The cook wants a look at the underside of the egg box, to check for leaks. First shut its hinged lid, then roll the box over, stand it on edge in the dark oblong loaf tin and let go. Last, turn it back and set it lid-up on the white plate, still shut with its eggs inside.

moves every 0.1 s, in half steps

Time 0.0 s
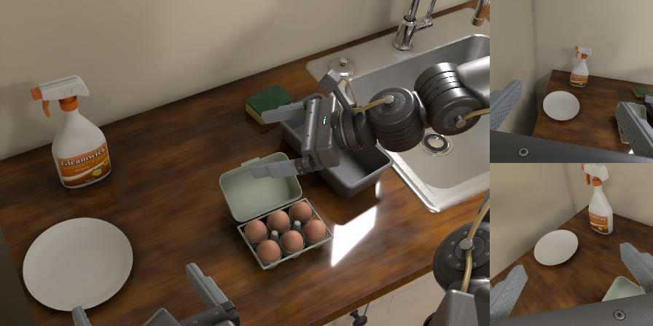C550 R510695423410542513516503599110e628637420 L475649332454534582588508546110e490582231

R500500500500500500460
R501500509502496496460
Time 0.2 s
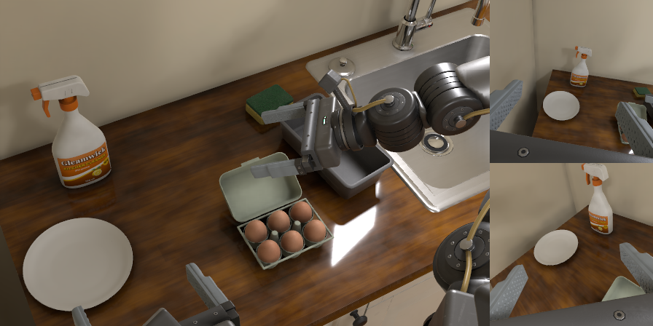C550 R510695423410543513516503599102e628637420 L475649332454534582588508546110e490582231

R503502523501490492460
R506506544504484486460
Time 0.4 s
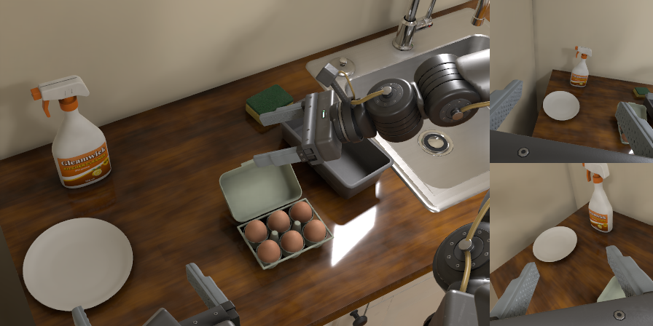C550 R510695426412546509511501599073e628636420 L475649332454534582588508546110e490582231

R510510560504478480460
R514512571505474478460
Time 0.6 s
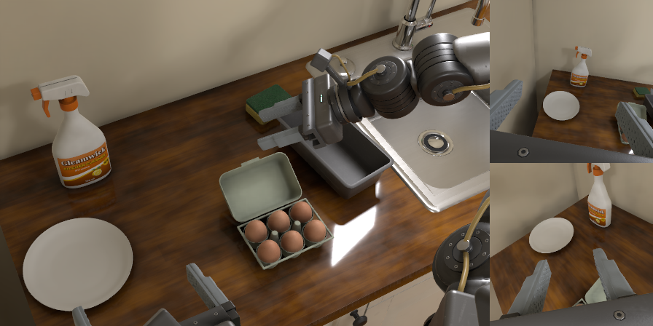C550 R511696432414551504505499600051e627634420 L475649332454534582588508546110e490582231

R517512574505474476460
R519510575505472476463
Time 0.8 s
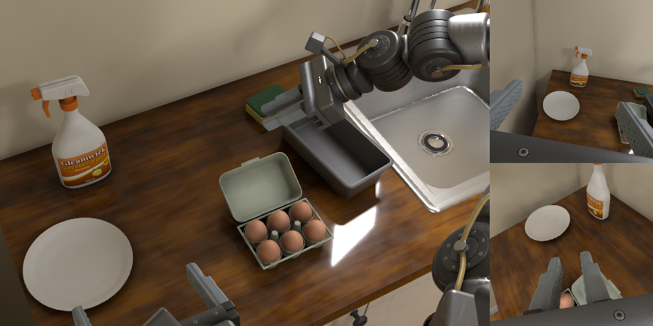C550 R513698442420560495492497600015e624632421 L475649332454534582588508546110e490582231

R522510576504472476500
R526510578504474476500
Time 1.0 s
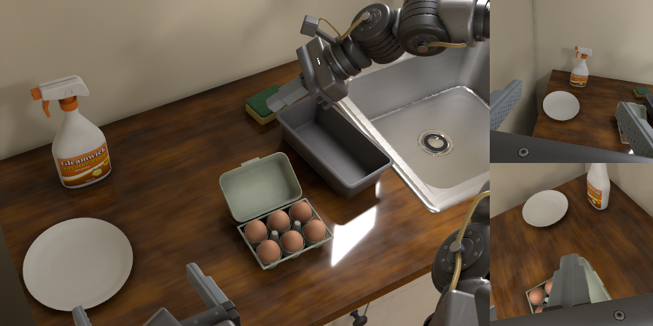C550 R515699448425565489484497599000e620631424 L475649332454534582588508546110e490582232

R528508579505474476500
R529508581505474476500
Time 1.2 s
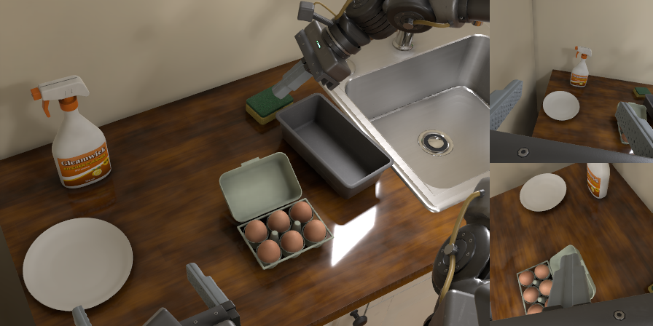C550 R519700459434573482471497596000e614630426 L475649332454534582588508546110e490582232

R531510582505474476500
R528508572504476480500
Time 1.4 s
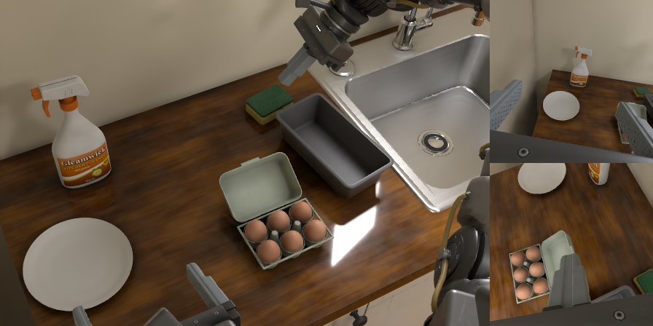C550 R522701468442579477462499592000e605627429 L475649332454534582588508546110e490582232

R521506554502484486500
R513504531502490490500
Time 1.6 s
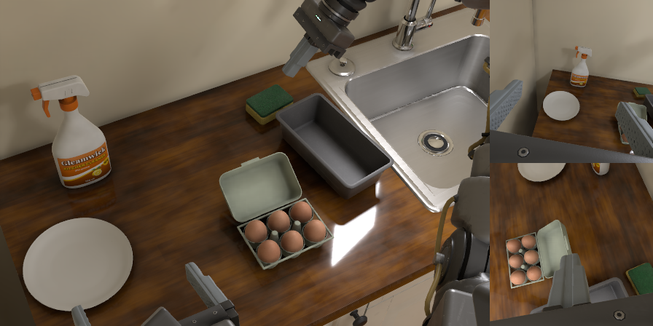C550 R524701473447581475457500590000e597626431 L475649333454534582588508546110e490582232

R506500511
hold
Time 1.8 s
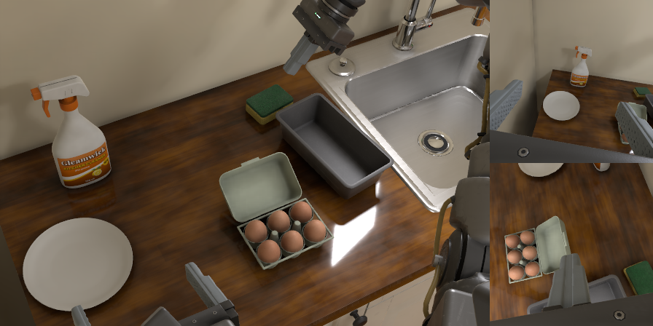C550 R524701473449582474456500590000e594625431 L475649332454534582588508546110e490582232

hold
hold
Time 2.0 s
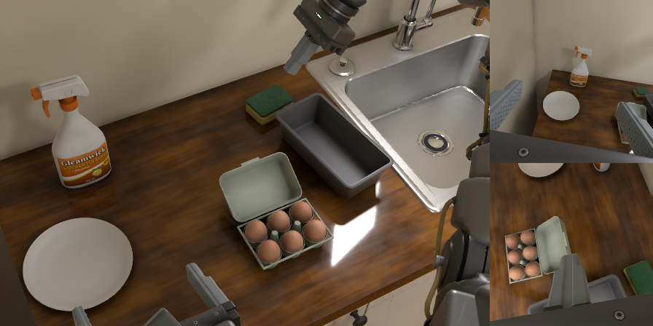C550 R525701473449582475456500590000e594625431 L475649332454534582588508546110e490582231

R500504500 L498504499
R500514500e503512499 L498512499e500512500
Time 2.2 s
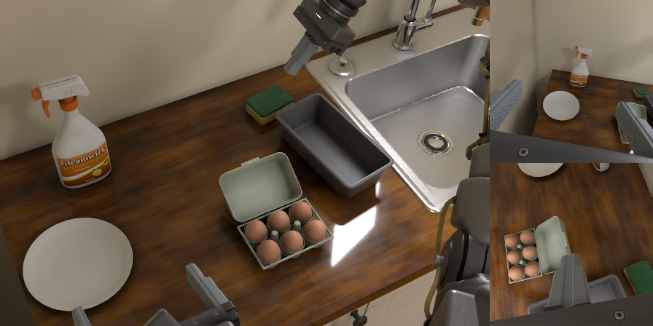C550 R525702473449582475456500590000e594625431 L475650332454534582588508546110e490582232

R500526500e503526499 L500526500e501526498
R500538500e501538498 L501538498e501538498
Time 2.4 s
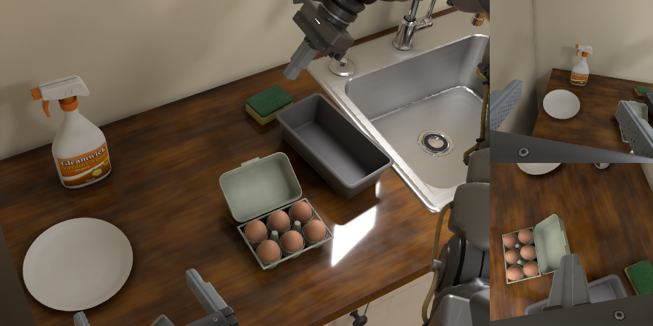C550 R525705473449582475456500590000e595628431 L475653332454534582588508546110e490585232

R500546500e502544501 L501546498e498544504
R500552500e501548503 L500552500e496544509
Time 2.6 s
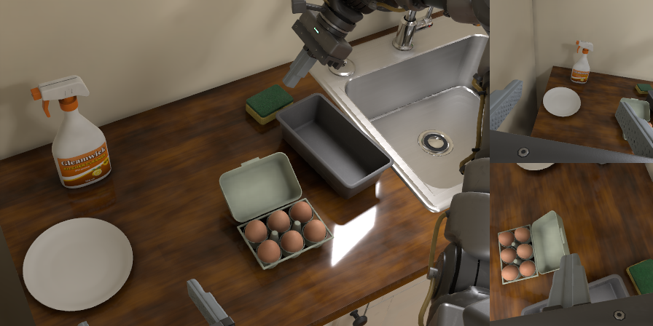C550 R525711473449582475456500590000e594633431 L475659332454534582588508546110e490590232

R498548499e502544501 L499548502e498542506
R500542500e501540498 L500542500e500542500
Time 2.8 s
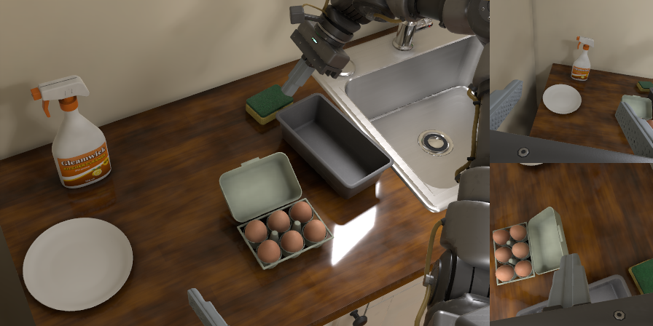C550 R524716473449582475456500590000e594638432 L475664332454534582588508546110e490594233

R501538498e501540498 L501540498e501542498
R501540498e503542499 L501540498e501542498
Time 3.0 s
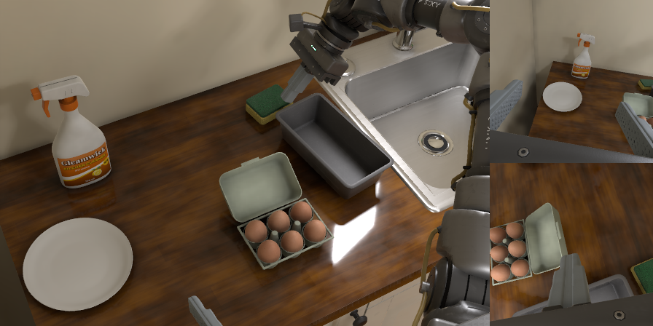C550 R525720473449582475456500590000e595642432 L475668332454534582588508546110e490599233

R499540497e502542501 L501540498e500542500
R500542500e502542501 L500540500e500540500
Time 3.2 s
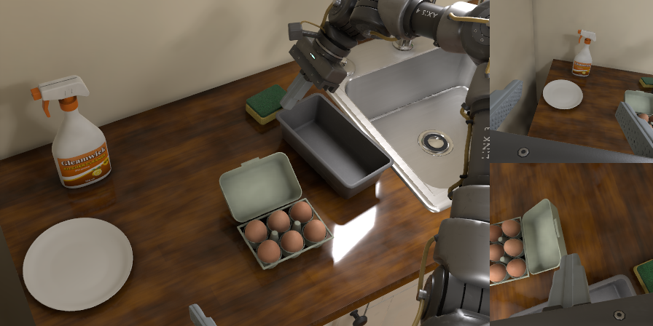C550 R524725473449582475456500590000e595647432 L475673332454534582588508546110e490603233

R500540500e500540500 L500540500e500540500
R500540500e501538498 L500540500e501540498
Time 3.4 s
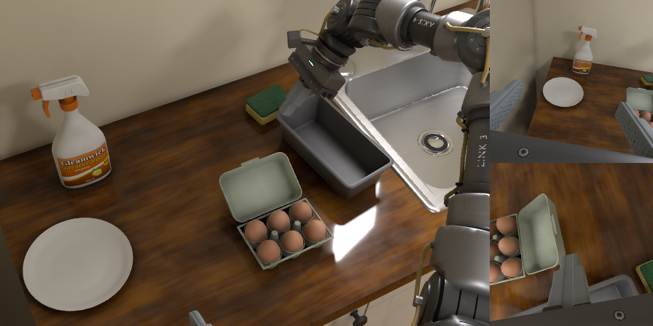C550 R524729473449582475456500590000e595651432 L475677332454534582588508546110e490608233

R500538500e501540498 L500540500e501542498
R501540498e501544498 L499542497e501544498
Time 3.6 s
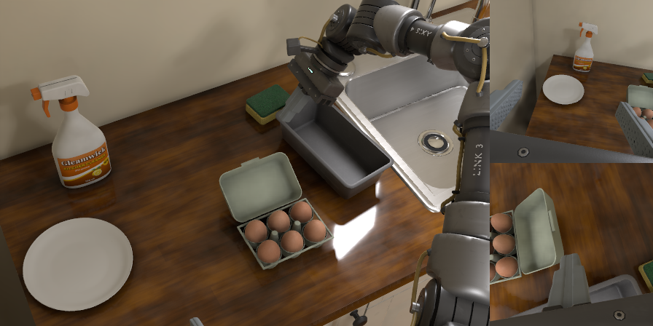C550 R525734473449582475456500590000e594656432 L475682332454534582588508546110e490612233

R500542500e502544501 L499542497e500544500
R500540500e501540498 L500540500e501542498
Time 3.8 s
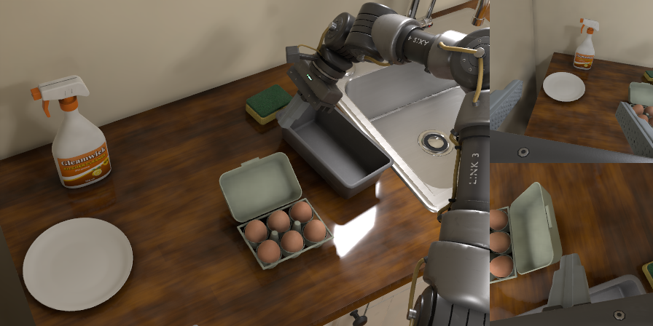C550 R525738473449582475456500590000e595660432 L475686332454534582588508546110e490617233

R500530500e502534496 L500530500e504540491
R500516500e502522496 L500516500e504526491
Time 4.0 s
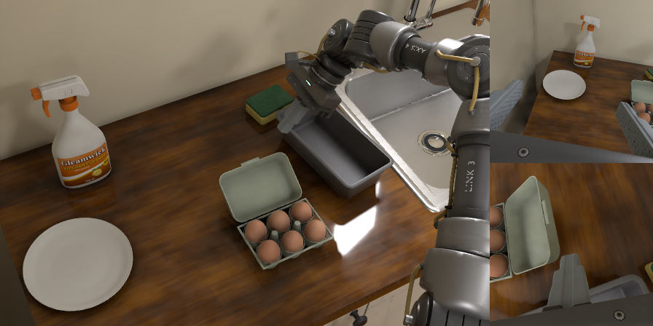C550 R525741473449582475456500590000e595664431 L475689332454534582588508546110e490621232

hold
hold
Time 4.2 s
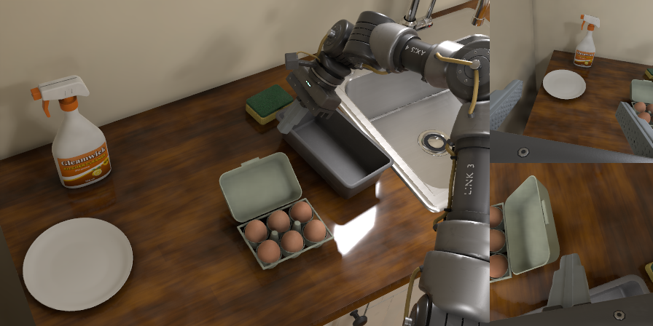C550 R524741473449582475456500590000e595665431 L475689332454534582588508546110e490623231

hold
hold
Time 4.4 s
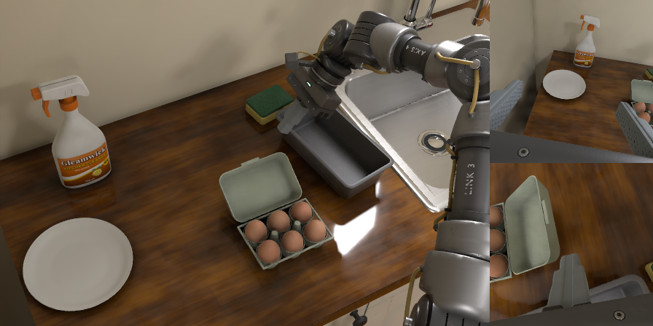C550 R525741473449582475456500590000e595665431 L475689332454534582588508546110e490622231

hold
R495522496
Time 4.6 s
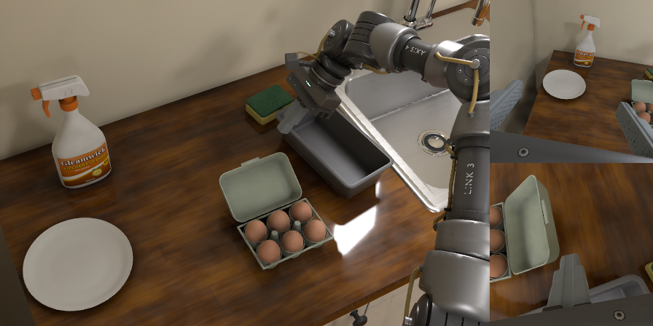C550 R524742473449582475456500590000e595665431 L475689332454534582588508546110e490622231

R492544492
R488560493
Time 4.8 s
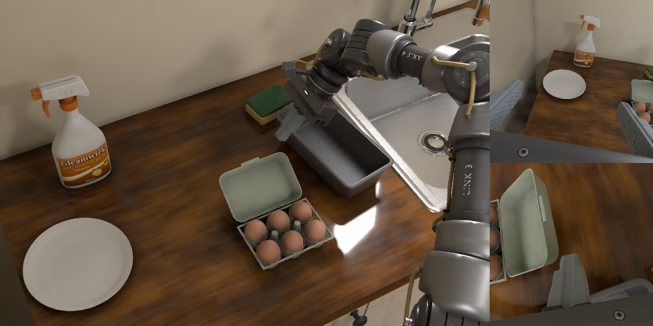C550 R524746473449582475456500590000e594668432 L475689332454534582588508546110e490622231

R485564494
R482560490 L500500500
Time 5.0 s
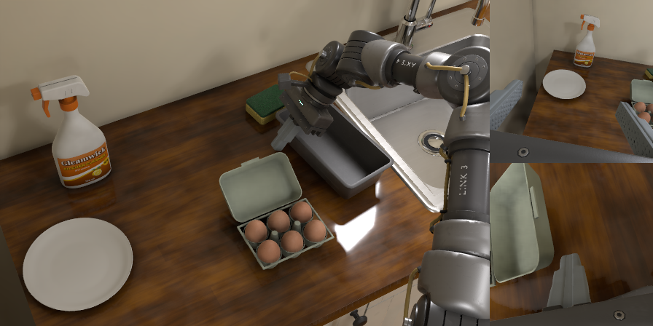C550 R522754472449582474456500590000e593671434 L475689332454534582588508546110e490622231

R479550489
R478540486
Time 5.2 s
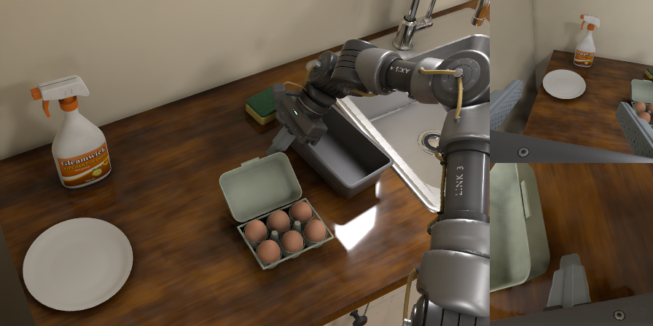C550 R519759471449582475456500590000e592675436 L475689332454534582588508546110e490622231

R479530487
R490500487499500502500
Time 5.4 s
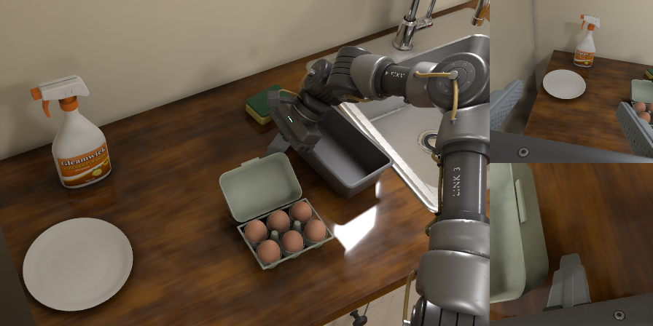C550 R518762469449582475456500590000e591677436 L475689332454534582588508546110e490622231

R504468486498500504500
R510446480500500504500
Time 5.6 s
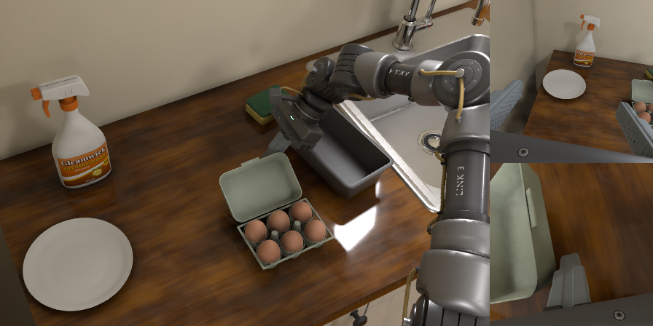C550 R518758468447581474456500590000e593675436 L475689333454534582588508546110e490622231

R513440475498500506500
R513442473495500507500
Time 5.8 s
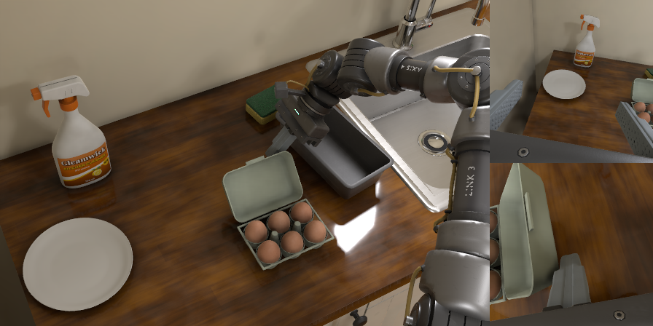C550 R519751465446580474456500590000e597672433 L475689332454534582588508546110e490622231

R514444471497498507500
R517446468496498509500
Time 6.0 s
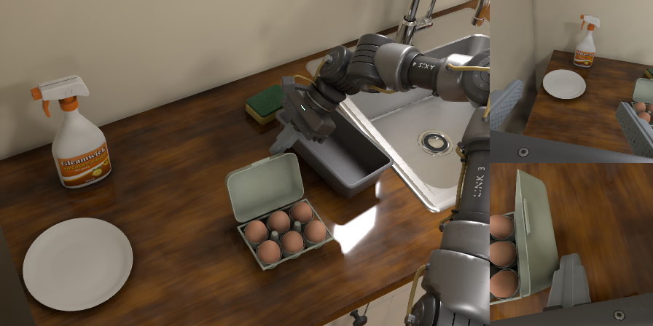C550 R521745462443578472456499590000e601669431 L475689332454534582588508546110e490622231

R521450461494498508500
R523458455494498508500
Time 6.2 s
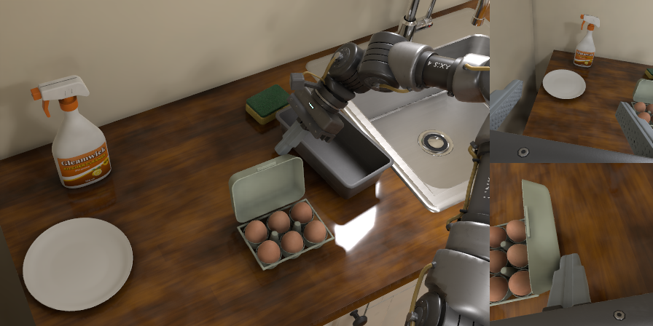C550 R523740458441575471455500589000e606666428 L475689332454534582588508546110e490623231

R524468452494500508500
R527478446494500510500
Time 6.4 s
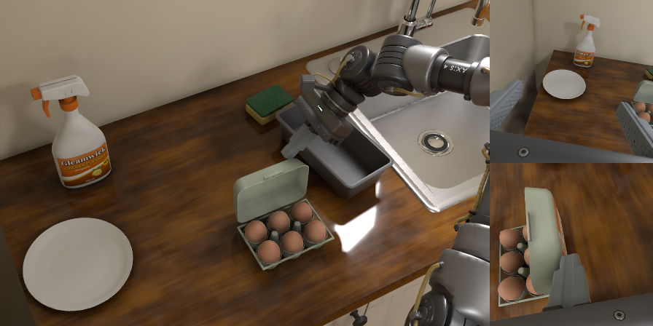C550 R526737452438573469455500590000e612665425 L475689332454534582588508546110e490623231

R530490443495498511500
R530502443495498511500
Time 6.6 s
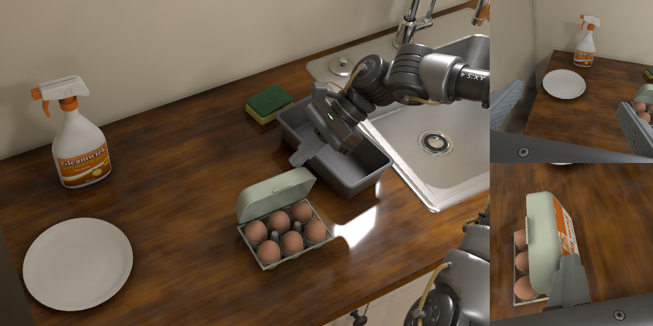C550 R529736446435569468455499589000e618665422 L475689332454534582588508546110e490623231

R529510445494498510500
R527518446494498510500
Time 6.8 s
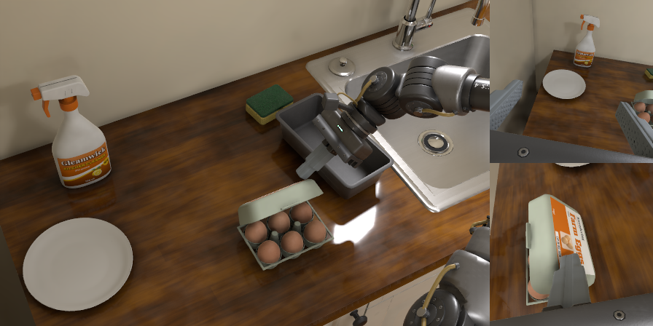C550 R532738440433566466455500589000e624666419 L475689332454534582588508546110e490623231

R526524448494498510500
R524530452494498510500
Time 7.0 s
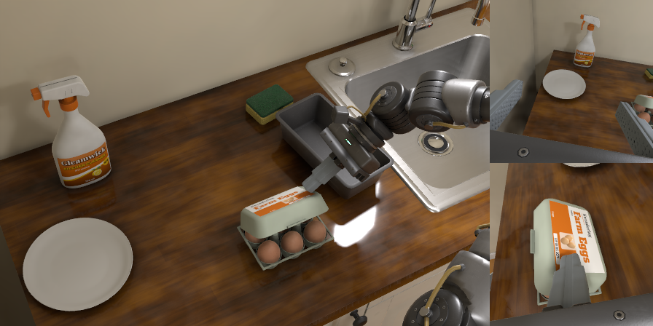C550 R535741435431562464454500589000e628668416 L475689332454534582588508546110e490623231

R525534456494498508500
R520534463497498507500
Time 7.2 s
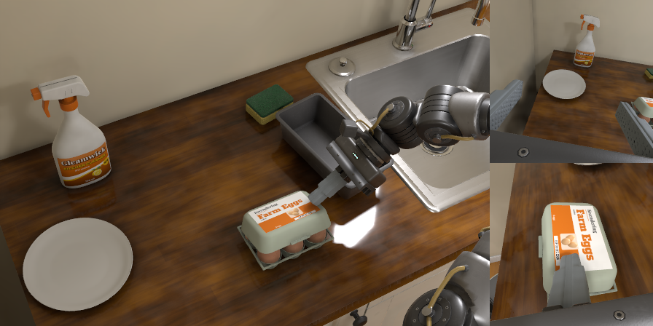C550 R537743431429560463454500589000e631670415 L475689332454534582588508546110e490623231

R516528472498500506540
R509504484497500503540
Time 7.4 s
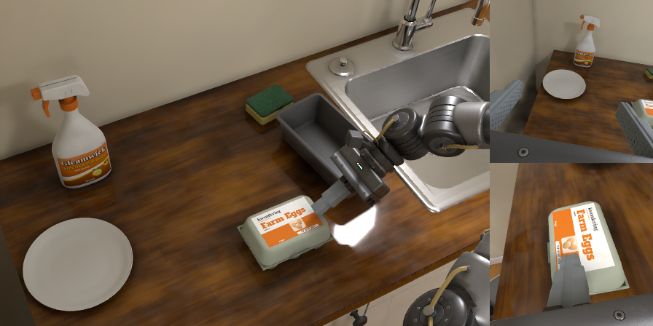C550 R539747428428558462454500589004e633671414 L475689332454534582588508546110e490622231

R503482497501498498540
R500482506503498493540
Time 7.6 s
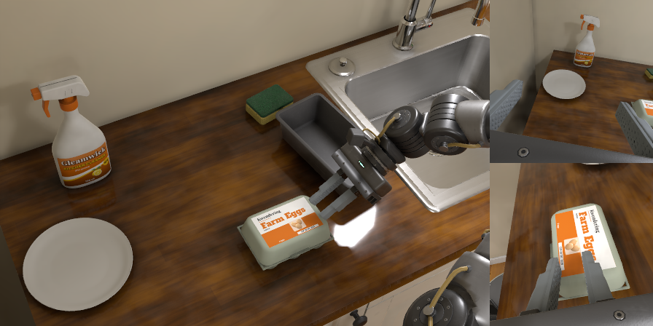C550 R539744428428559462453500588033e633670413 L475689332454534582588508546110e490622231

R498494510505500487540
R498502510508500486540
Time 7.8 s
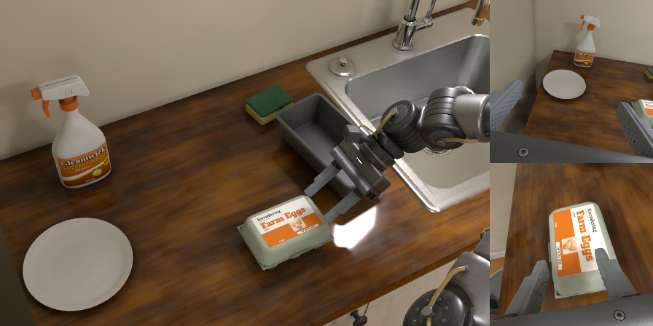C550 R539744429432563464453500588062e632668413 L475689332454534582588508546110e490622231

R500504511508500486540
R499504513507500488540
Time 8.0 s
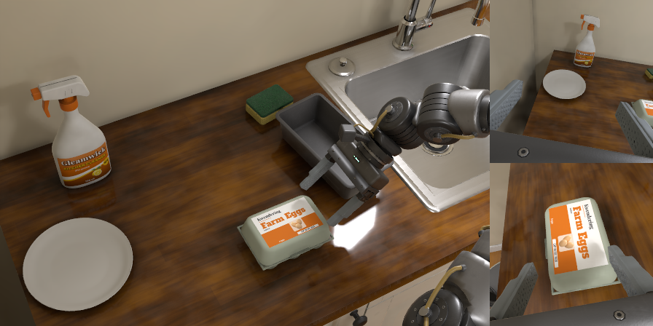C550 R539745430435567465453500588091e630666414 L475689332454534582588508546110e490622231

R501504513507500488500
R501504509507500488500
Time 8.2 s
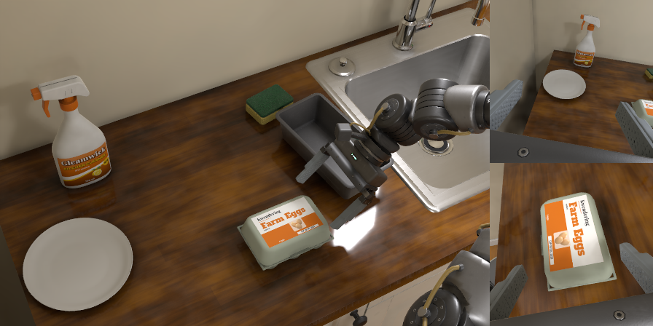C550 R539745432438571467453500588109e628664414 L475689332454534582588508546110e490622231

R501504509506500490500
R500502504503500493500
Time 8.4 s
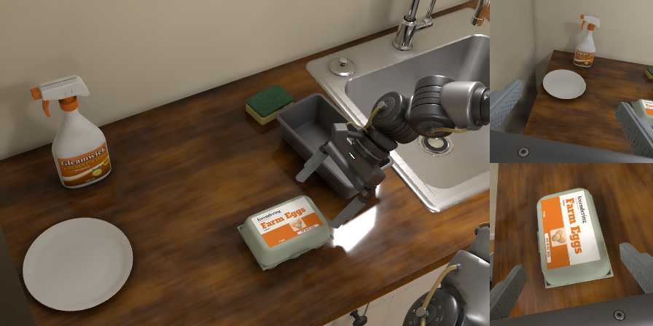C550 R539746432440574469453500588109e626662415 L475689332454534582588508546110e490622231

R499500502
hold
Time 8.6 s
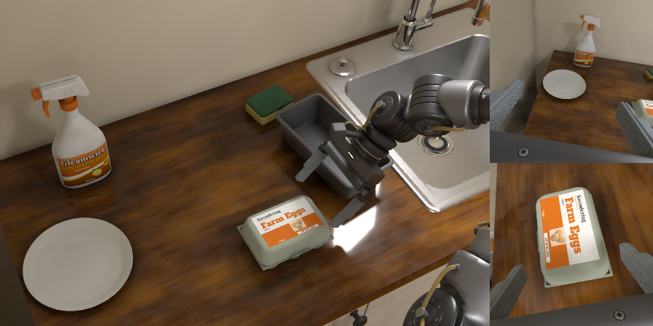C550 R539746432441574469453500588109e625662415 L475689332454534582588508546110e490622231

hold
R494518493500502500500
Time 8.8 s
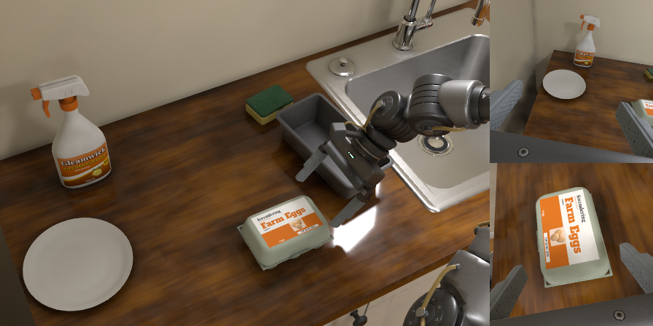C550 R539746432441574469453500588109e625662415 L475689332454534582588508546110e490622231

R486536488
R481548488
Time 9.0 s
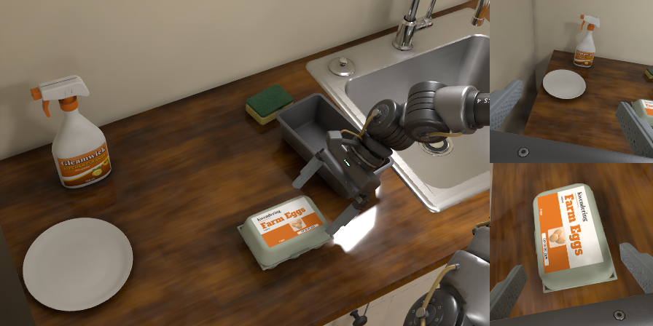C550 R538749431441574469454500589109e624664417 L475689332454534582588508546110e490622231

R479550489
R479546489
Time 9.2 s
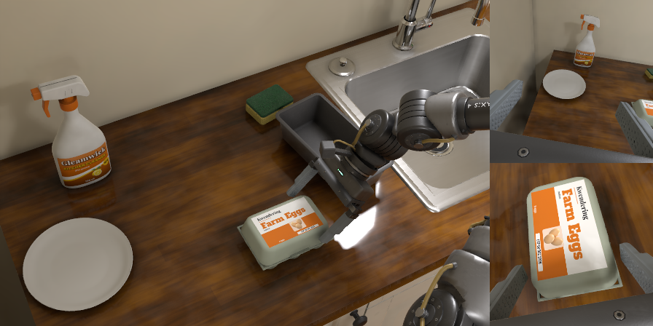C550 R535755430441574469454500589109e623667420 L475689332454534582588508546110e490622231

R483542489
R485536489
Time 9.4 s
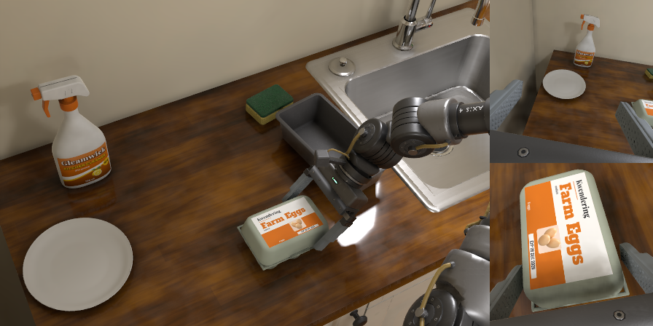C550 R533761429441574469454500589109e621670422 L475689332454534582588508546110e490622231

R484532491
R486528492
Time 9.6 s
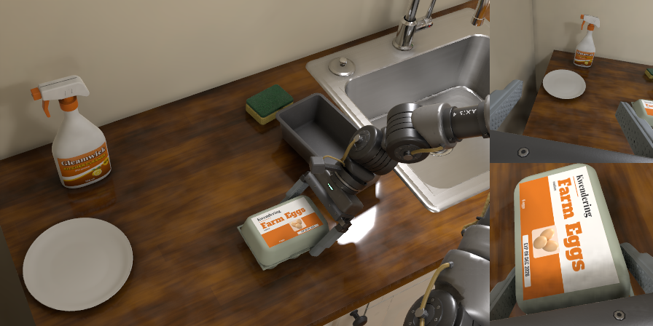C550 R531764428441574469454500589109e619672424 L475689332454534582588508546110e490622231

R487524495
R493514497
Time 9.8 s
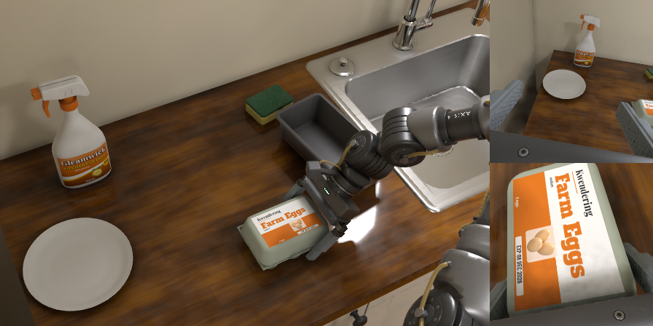C550 R530766427441574469454500589109e618674426 L475689332454534582588508546110e490622231

hold
hold
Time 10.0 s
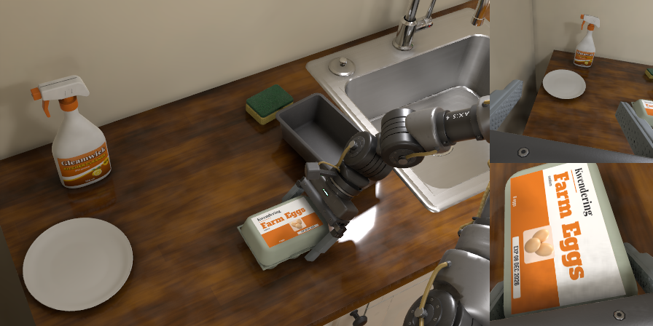C550 R530767427441574469454500589109e618675426 L475689332454534582588508546110e490622231

R501498498499500502495
hold
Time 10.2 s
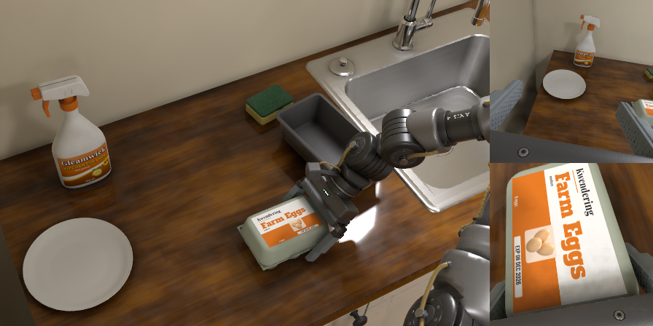C550 R530766427441574469454500589109e618675426 L475689332454534582588508546110e490622231

hold
hold
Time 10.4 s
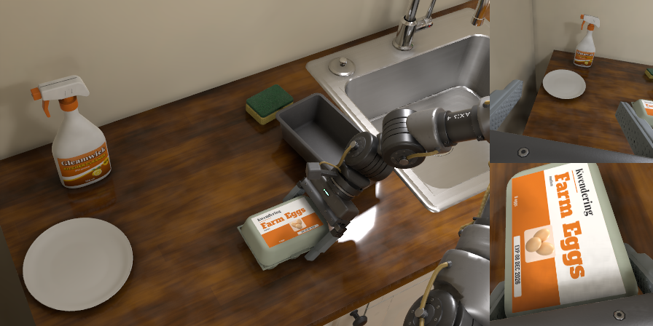C550 R530766427440574469454500589105e618675426 L475689332454534582588508546110e490622231

R500500500500500500495
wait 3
R500478500501500498500e512494492
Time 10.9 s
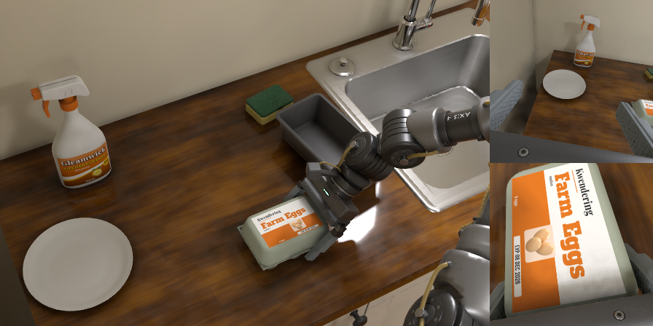C550 R530766427440574469454500589105e618675426 L475689332454534582588508546110e490622231

R503454503503500497500e514478482
R508436516508500490500
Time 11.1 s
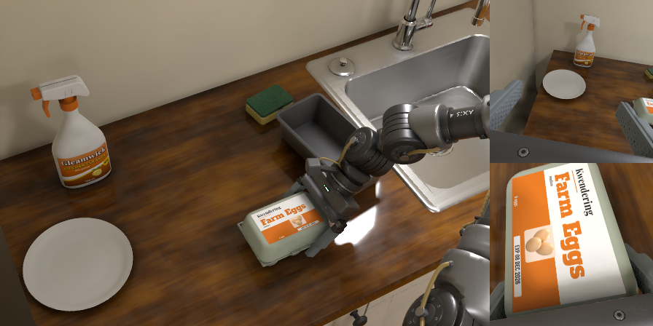C550 R530762428441575470454500589105e620673424 L475690333454534582588508546110e490623231

R516430528512498481500
R521434539514498476500
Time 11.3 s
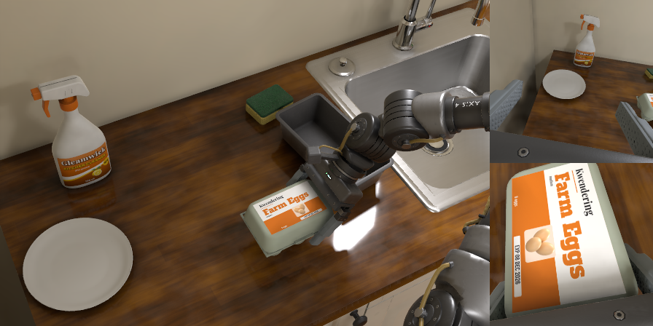C550 R532755431447580473453499588105e619667422 L475689332454534582588508546110e490623231

R523444544516498472500
R526450547519496471500
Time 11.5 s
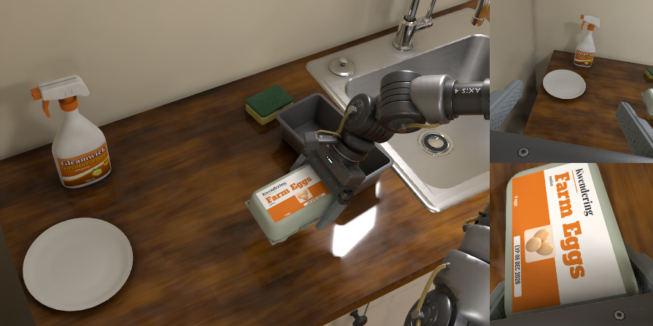C550 R535749435456587478452499588105e616660420 L475689332454534582588508546110e490623231

R527452550519496471500
R529454551519498471500
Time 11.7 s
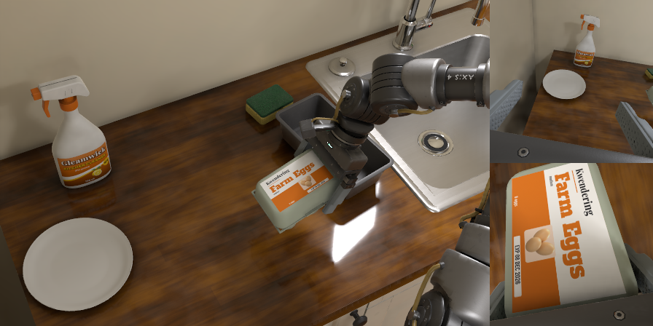C550 R538744441467593483451498587105e610653418 L475689333454534582588508546110e491623231

R529456551519498471500
R530458553519496469500
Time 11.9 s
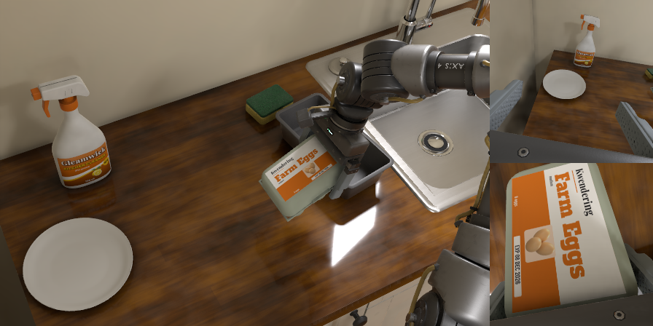C550 R541740446477597490450498586105e604646416 L475689332454534582588508546110e491623231

R532462554519496469500
R530466553519498469500e439468490
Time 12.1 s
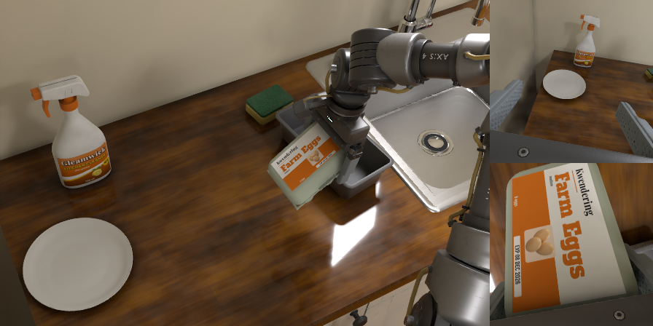C550 R544736452489599496448498585105e596640413 L475689332454534582588508547110e491623231

R530466553519498471500e450486501
R532468554519498471500e455494505
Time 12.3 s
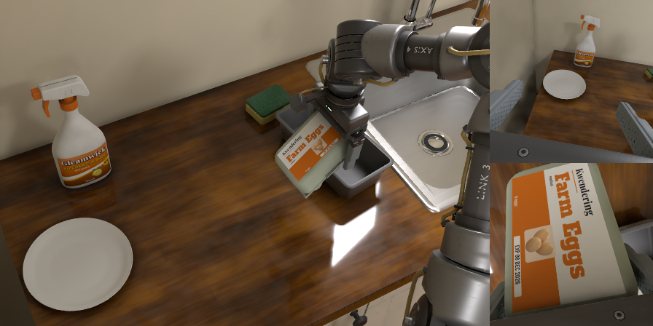C550 R547733458501600503447498585105e590639413 L475689332454534582588508546110e490622231

R533470555519496469500e453500509
R532474554519496469500e454506511
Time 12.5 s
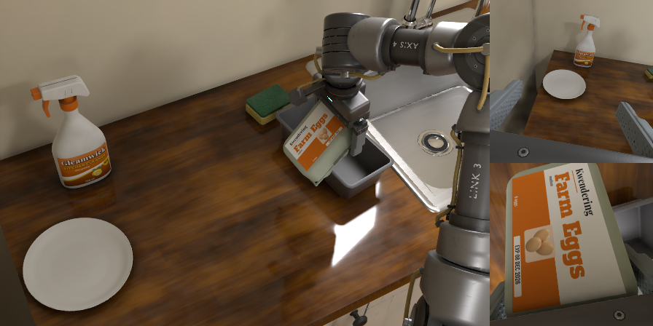C550 R551730464512599510446498584105e585638414 L475689332454534582588508546110e490622231

R532476554519498469500e449502509
R530478553519498471500e441498502
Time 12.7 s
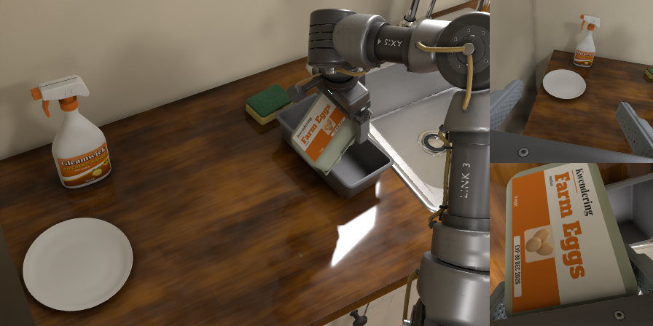C550 R554727470523596517445498583105e579639415 L475689332454534582588508546110e490622231

R528480553519496469500
R526482552519496469500
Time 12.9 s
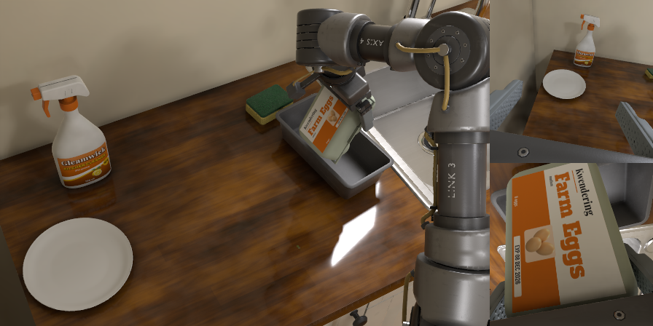C550 R557726476533591524443499582105e572639415 L475690332454534582588508546110e490623231

R523482549520498472500
R519486538515498478505
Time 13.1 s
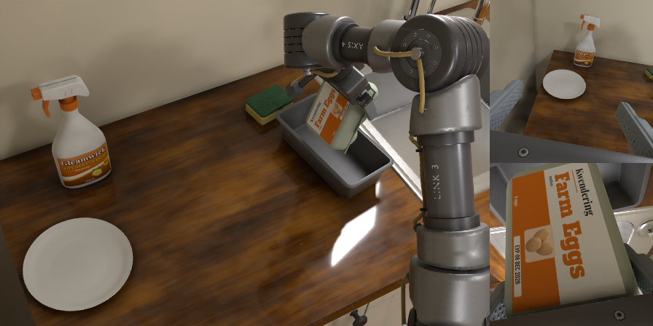C550 R559724481543585531443500582105e565639415 L475689332454534582588508546110e490622231

R515490528511498485500
R509492515506498492500
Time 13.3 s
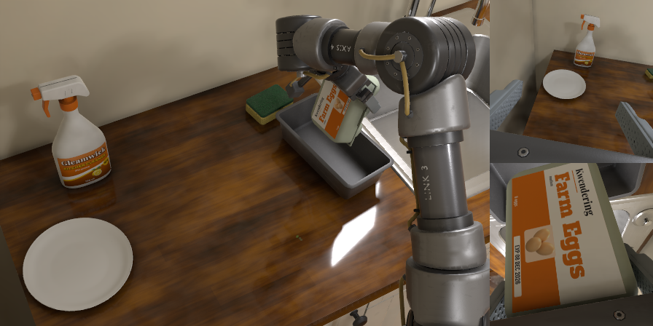C550 R561723485548581534442500581105e561640415 L475689332454534582588508546110e490623231

hold
hold
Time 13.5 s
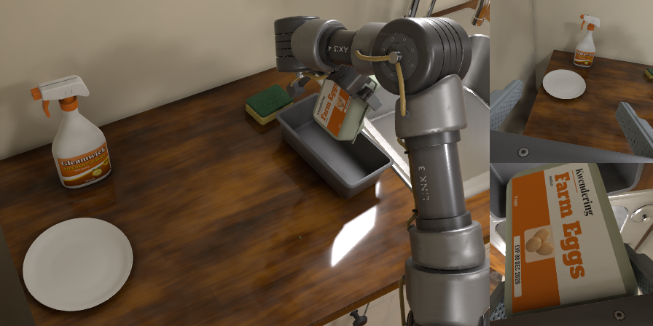C550 R561723485549580535441500581105e560640415 L475689332454534582588508546110e490623231

hold
hold
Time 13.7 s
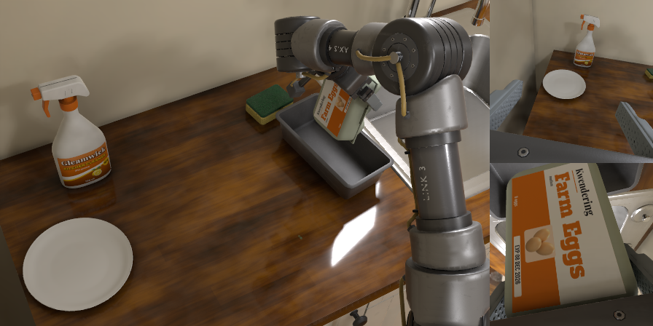C550 R561723485549580535441500581105e560640415 L475689332454534582588508546110e490623231

hold
R501516498e509512515
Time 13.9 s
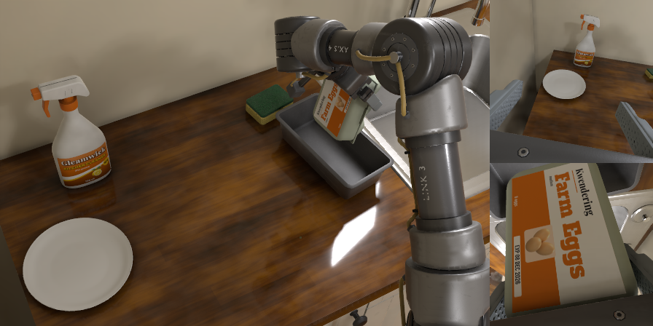C550 R561723485549580535441500581105e561640415 L475689332454534582588508546110e490623231

R499534497e515526528
R501550498500502500500
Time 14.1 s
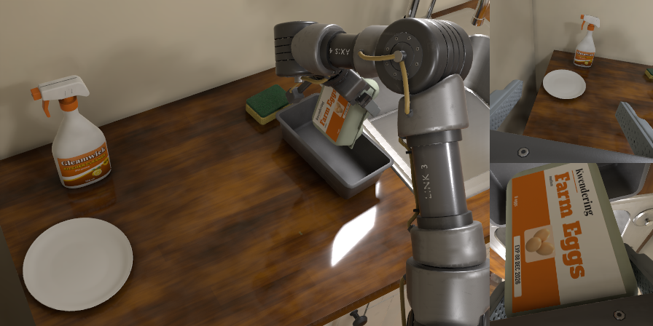C550 R561728485549580535442500581105e562643418 L475689332454534582588508546110e490622231

R500556500
R499560497
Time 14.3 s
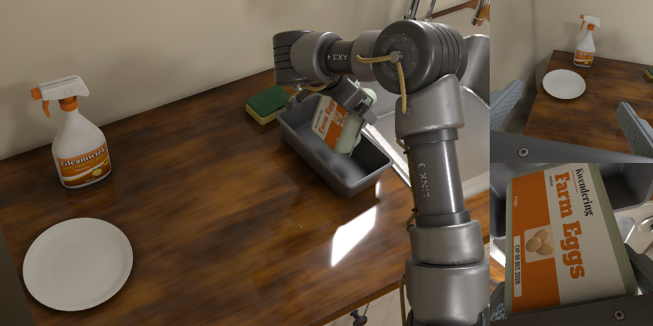C550 R561735486549580535442500582105e562646421 L475689333454534582588508546110e490622231

R497556497
R499546497
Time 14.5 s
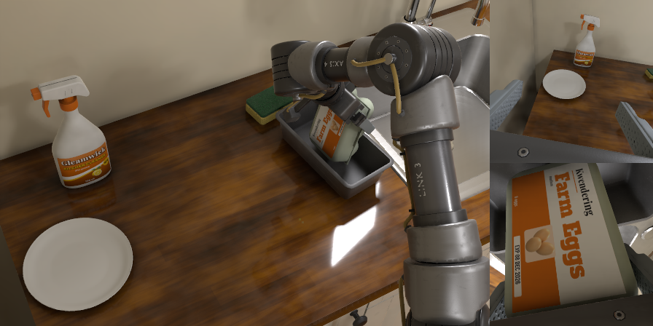C550 R561741485549580535442500582104e561650423 L475689332454534582588508546110e490622231

R499536497
R499524497
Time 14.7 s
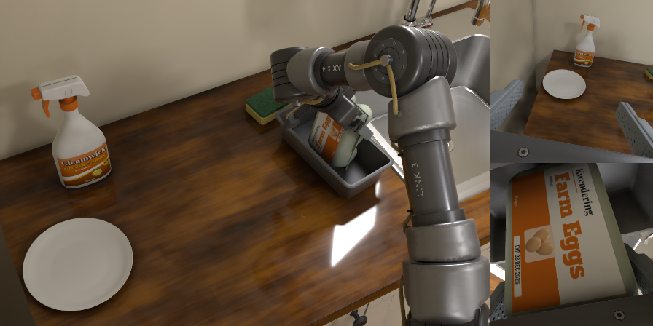C550 R561745485549580535442500582104e561652425 L475689332454534582588508546110e490622231

R499514497
hold
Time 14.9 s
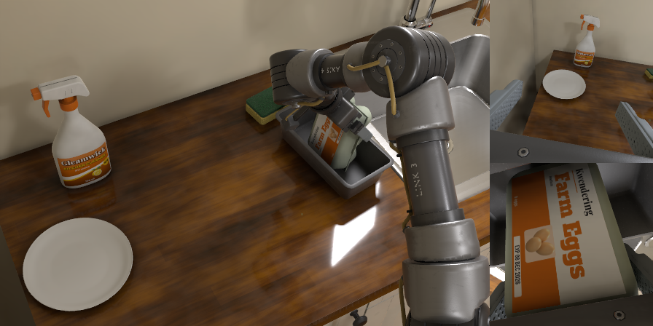C550 R561745485549580535442500581104e561653425 L475689332454534582588508546110e490622231

hold
R501504498
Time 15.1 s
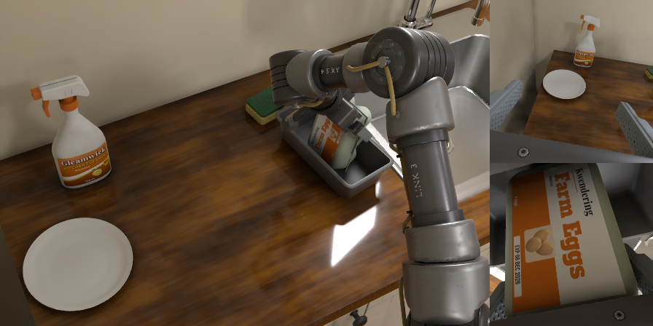C550 R561745485549580535442500581104e560653426 L475689332454534582588508546110e490622231

hold
R501506498499500502510
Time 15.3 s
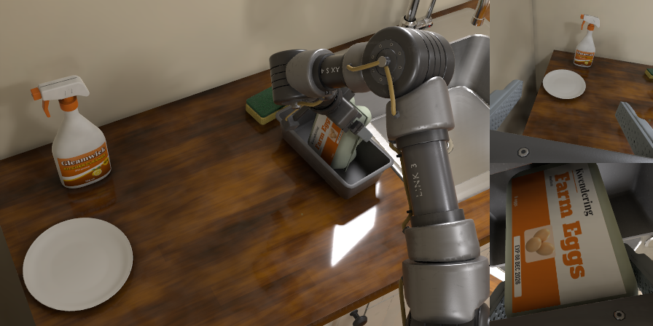C550 R561745485549580535442500581104e560653425 L475689332454534582588508546110e490622231

hold
hold
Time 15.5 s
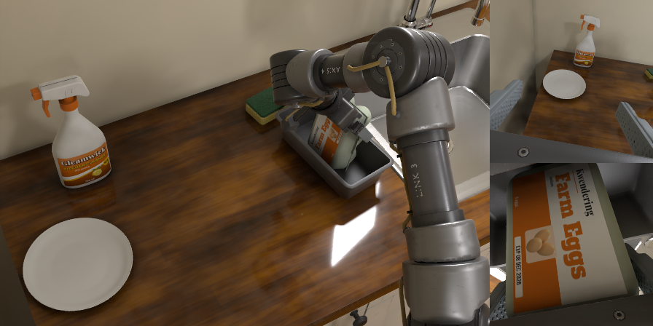C550 R561746485549580535442500581110e561653426 L475689332454534582588508546110e490622231

hold
R500498500
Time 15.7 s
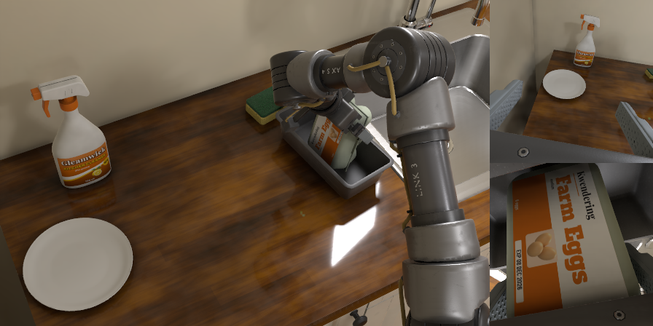C550 R561746485549580535442500581110e561653426 L475689332454534582588508546110e490623231

R494484493
R484470487
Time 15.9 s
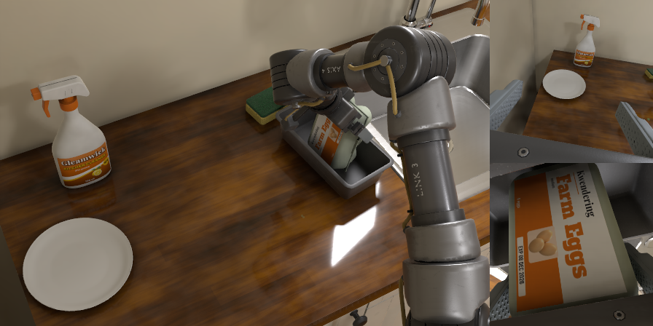C550 R560744484549580535442500581110e561652425 L475689332454534582588508546110e490622231

R473454480
R469444476
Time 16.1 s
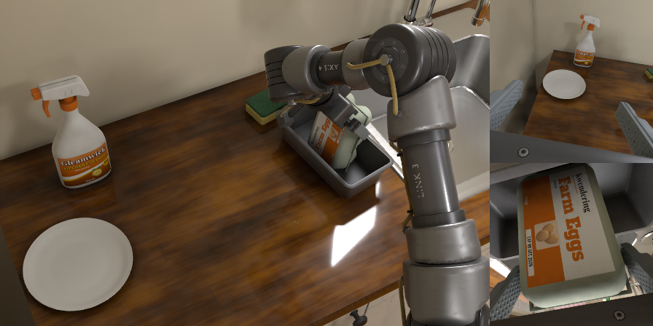C550 R557739482548580535442500581110e560650423 L475689332454534582588508546110e490622231

R463436474
R461434473
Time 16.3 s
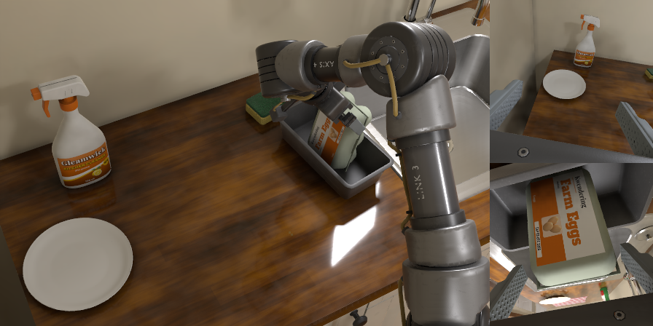C550 R554734480548580535442500581110e558646419 L475689332454534582588508546110e490622231

R469442476
R477458482
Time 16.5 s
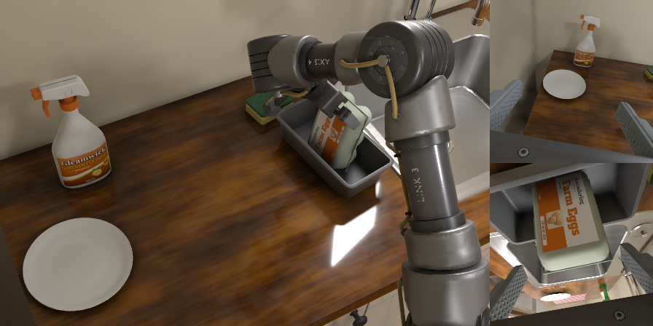C550 R550726477548580535442500581110e556642416 L475689332454534582588508546110e490622231

R489478491
hold
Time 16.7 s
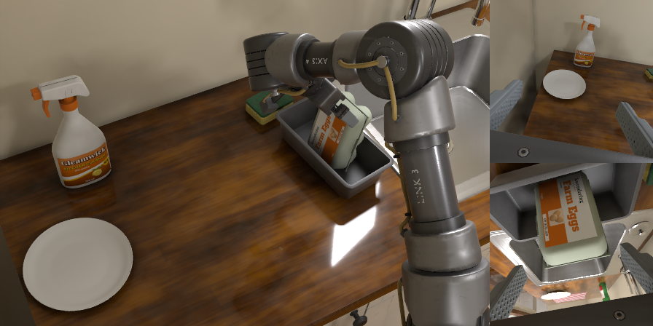C550 R549724476549580535442500581110e555640414 L475689332454534582588508546110e490622231

hold
hold
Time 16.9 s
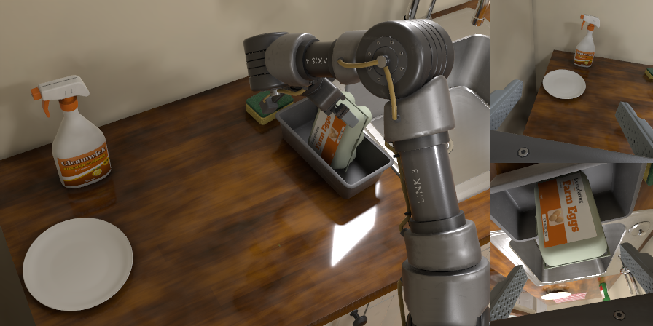C550 R549725476549580535442500581110e555641414 L475689332454534582588508546110e490622231

hold
hold
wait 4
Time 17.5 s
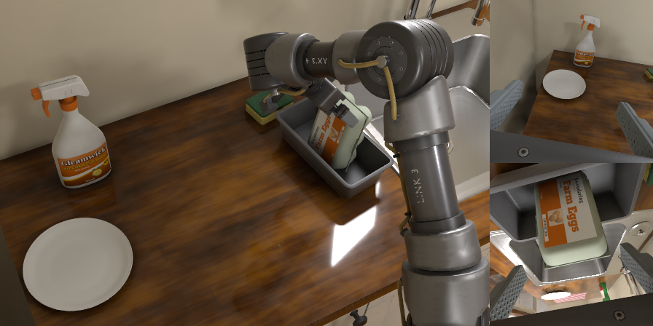C550 R549725476549580535442500581110e555641414 L475689332454534582588508546110e490622231

hold
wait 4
R508516506
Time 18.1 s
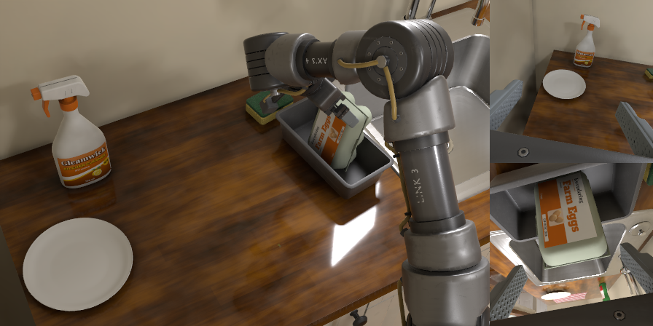C550 R549725477549580535442500581110e555641414 L475689332454534582588508546110e490622231

R516532513
R523546518
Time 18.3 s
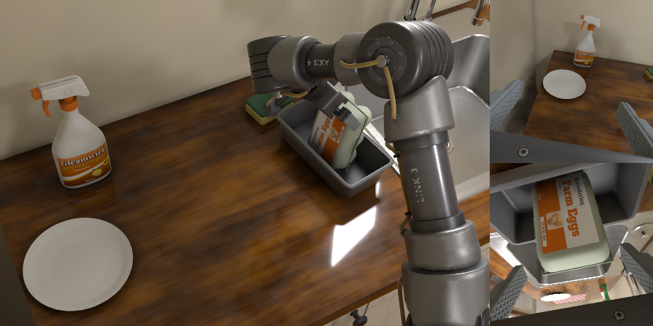C550 R551729478549580535442500581110e556642416 L475689332454534582588508546110e490622231

R526550521501500498500
R528548520
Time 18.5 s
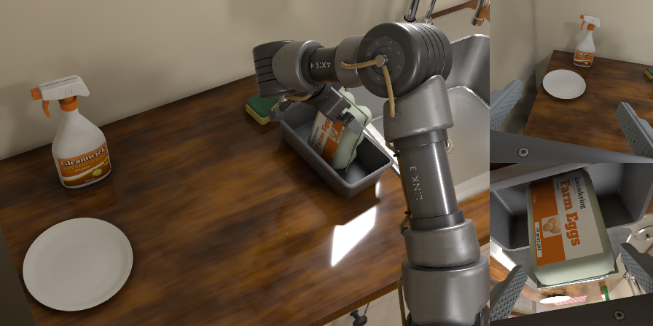C550 R554735481549580535442500581110e556645419 L475689332454534582588508546110e490622231

R527544518500500500500
R524540514
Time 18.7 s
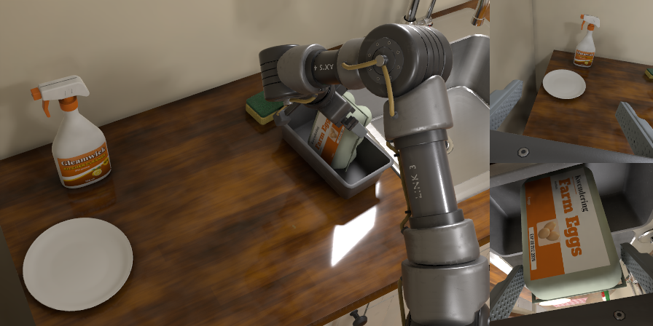C550 R557739482549580535442500581110e558648422 L475689332454534582588508546110e490622231

R522534514
R520530515
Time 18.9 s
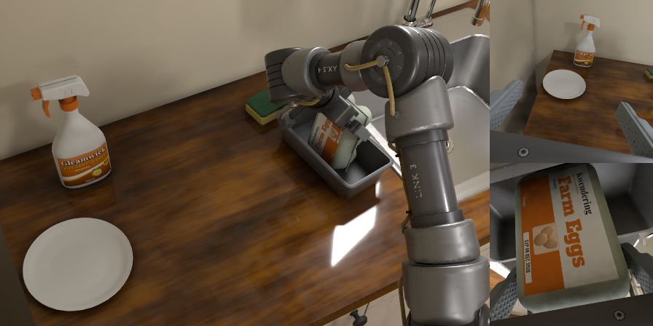C550 R559743484549580535442500581110e559651424 L475689332454534582588508546110e490622231

R514526512
R508514506
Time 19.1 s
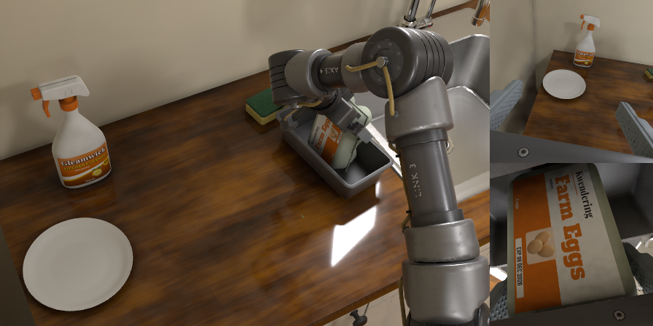C550 R560746485549580535442500581110e560653425 L475689332454534582588508546110e490622231

hold
R501498498
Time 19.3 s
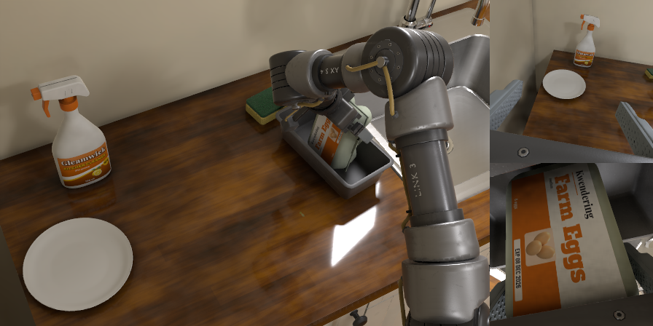C550 R561746485549580535442500581110e560653425 L475689332454534582588508546110e490622231

R501498498500500500495
hold
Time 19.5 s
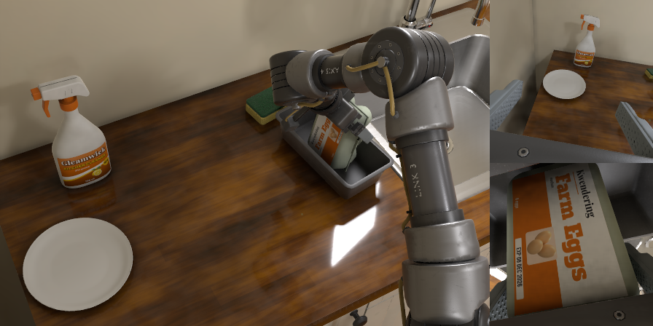C550 R561746485549580535442500581110e560653425 L475689332454534582588508546110e490622231

hold
hold
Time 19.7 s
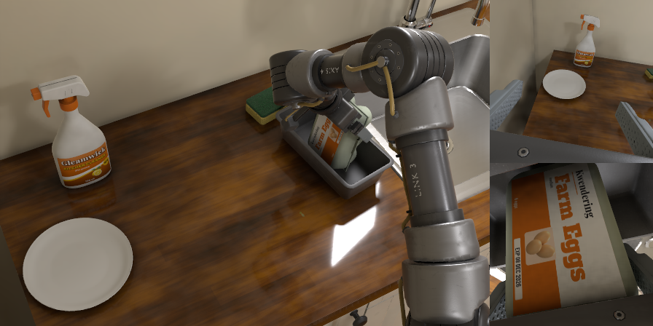C550 R561746485549580535442500581106e560653425 L475689332454534582588508546110e490622231

R501500498500500500495
hold
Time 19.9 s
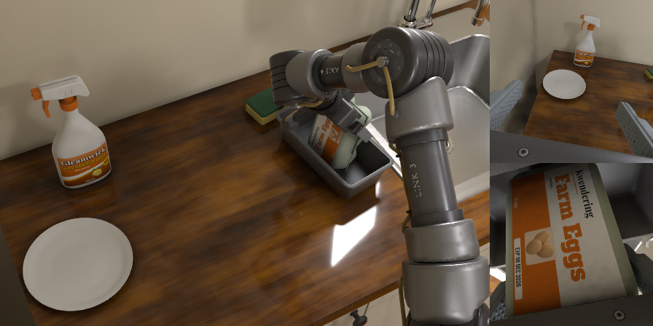C550 R561746485549580535442500581104e560653425 L475689332454534582588508546110e490622231

hold
hold
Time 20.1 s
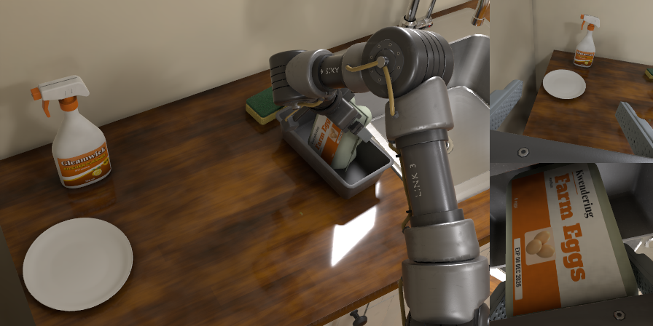C550 R561746485549580535442500581104e560653425 L475689332454534582588508546110e490622231

R500480500500500500495
R500454500
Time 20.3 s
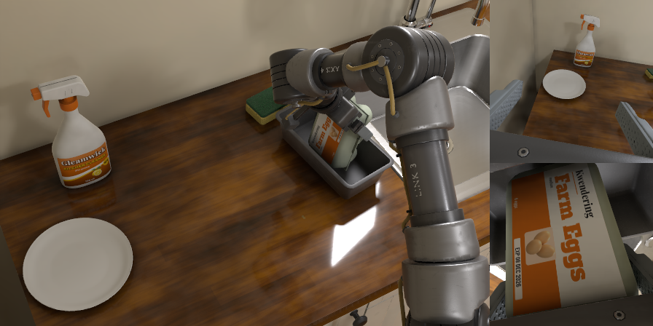C550 R561744486549580535442501581104e560652425 L475690333454534582588508546110e490623231

R498420499e513462475
R494400493
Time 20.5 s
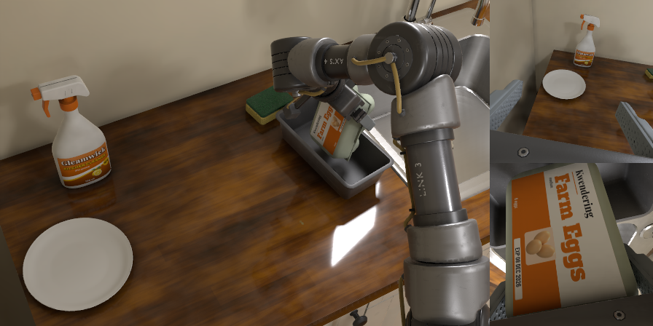C550 R561735486549580535442500581103e561648422 L475689333454534582588508546110e490622231

R476410479499502508500
R453438463494506515500
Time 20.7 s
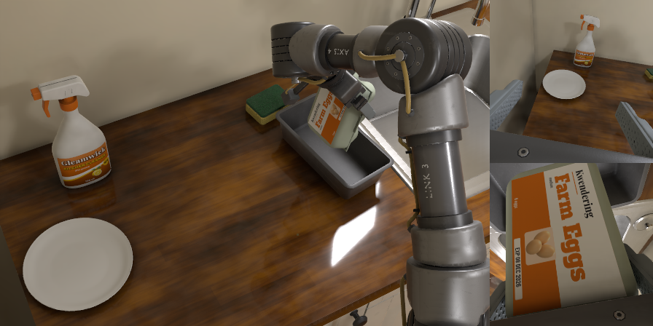C550 R558726483546582533443499582103e562643418 L475689332454534582588508546110e490622231

R427480450491508522500
R412512442489508526500
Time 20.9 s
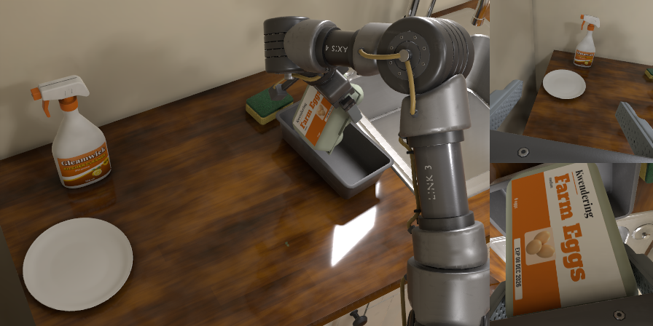C550 R549725477540587529445497584103e562641416 L475689332454534582588508546110e490622231

R406526435489510528500
R406526435488510530500
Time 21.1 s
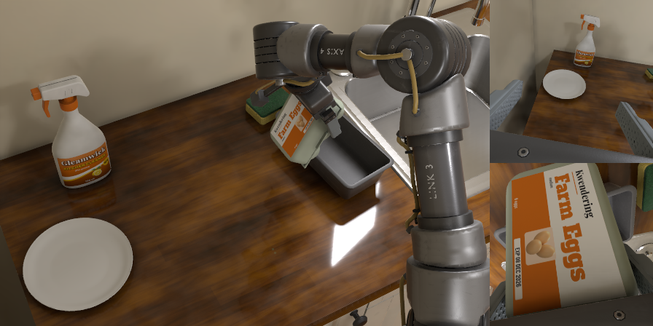C550 R541727472534591525448496585103e562641416 L475690332454534582588508546110e490622231

R404526434490510530500
R404526434490508530500
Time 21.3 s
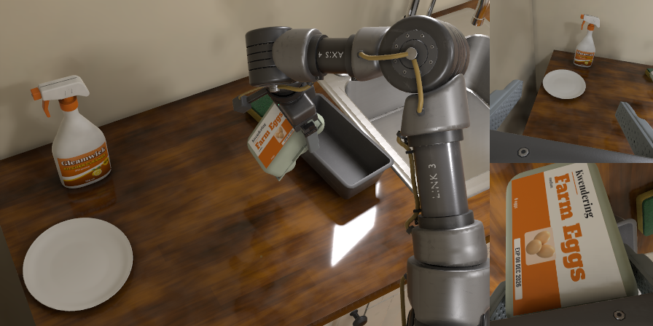C550 R529731463523595520453493588103e562642417 L475689332454534582588508546110e490622231

R403526436488508530500
R400526437488510530500
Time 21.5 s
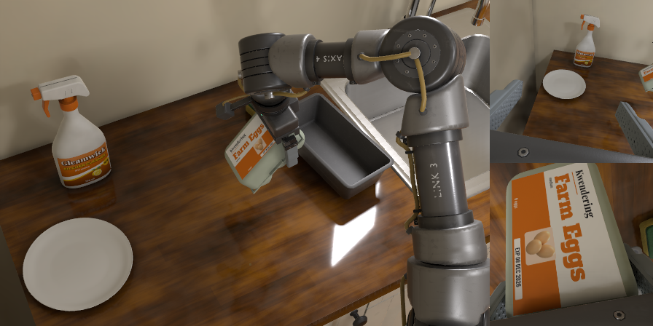C550 R519734457513598515456492589103e563644419 L475689332454534582588508546110e490622231

R399524436488510530500
R400524439488508530500
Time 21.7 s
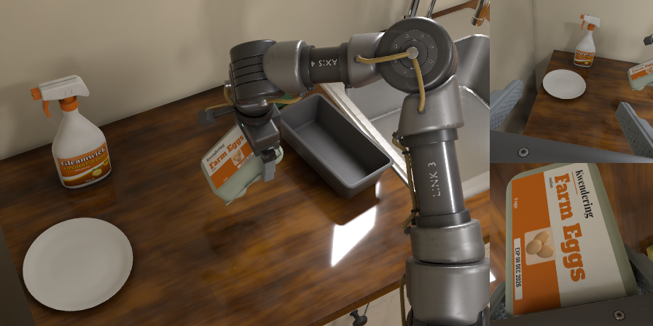C550 R508736450504599511460491591103e562646420 L475689332454534582588508546110e490622231

R400522439488508530500
R400522439489510532500
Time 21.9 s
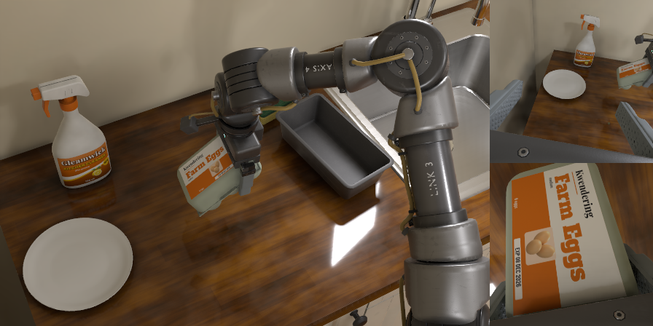C550 R497739444494600507464491593103e560648422 L475689332454534582588508546110e490622231

R398522438489510532500
R397522440487508531500
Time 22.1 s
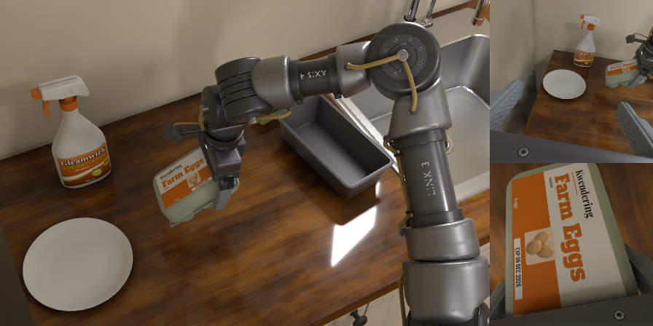C550 R487742438483598504468491594103e559652424 L475689332454534582588508546110e490622231

R398522443488508530500
R398522443487510531500
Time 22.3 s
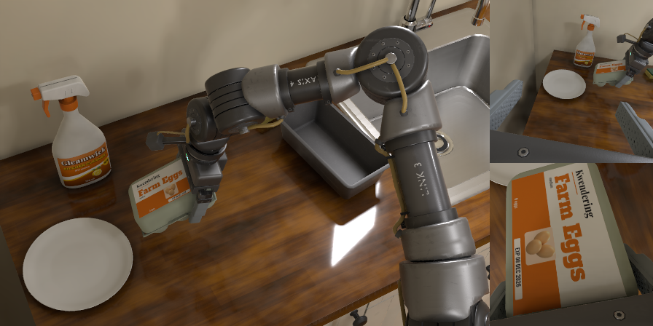C550 R476744432473596500472492596103e555655426 L475689332454534582588508546110e490622231

R398520443487510531500e471542518
R398518443489510532500
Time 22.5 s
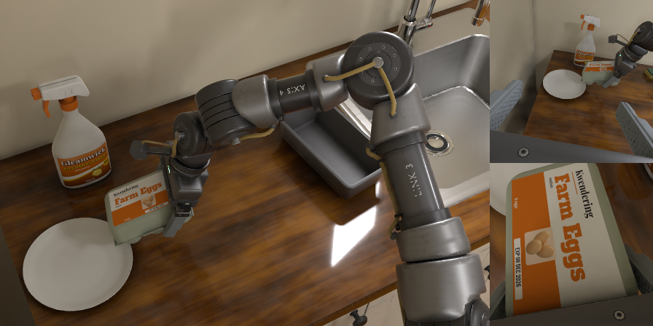C550 R465747426463593497476494597103e552659427 L475689332454534582588508546110e490622231

R397518445489510532500
R397518445486510533500
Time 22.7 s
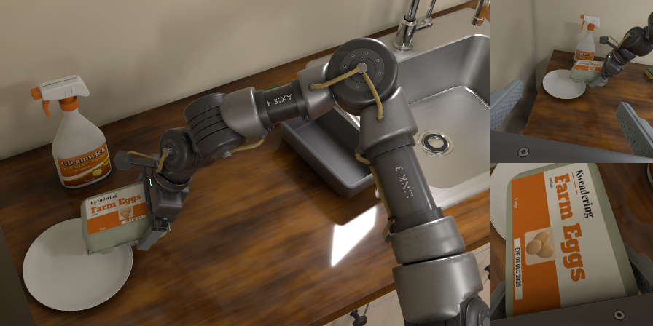C550 R454749420453588495481495598103e547662428 L475689332454534582588508546110e490622232

R397518446486510533500
R404518449489510532500
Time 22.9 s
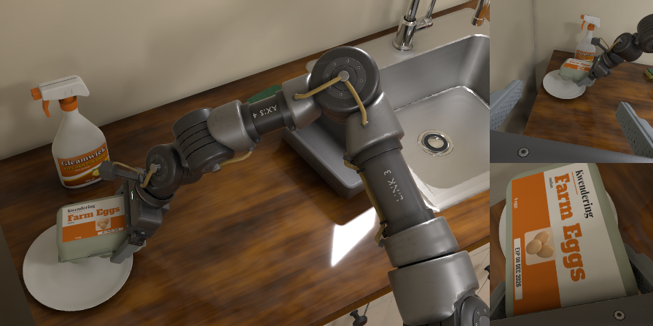C550 R444751415443582493485498599103e541667428 L475689332454534582588508546110e490622232

R422512459491508527500
R445506471492506520500
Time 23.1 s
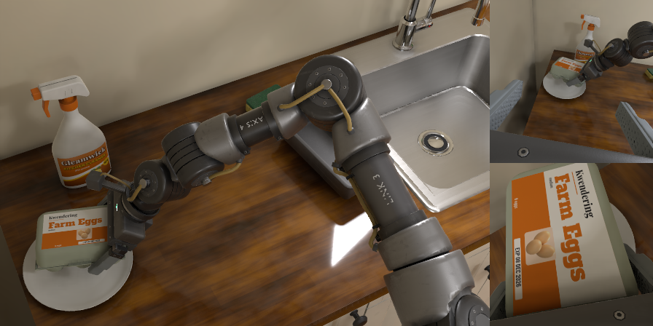C550 R436753411437577492487499599103e536670427 L475690332454534582588508546110e490622232

R472502484
R492498494
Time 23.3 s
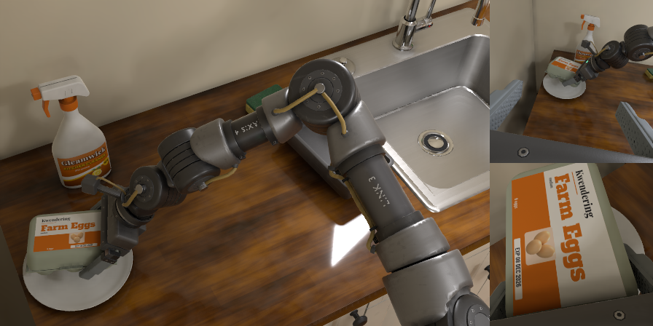C550 R434754410435575492488500599103e534672427 L475689332454534582588508546110e490622232

hold
hold
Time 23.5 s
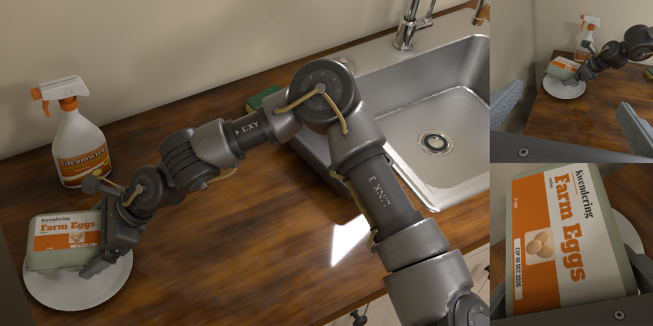C550 R434753410434575492488500599103e534672427 L475689332454534582588508546110e490622232

R501516498500500504500
R501534498
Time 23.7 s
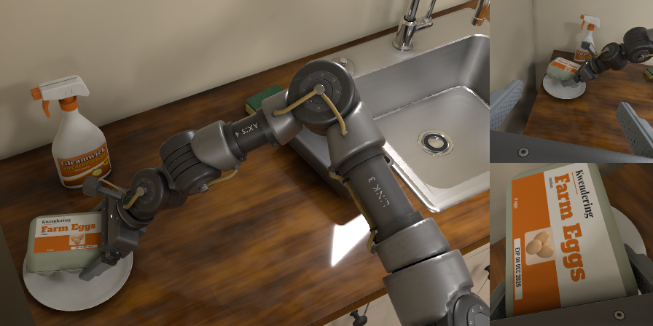C550 R434756410434574492488500599103e534673427 L475689332454534582588508546110e490622232

R503540499
R502534501501500503500
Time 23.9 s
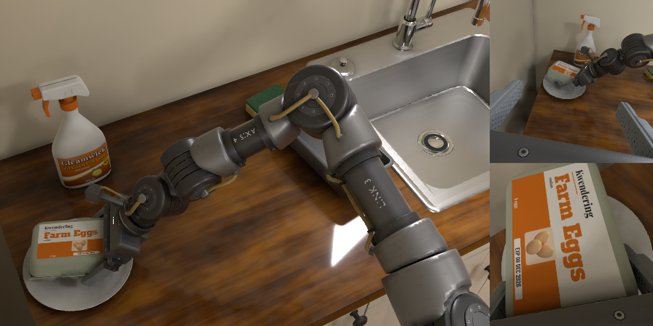C550 R434760410433574492488500599103e533676428 L475690332454534582588508546110e490622231

R503524499
R501514498
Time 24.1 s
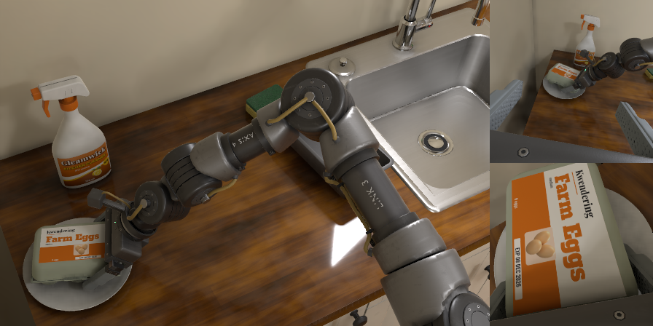C550 R434763410433574492488500599103e532677428 L475689332454534582588508546110e490622231

R501504498e500512504
hold
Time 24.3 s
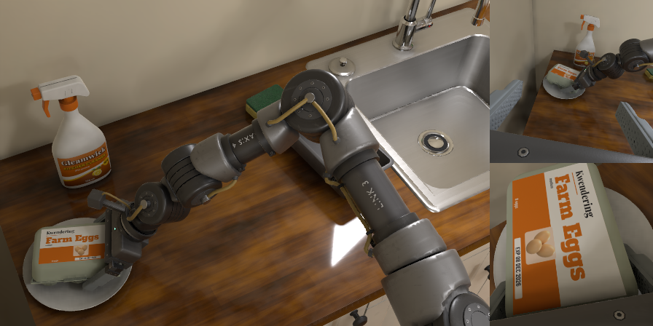C550 R434763410433574492488500599103e532678428 L475689332454534582588508546110e490622232

hold
R501502498500500500510
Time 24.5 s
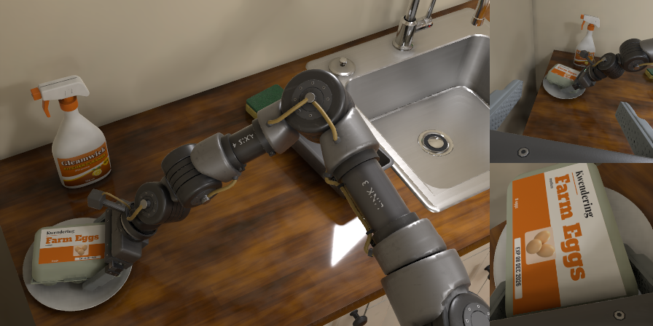C550 R434763410433574492488500599103e532679428 L475689332454534582588508546110e490622232

hold
hold
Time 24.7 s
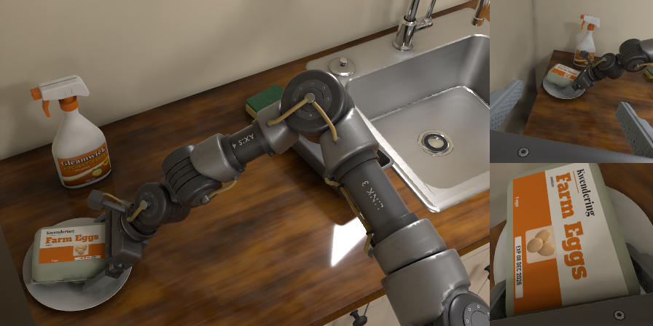C550 R434763409433574492488500599110e532679428 L475689332454534582588508546110e490622232

hold
R502498501
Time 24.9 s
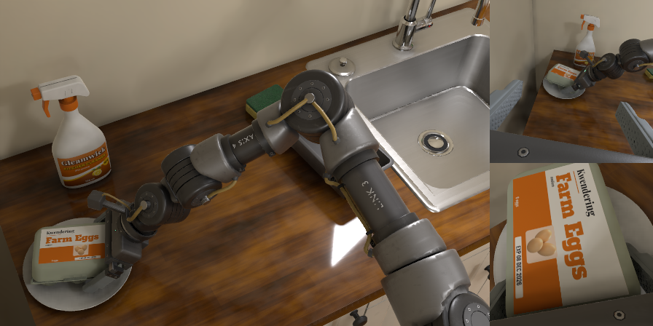C550 R434764409433574492488500599110e532679428 L475689332454534582588508546110e490622232

R510482502
R519464501
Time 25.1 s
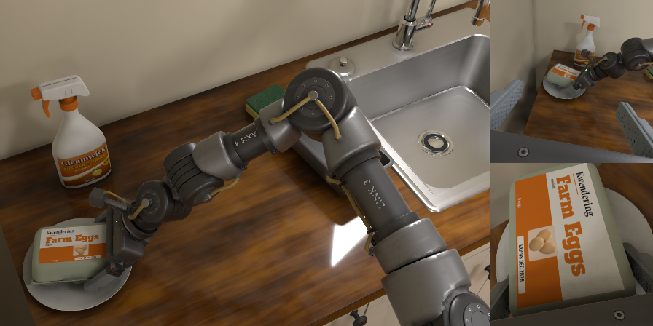C550 R435761410433574492488500599110e533678429 L475690332454534582588508546110e490622232

R527450503
R533440505
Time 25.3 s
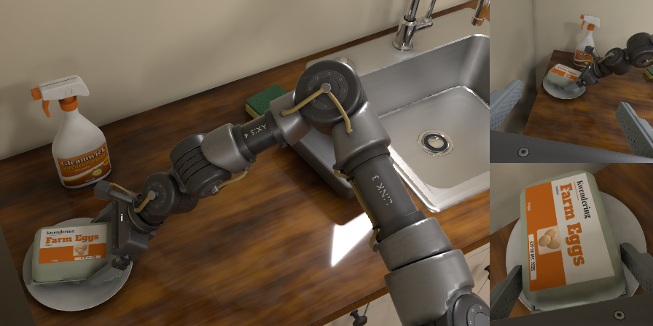C550 R438756410433574492488500599110e537675429 L475689332454534582588508546110e490622232

R537424505
R542410504
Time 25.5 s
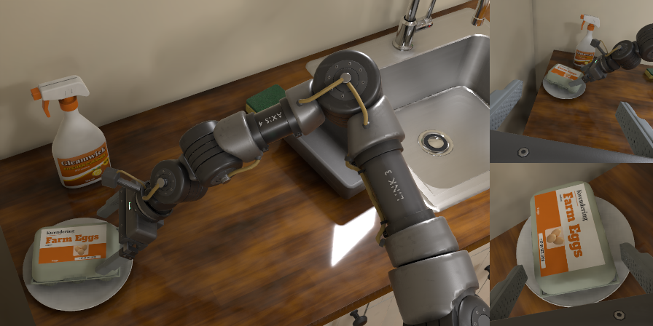C550 R442747411433574492488500599110e543671430 L475689332454534582588508546110e490622232

R544404503
R542406502e564466503
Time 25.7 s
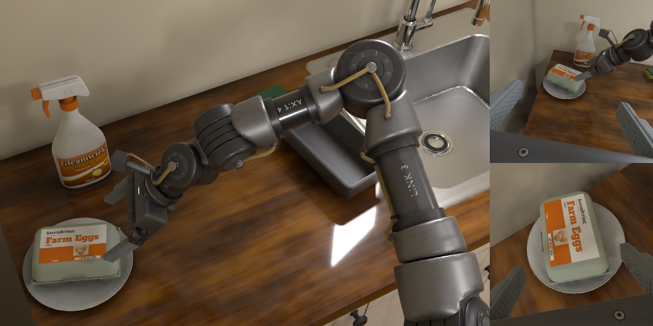C550 R446739411433573492488500599110e550666430 L475689332454534582588508546110e490622232

R535422504
R523446503
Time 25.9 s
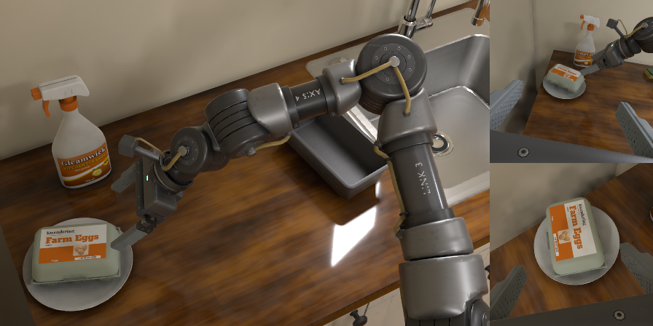C550 R451729411433573492488500599110e556663431 L475689332454534582588508546110e490622232

R510472502
hold
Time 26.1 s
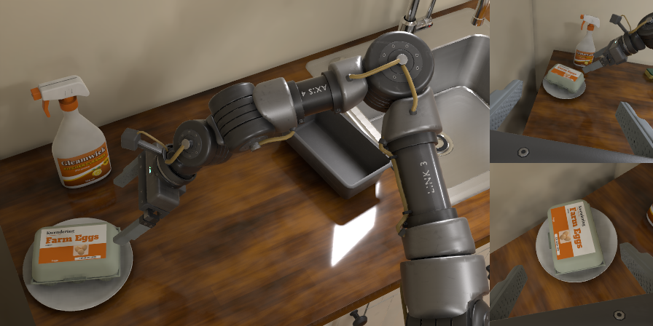C550 R452727412433574492488500599110e558662430 L475689332454534582588508546110e490622231

R500500500
hold
hold
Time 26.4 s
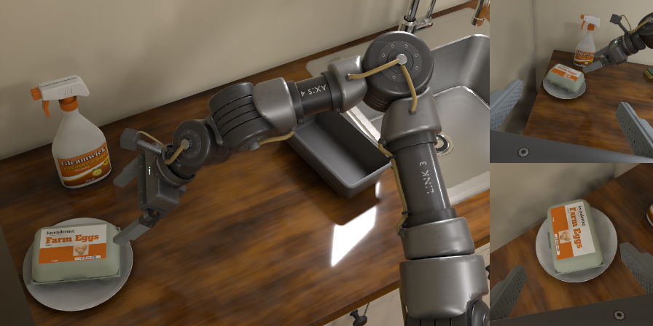C550 R452727412433574492488500599110e558662430 L475689332454534582588508546110e490622231

hold
hold
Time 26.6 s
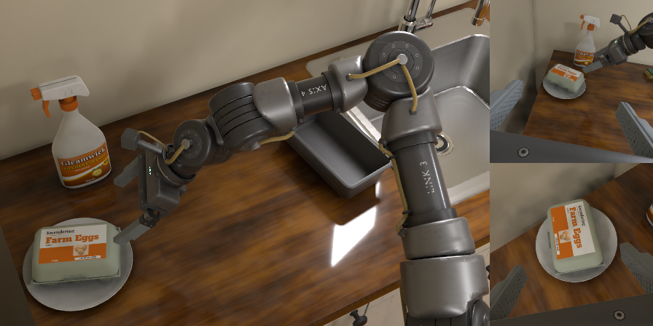C550 R452727412433574492488500599110e558662430 L475689332454534582588508546110e490622232

hold
hold
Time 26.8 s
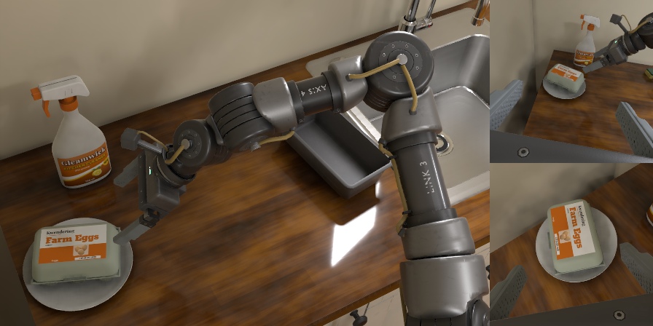C550 R452727412433574492488500599110e558662430 L475689332454534582588508546110e490622232

hold
hold
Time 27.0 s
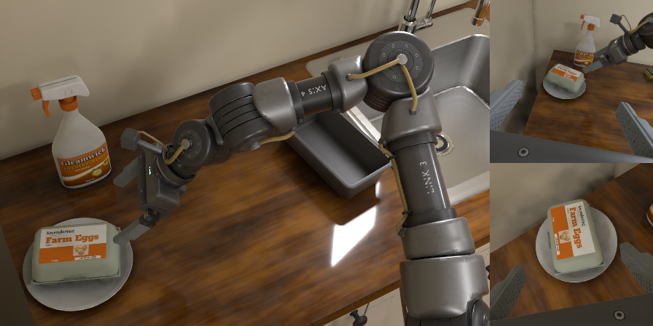C550 R452727412433574492488500599110e558662430 L475689332454534582588508546110e490622232

hold
hold
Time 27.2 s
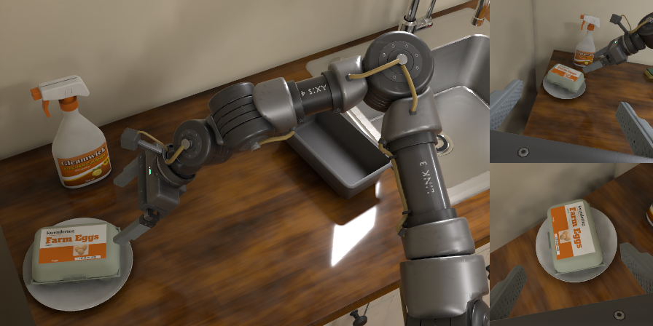C550 R452727412433574492488500599110e558662430 L475689332454534582588508546110e490622232

done
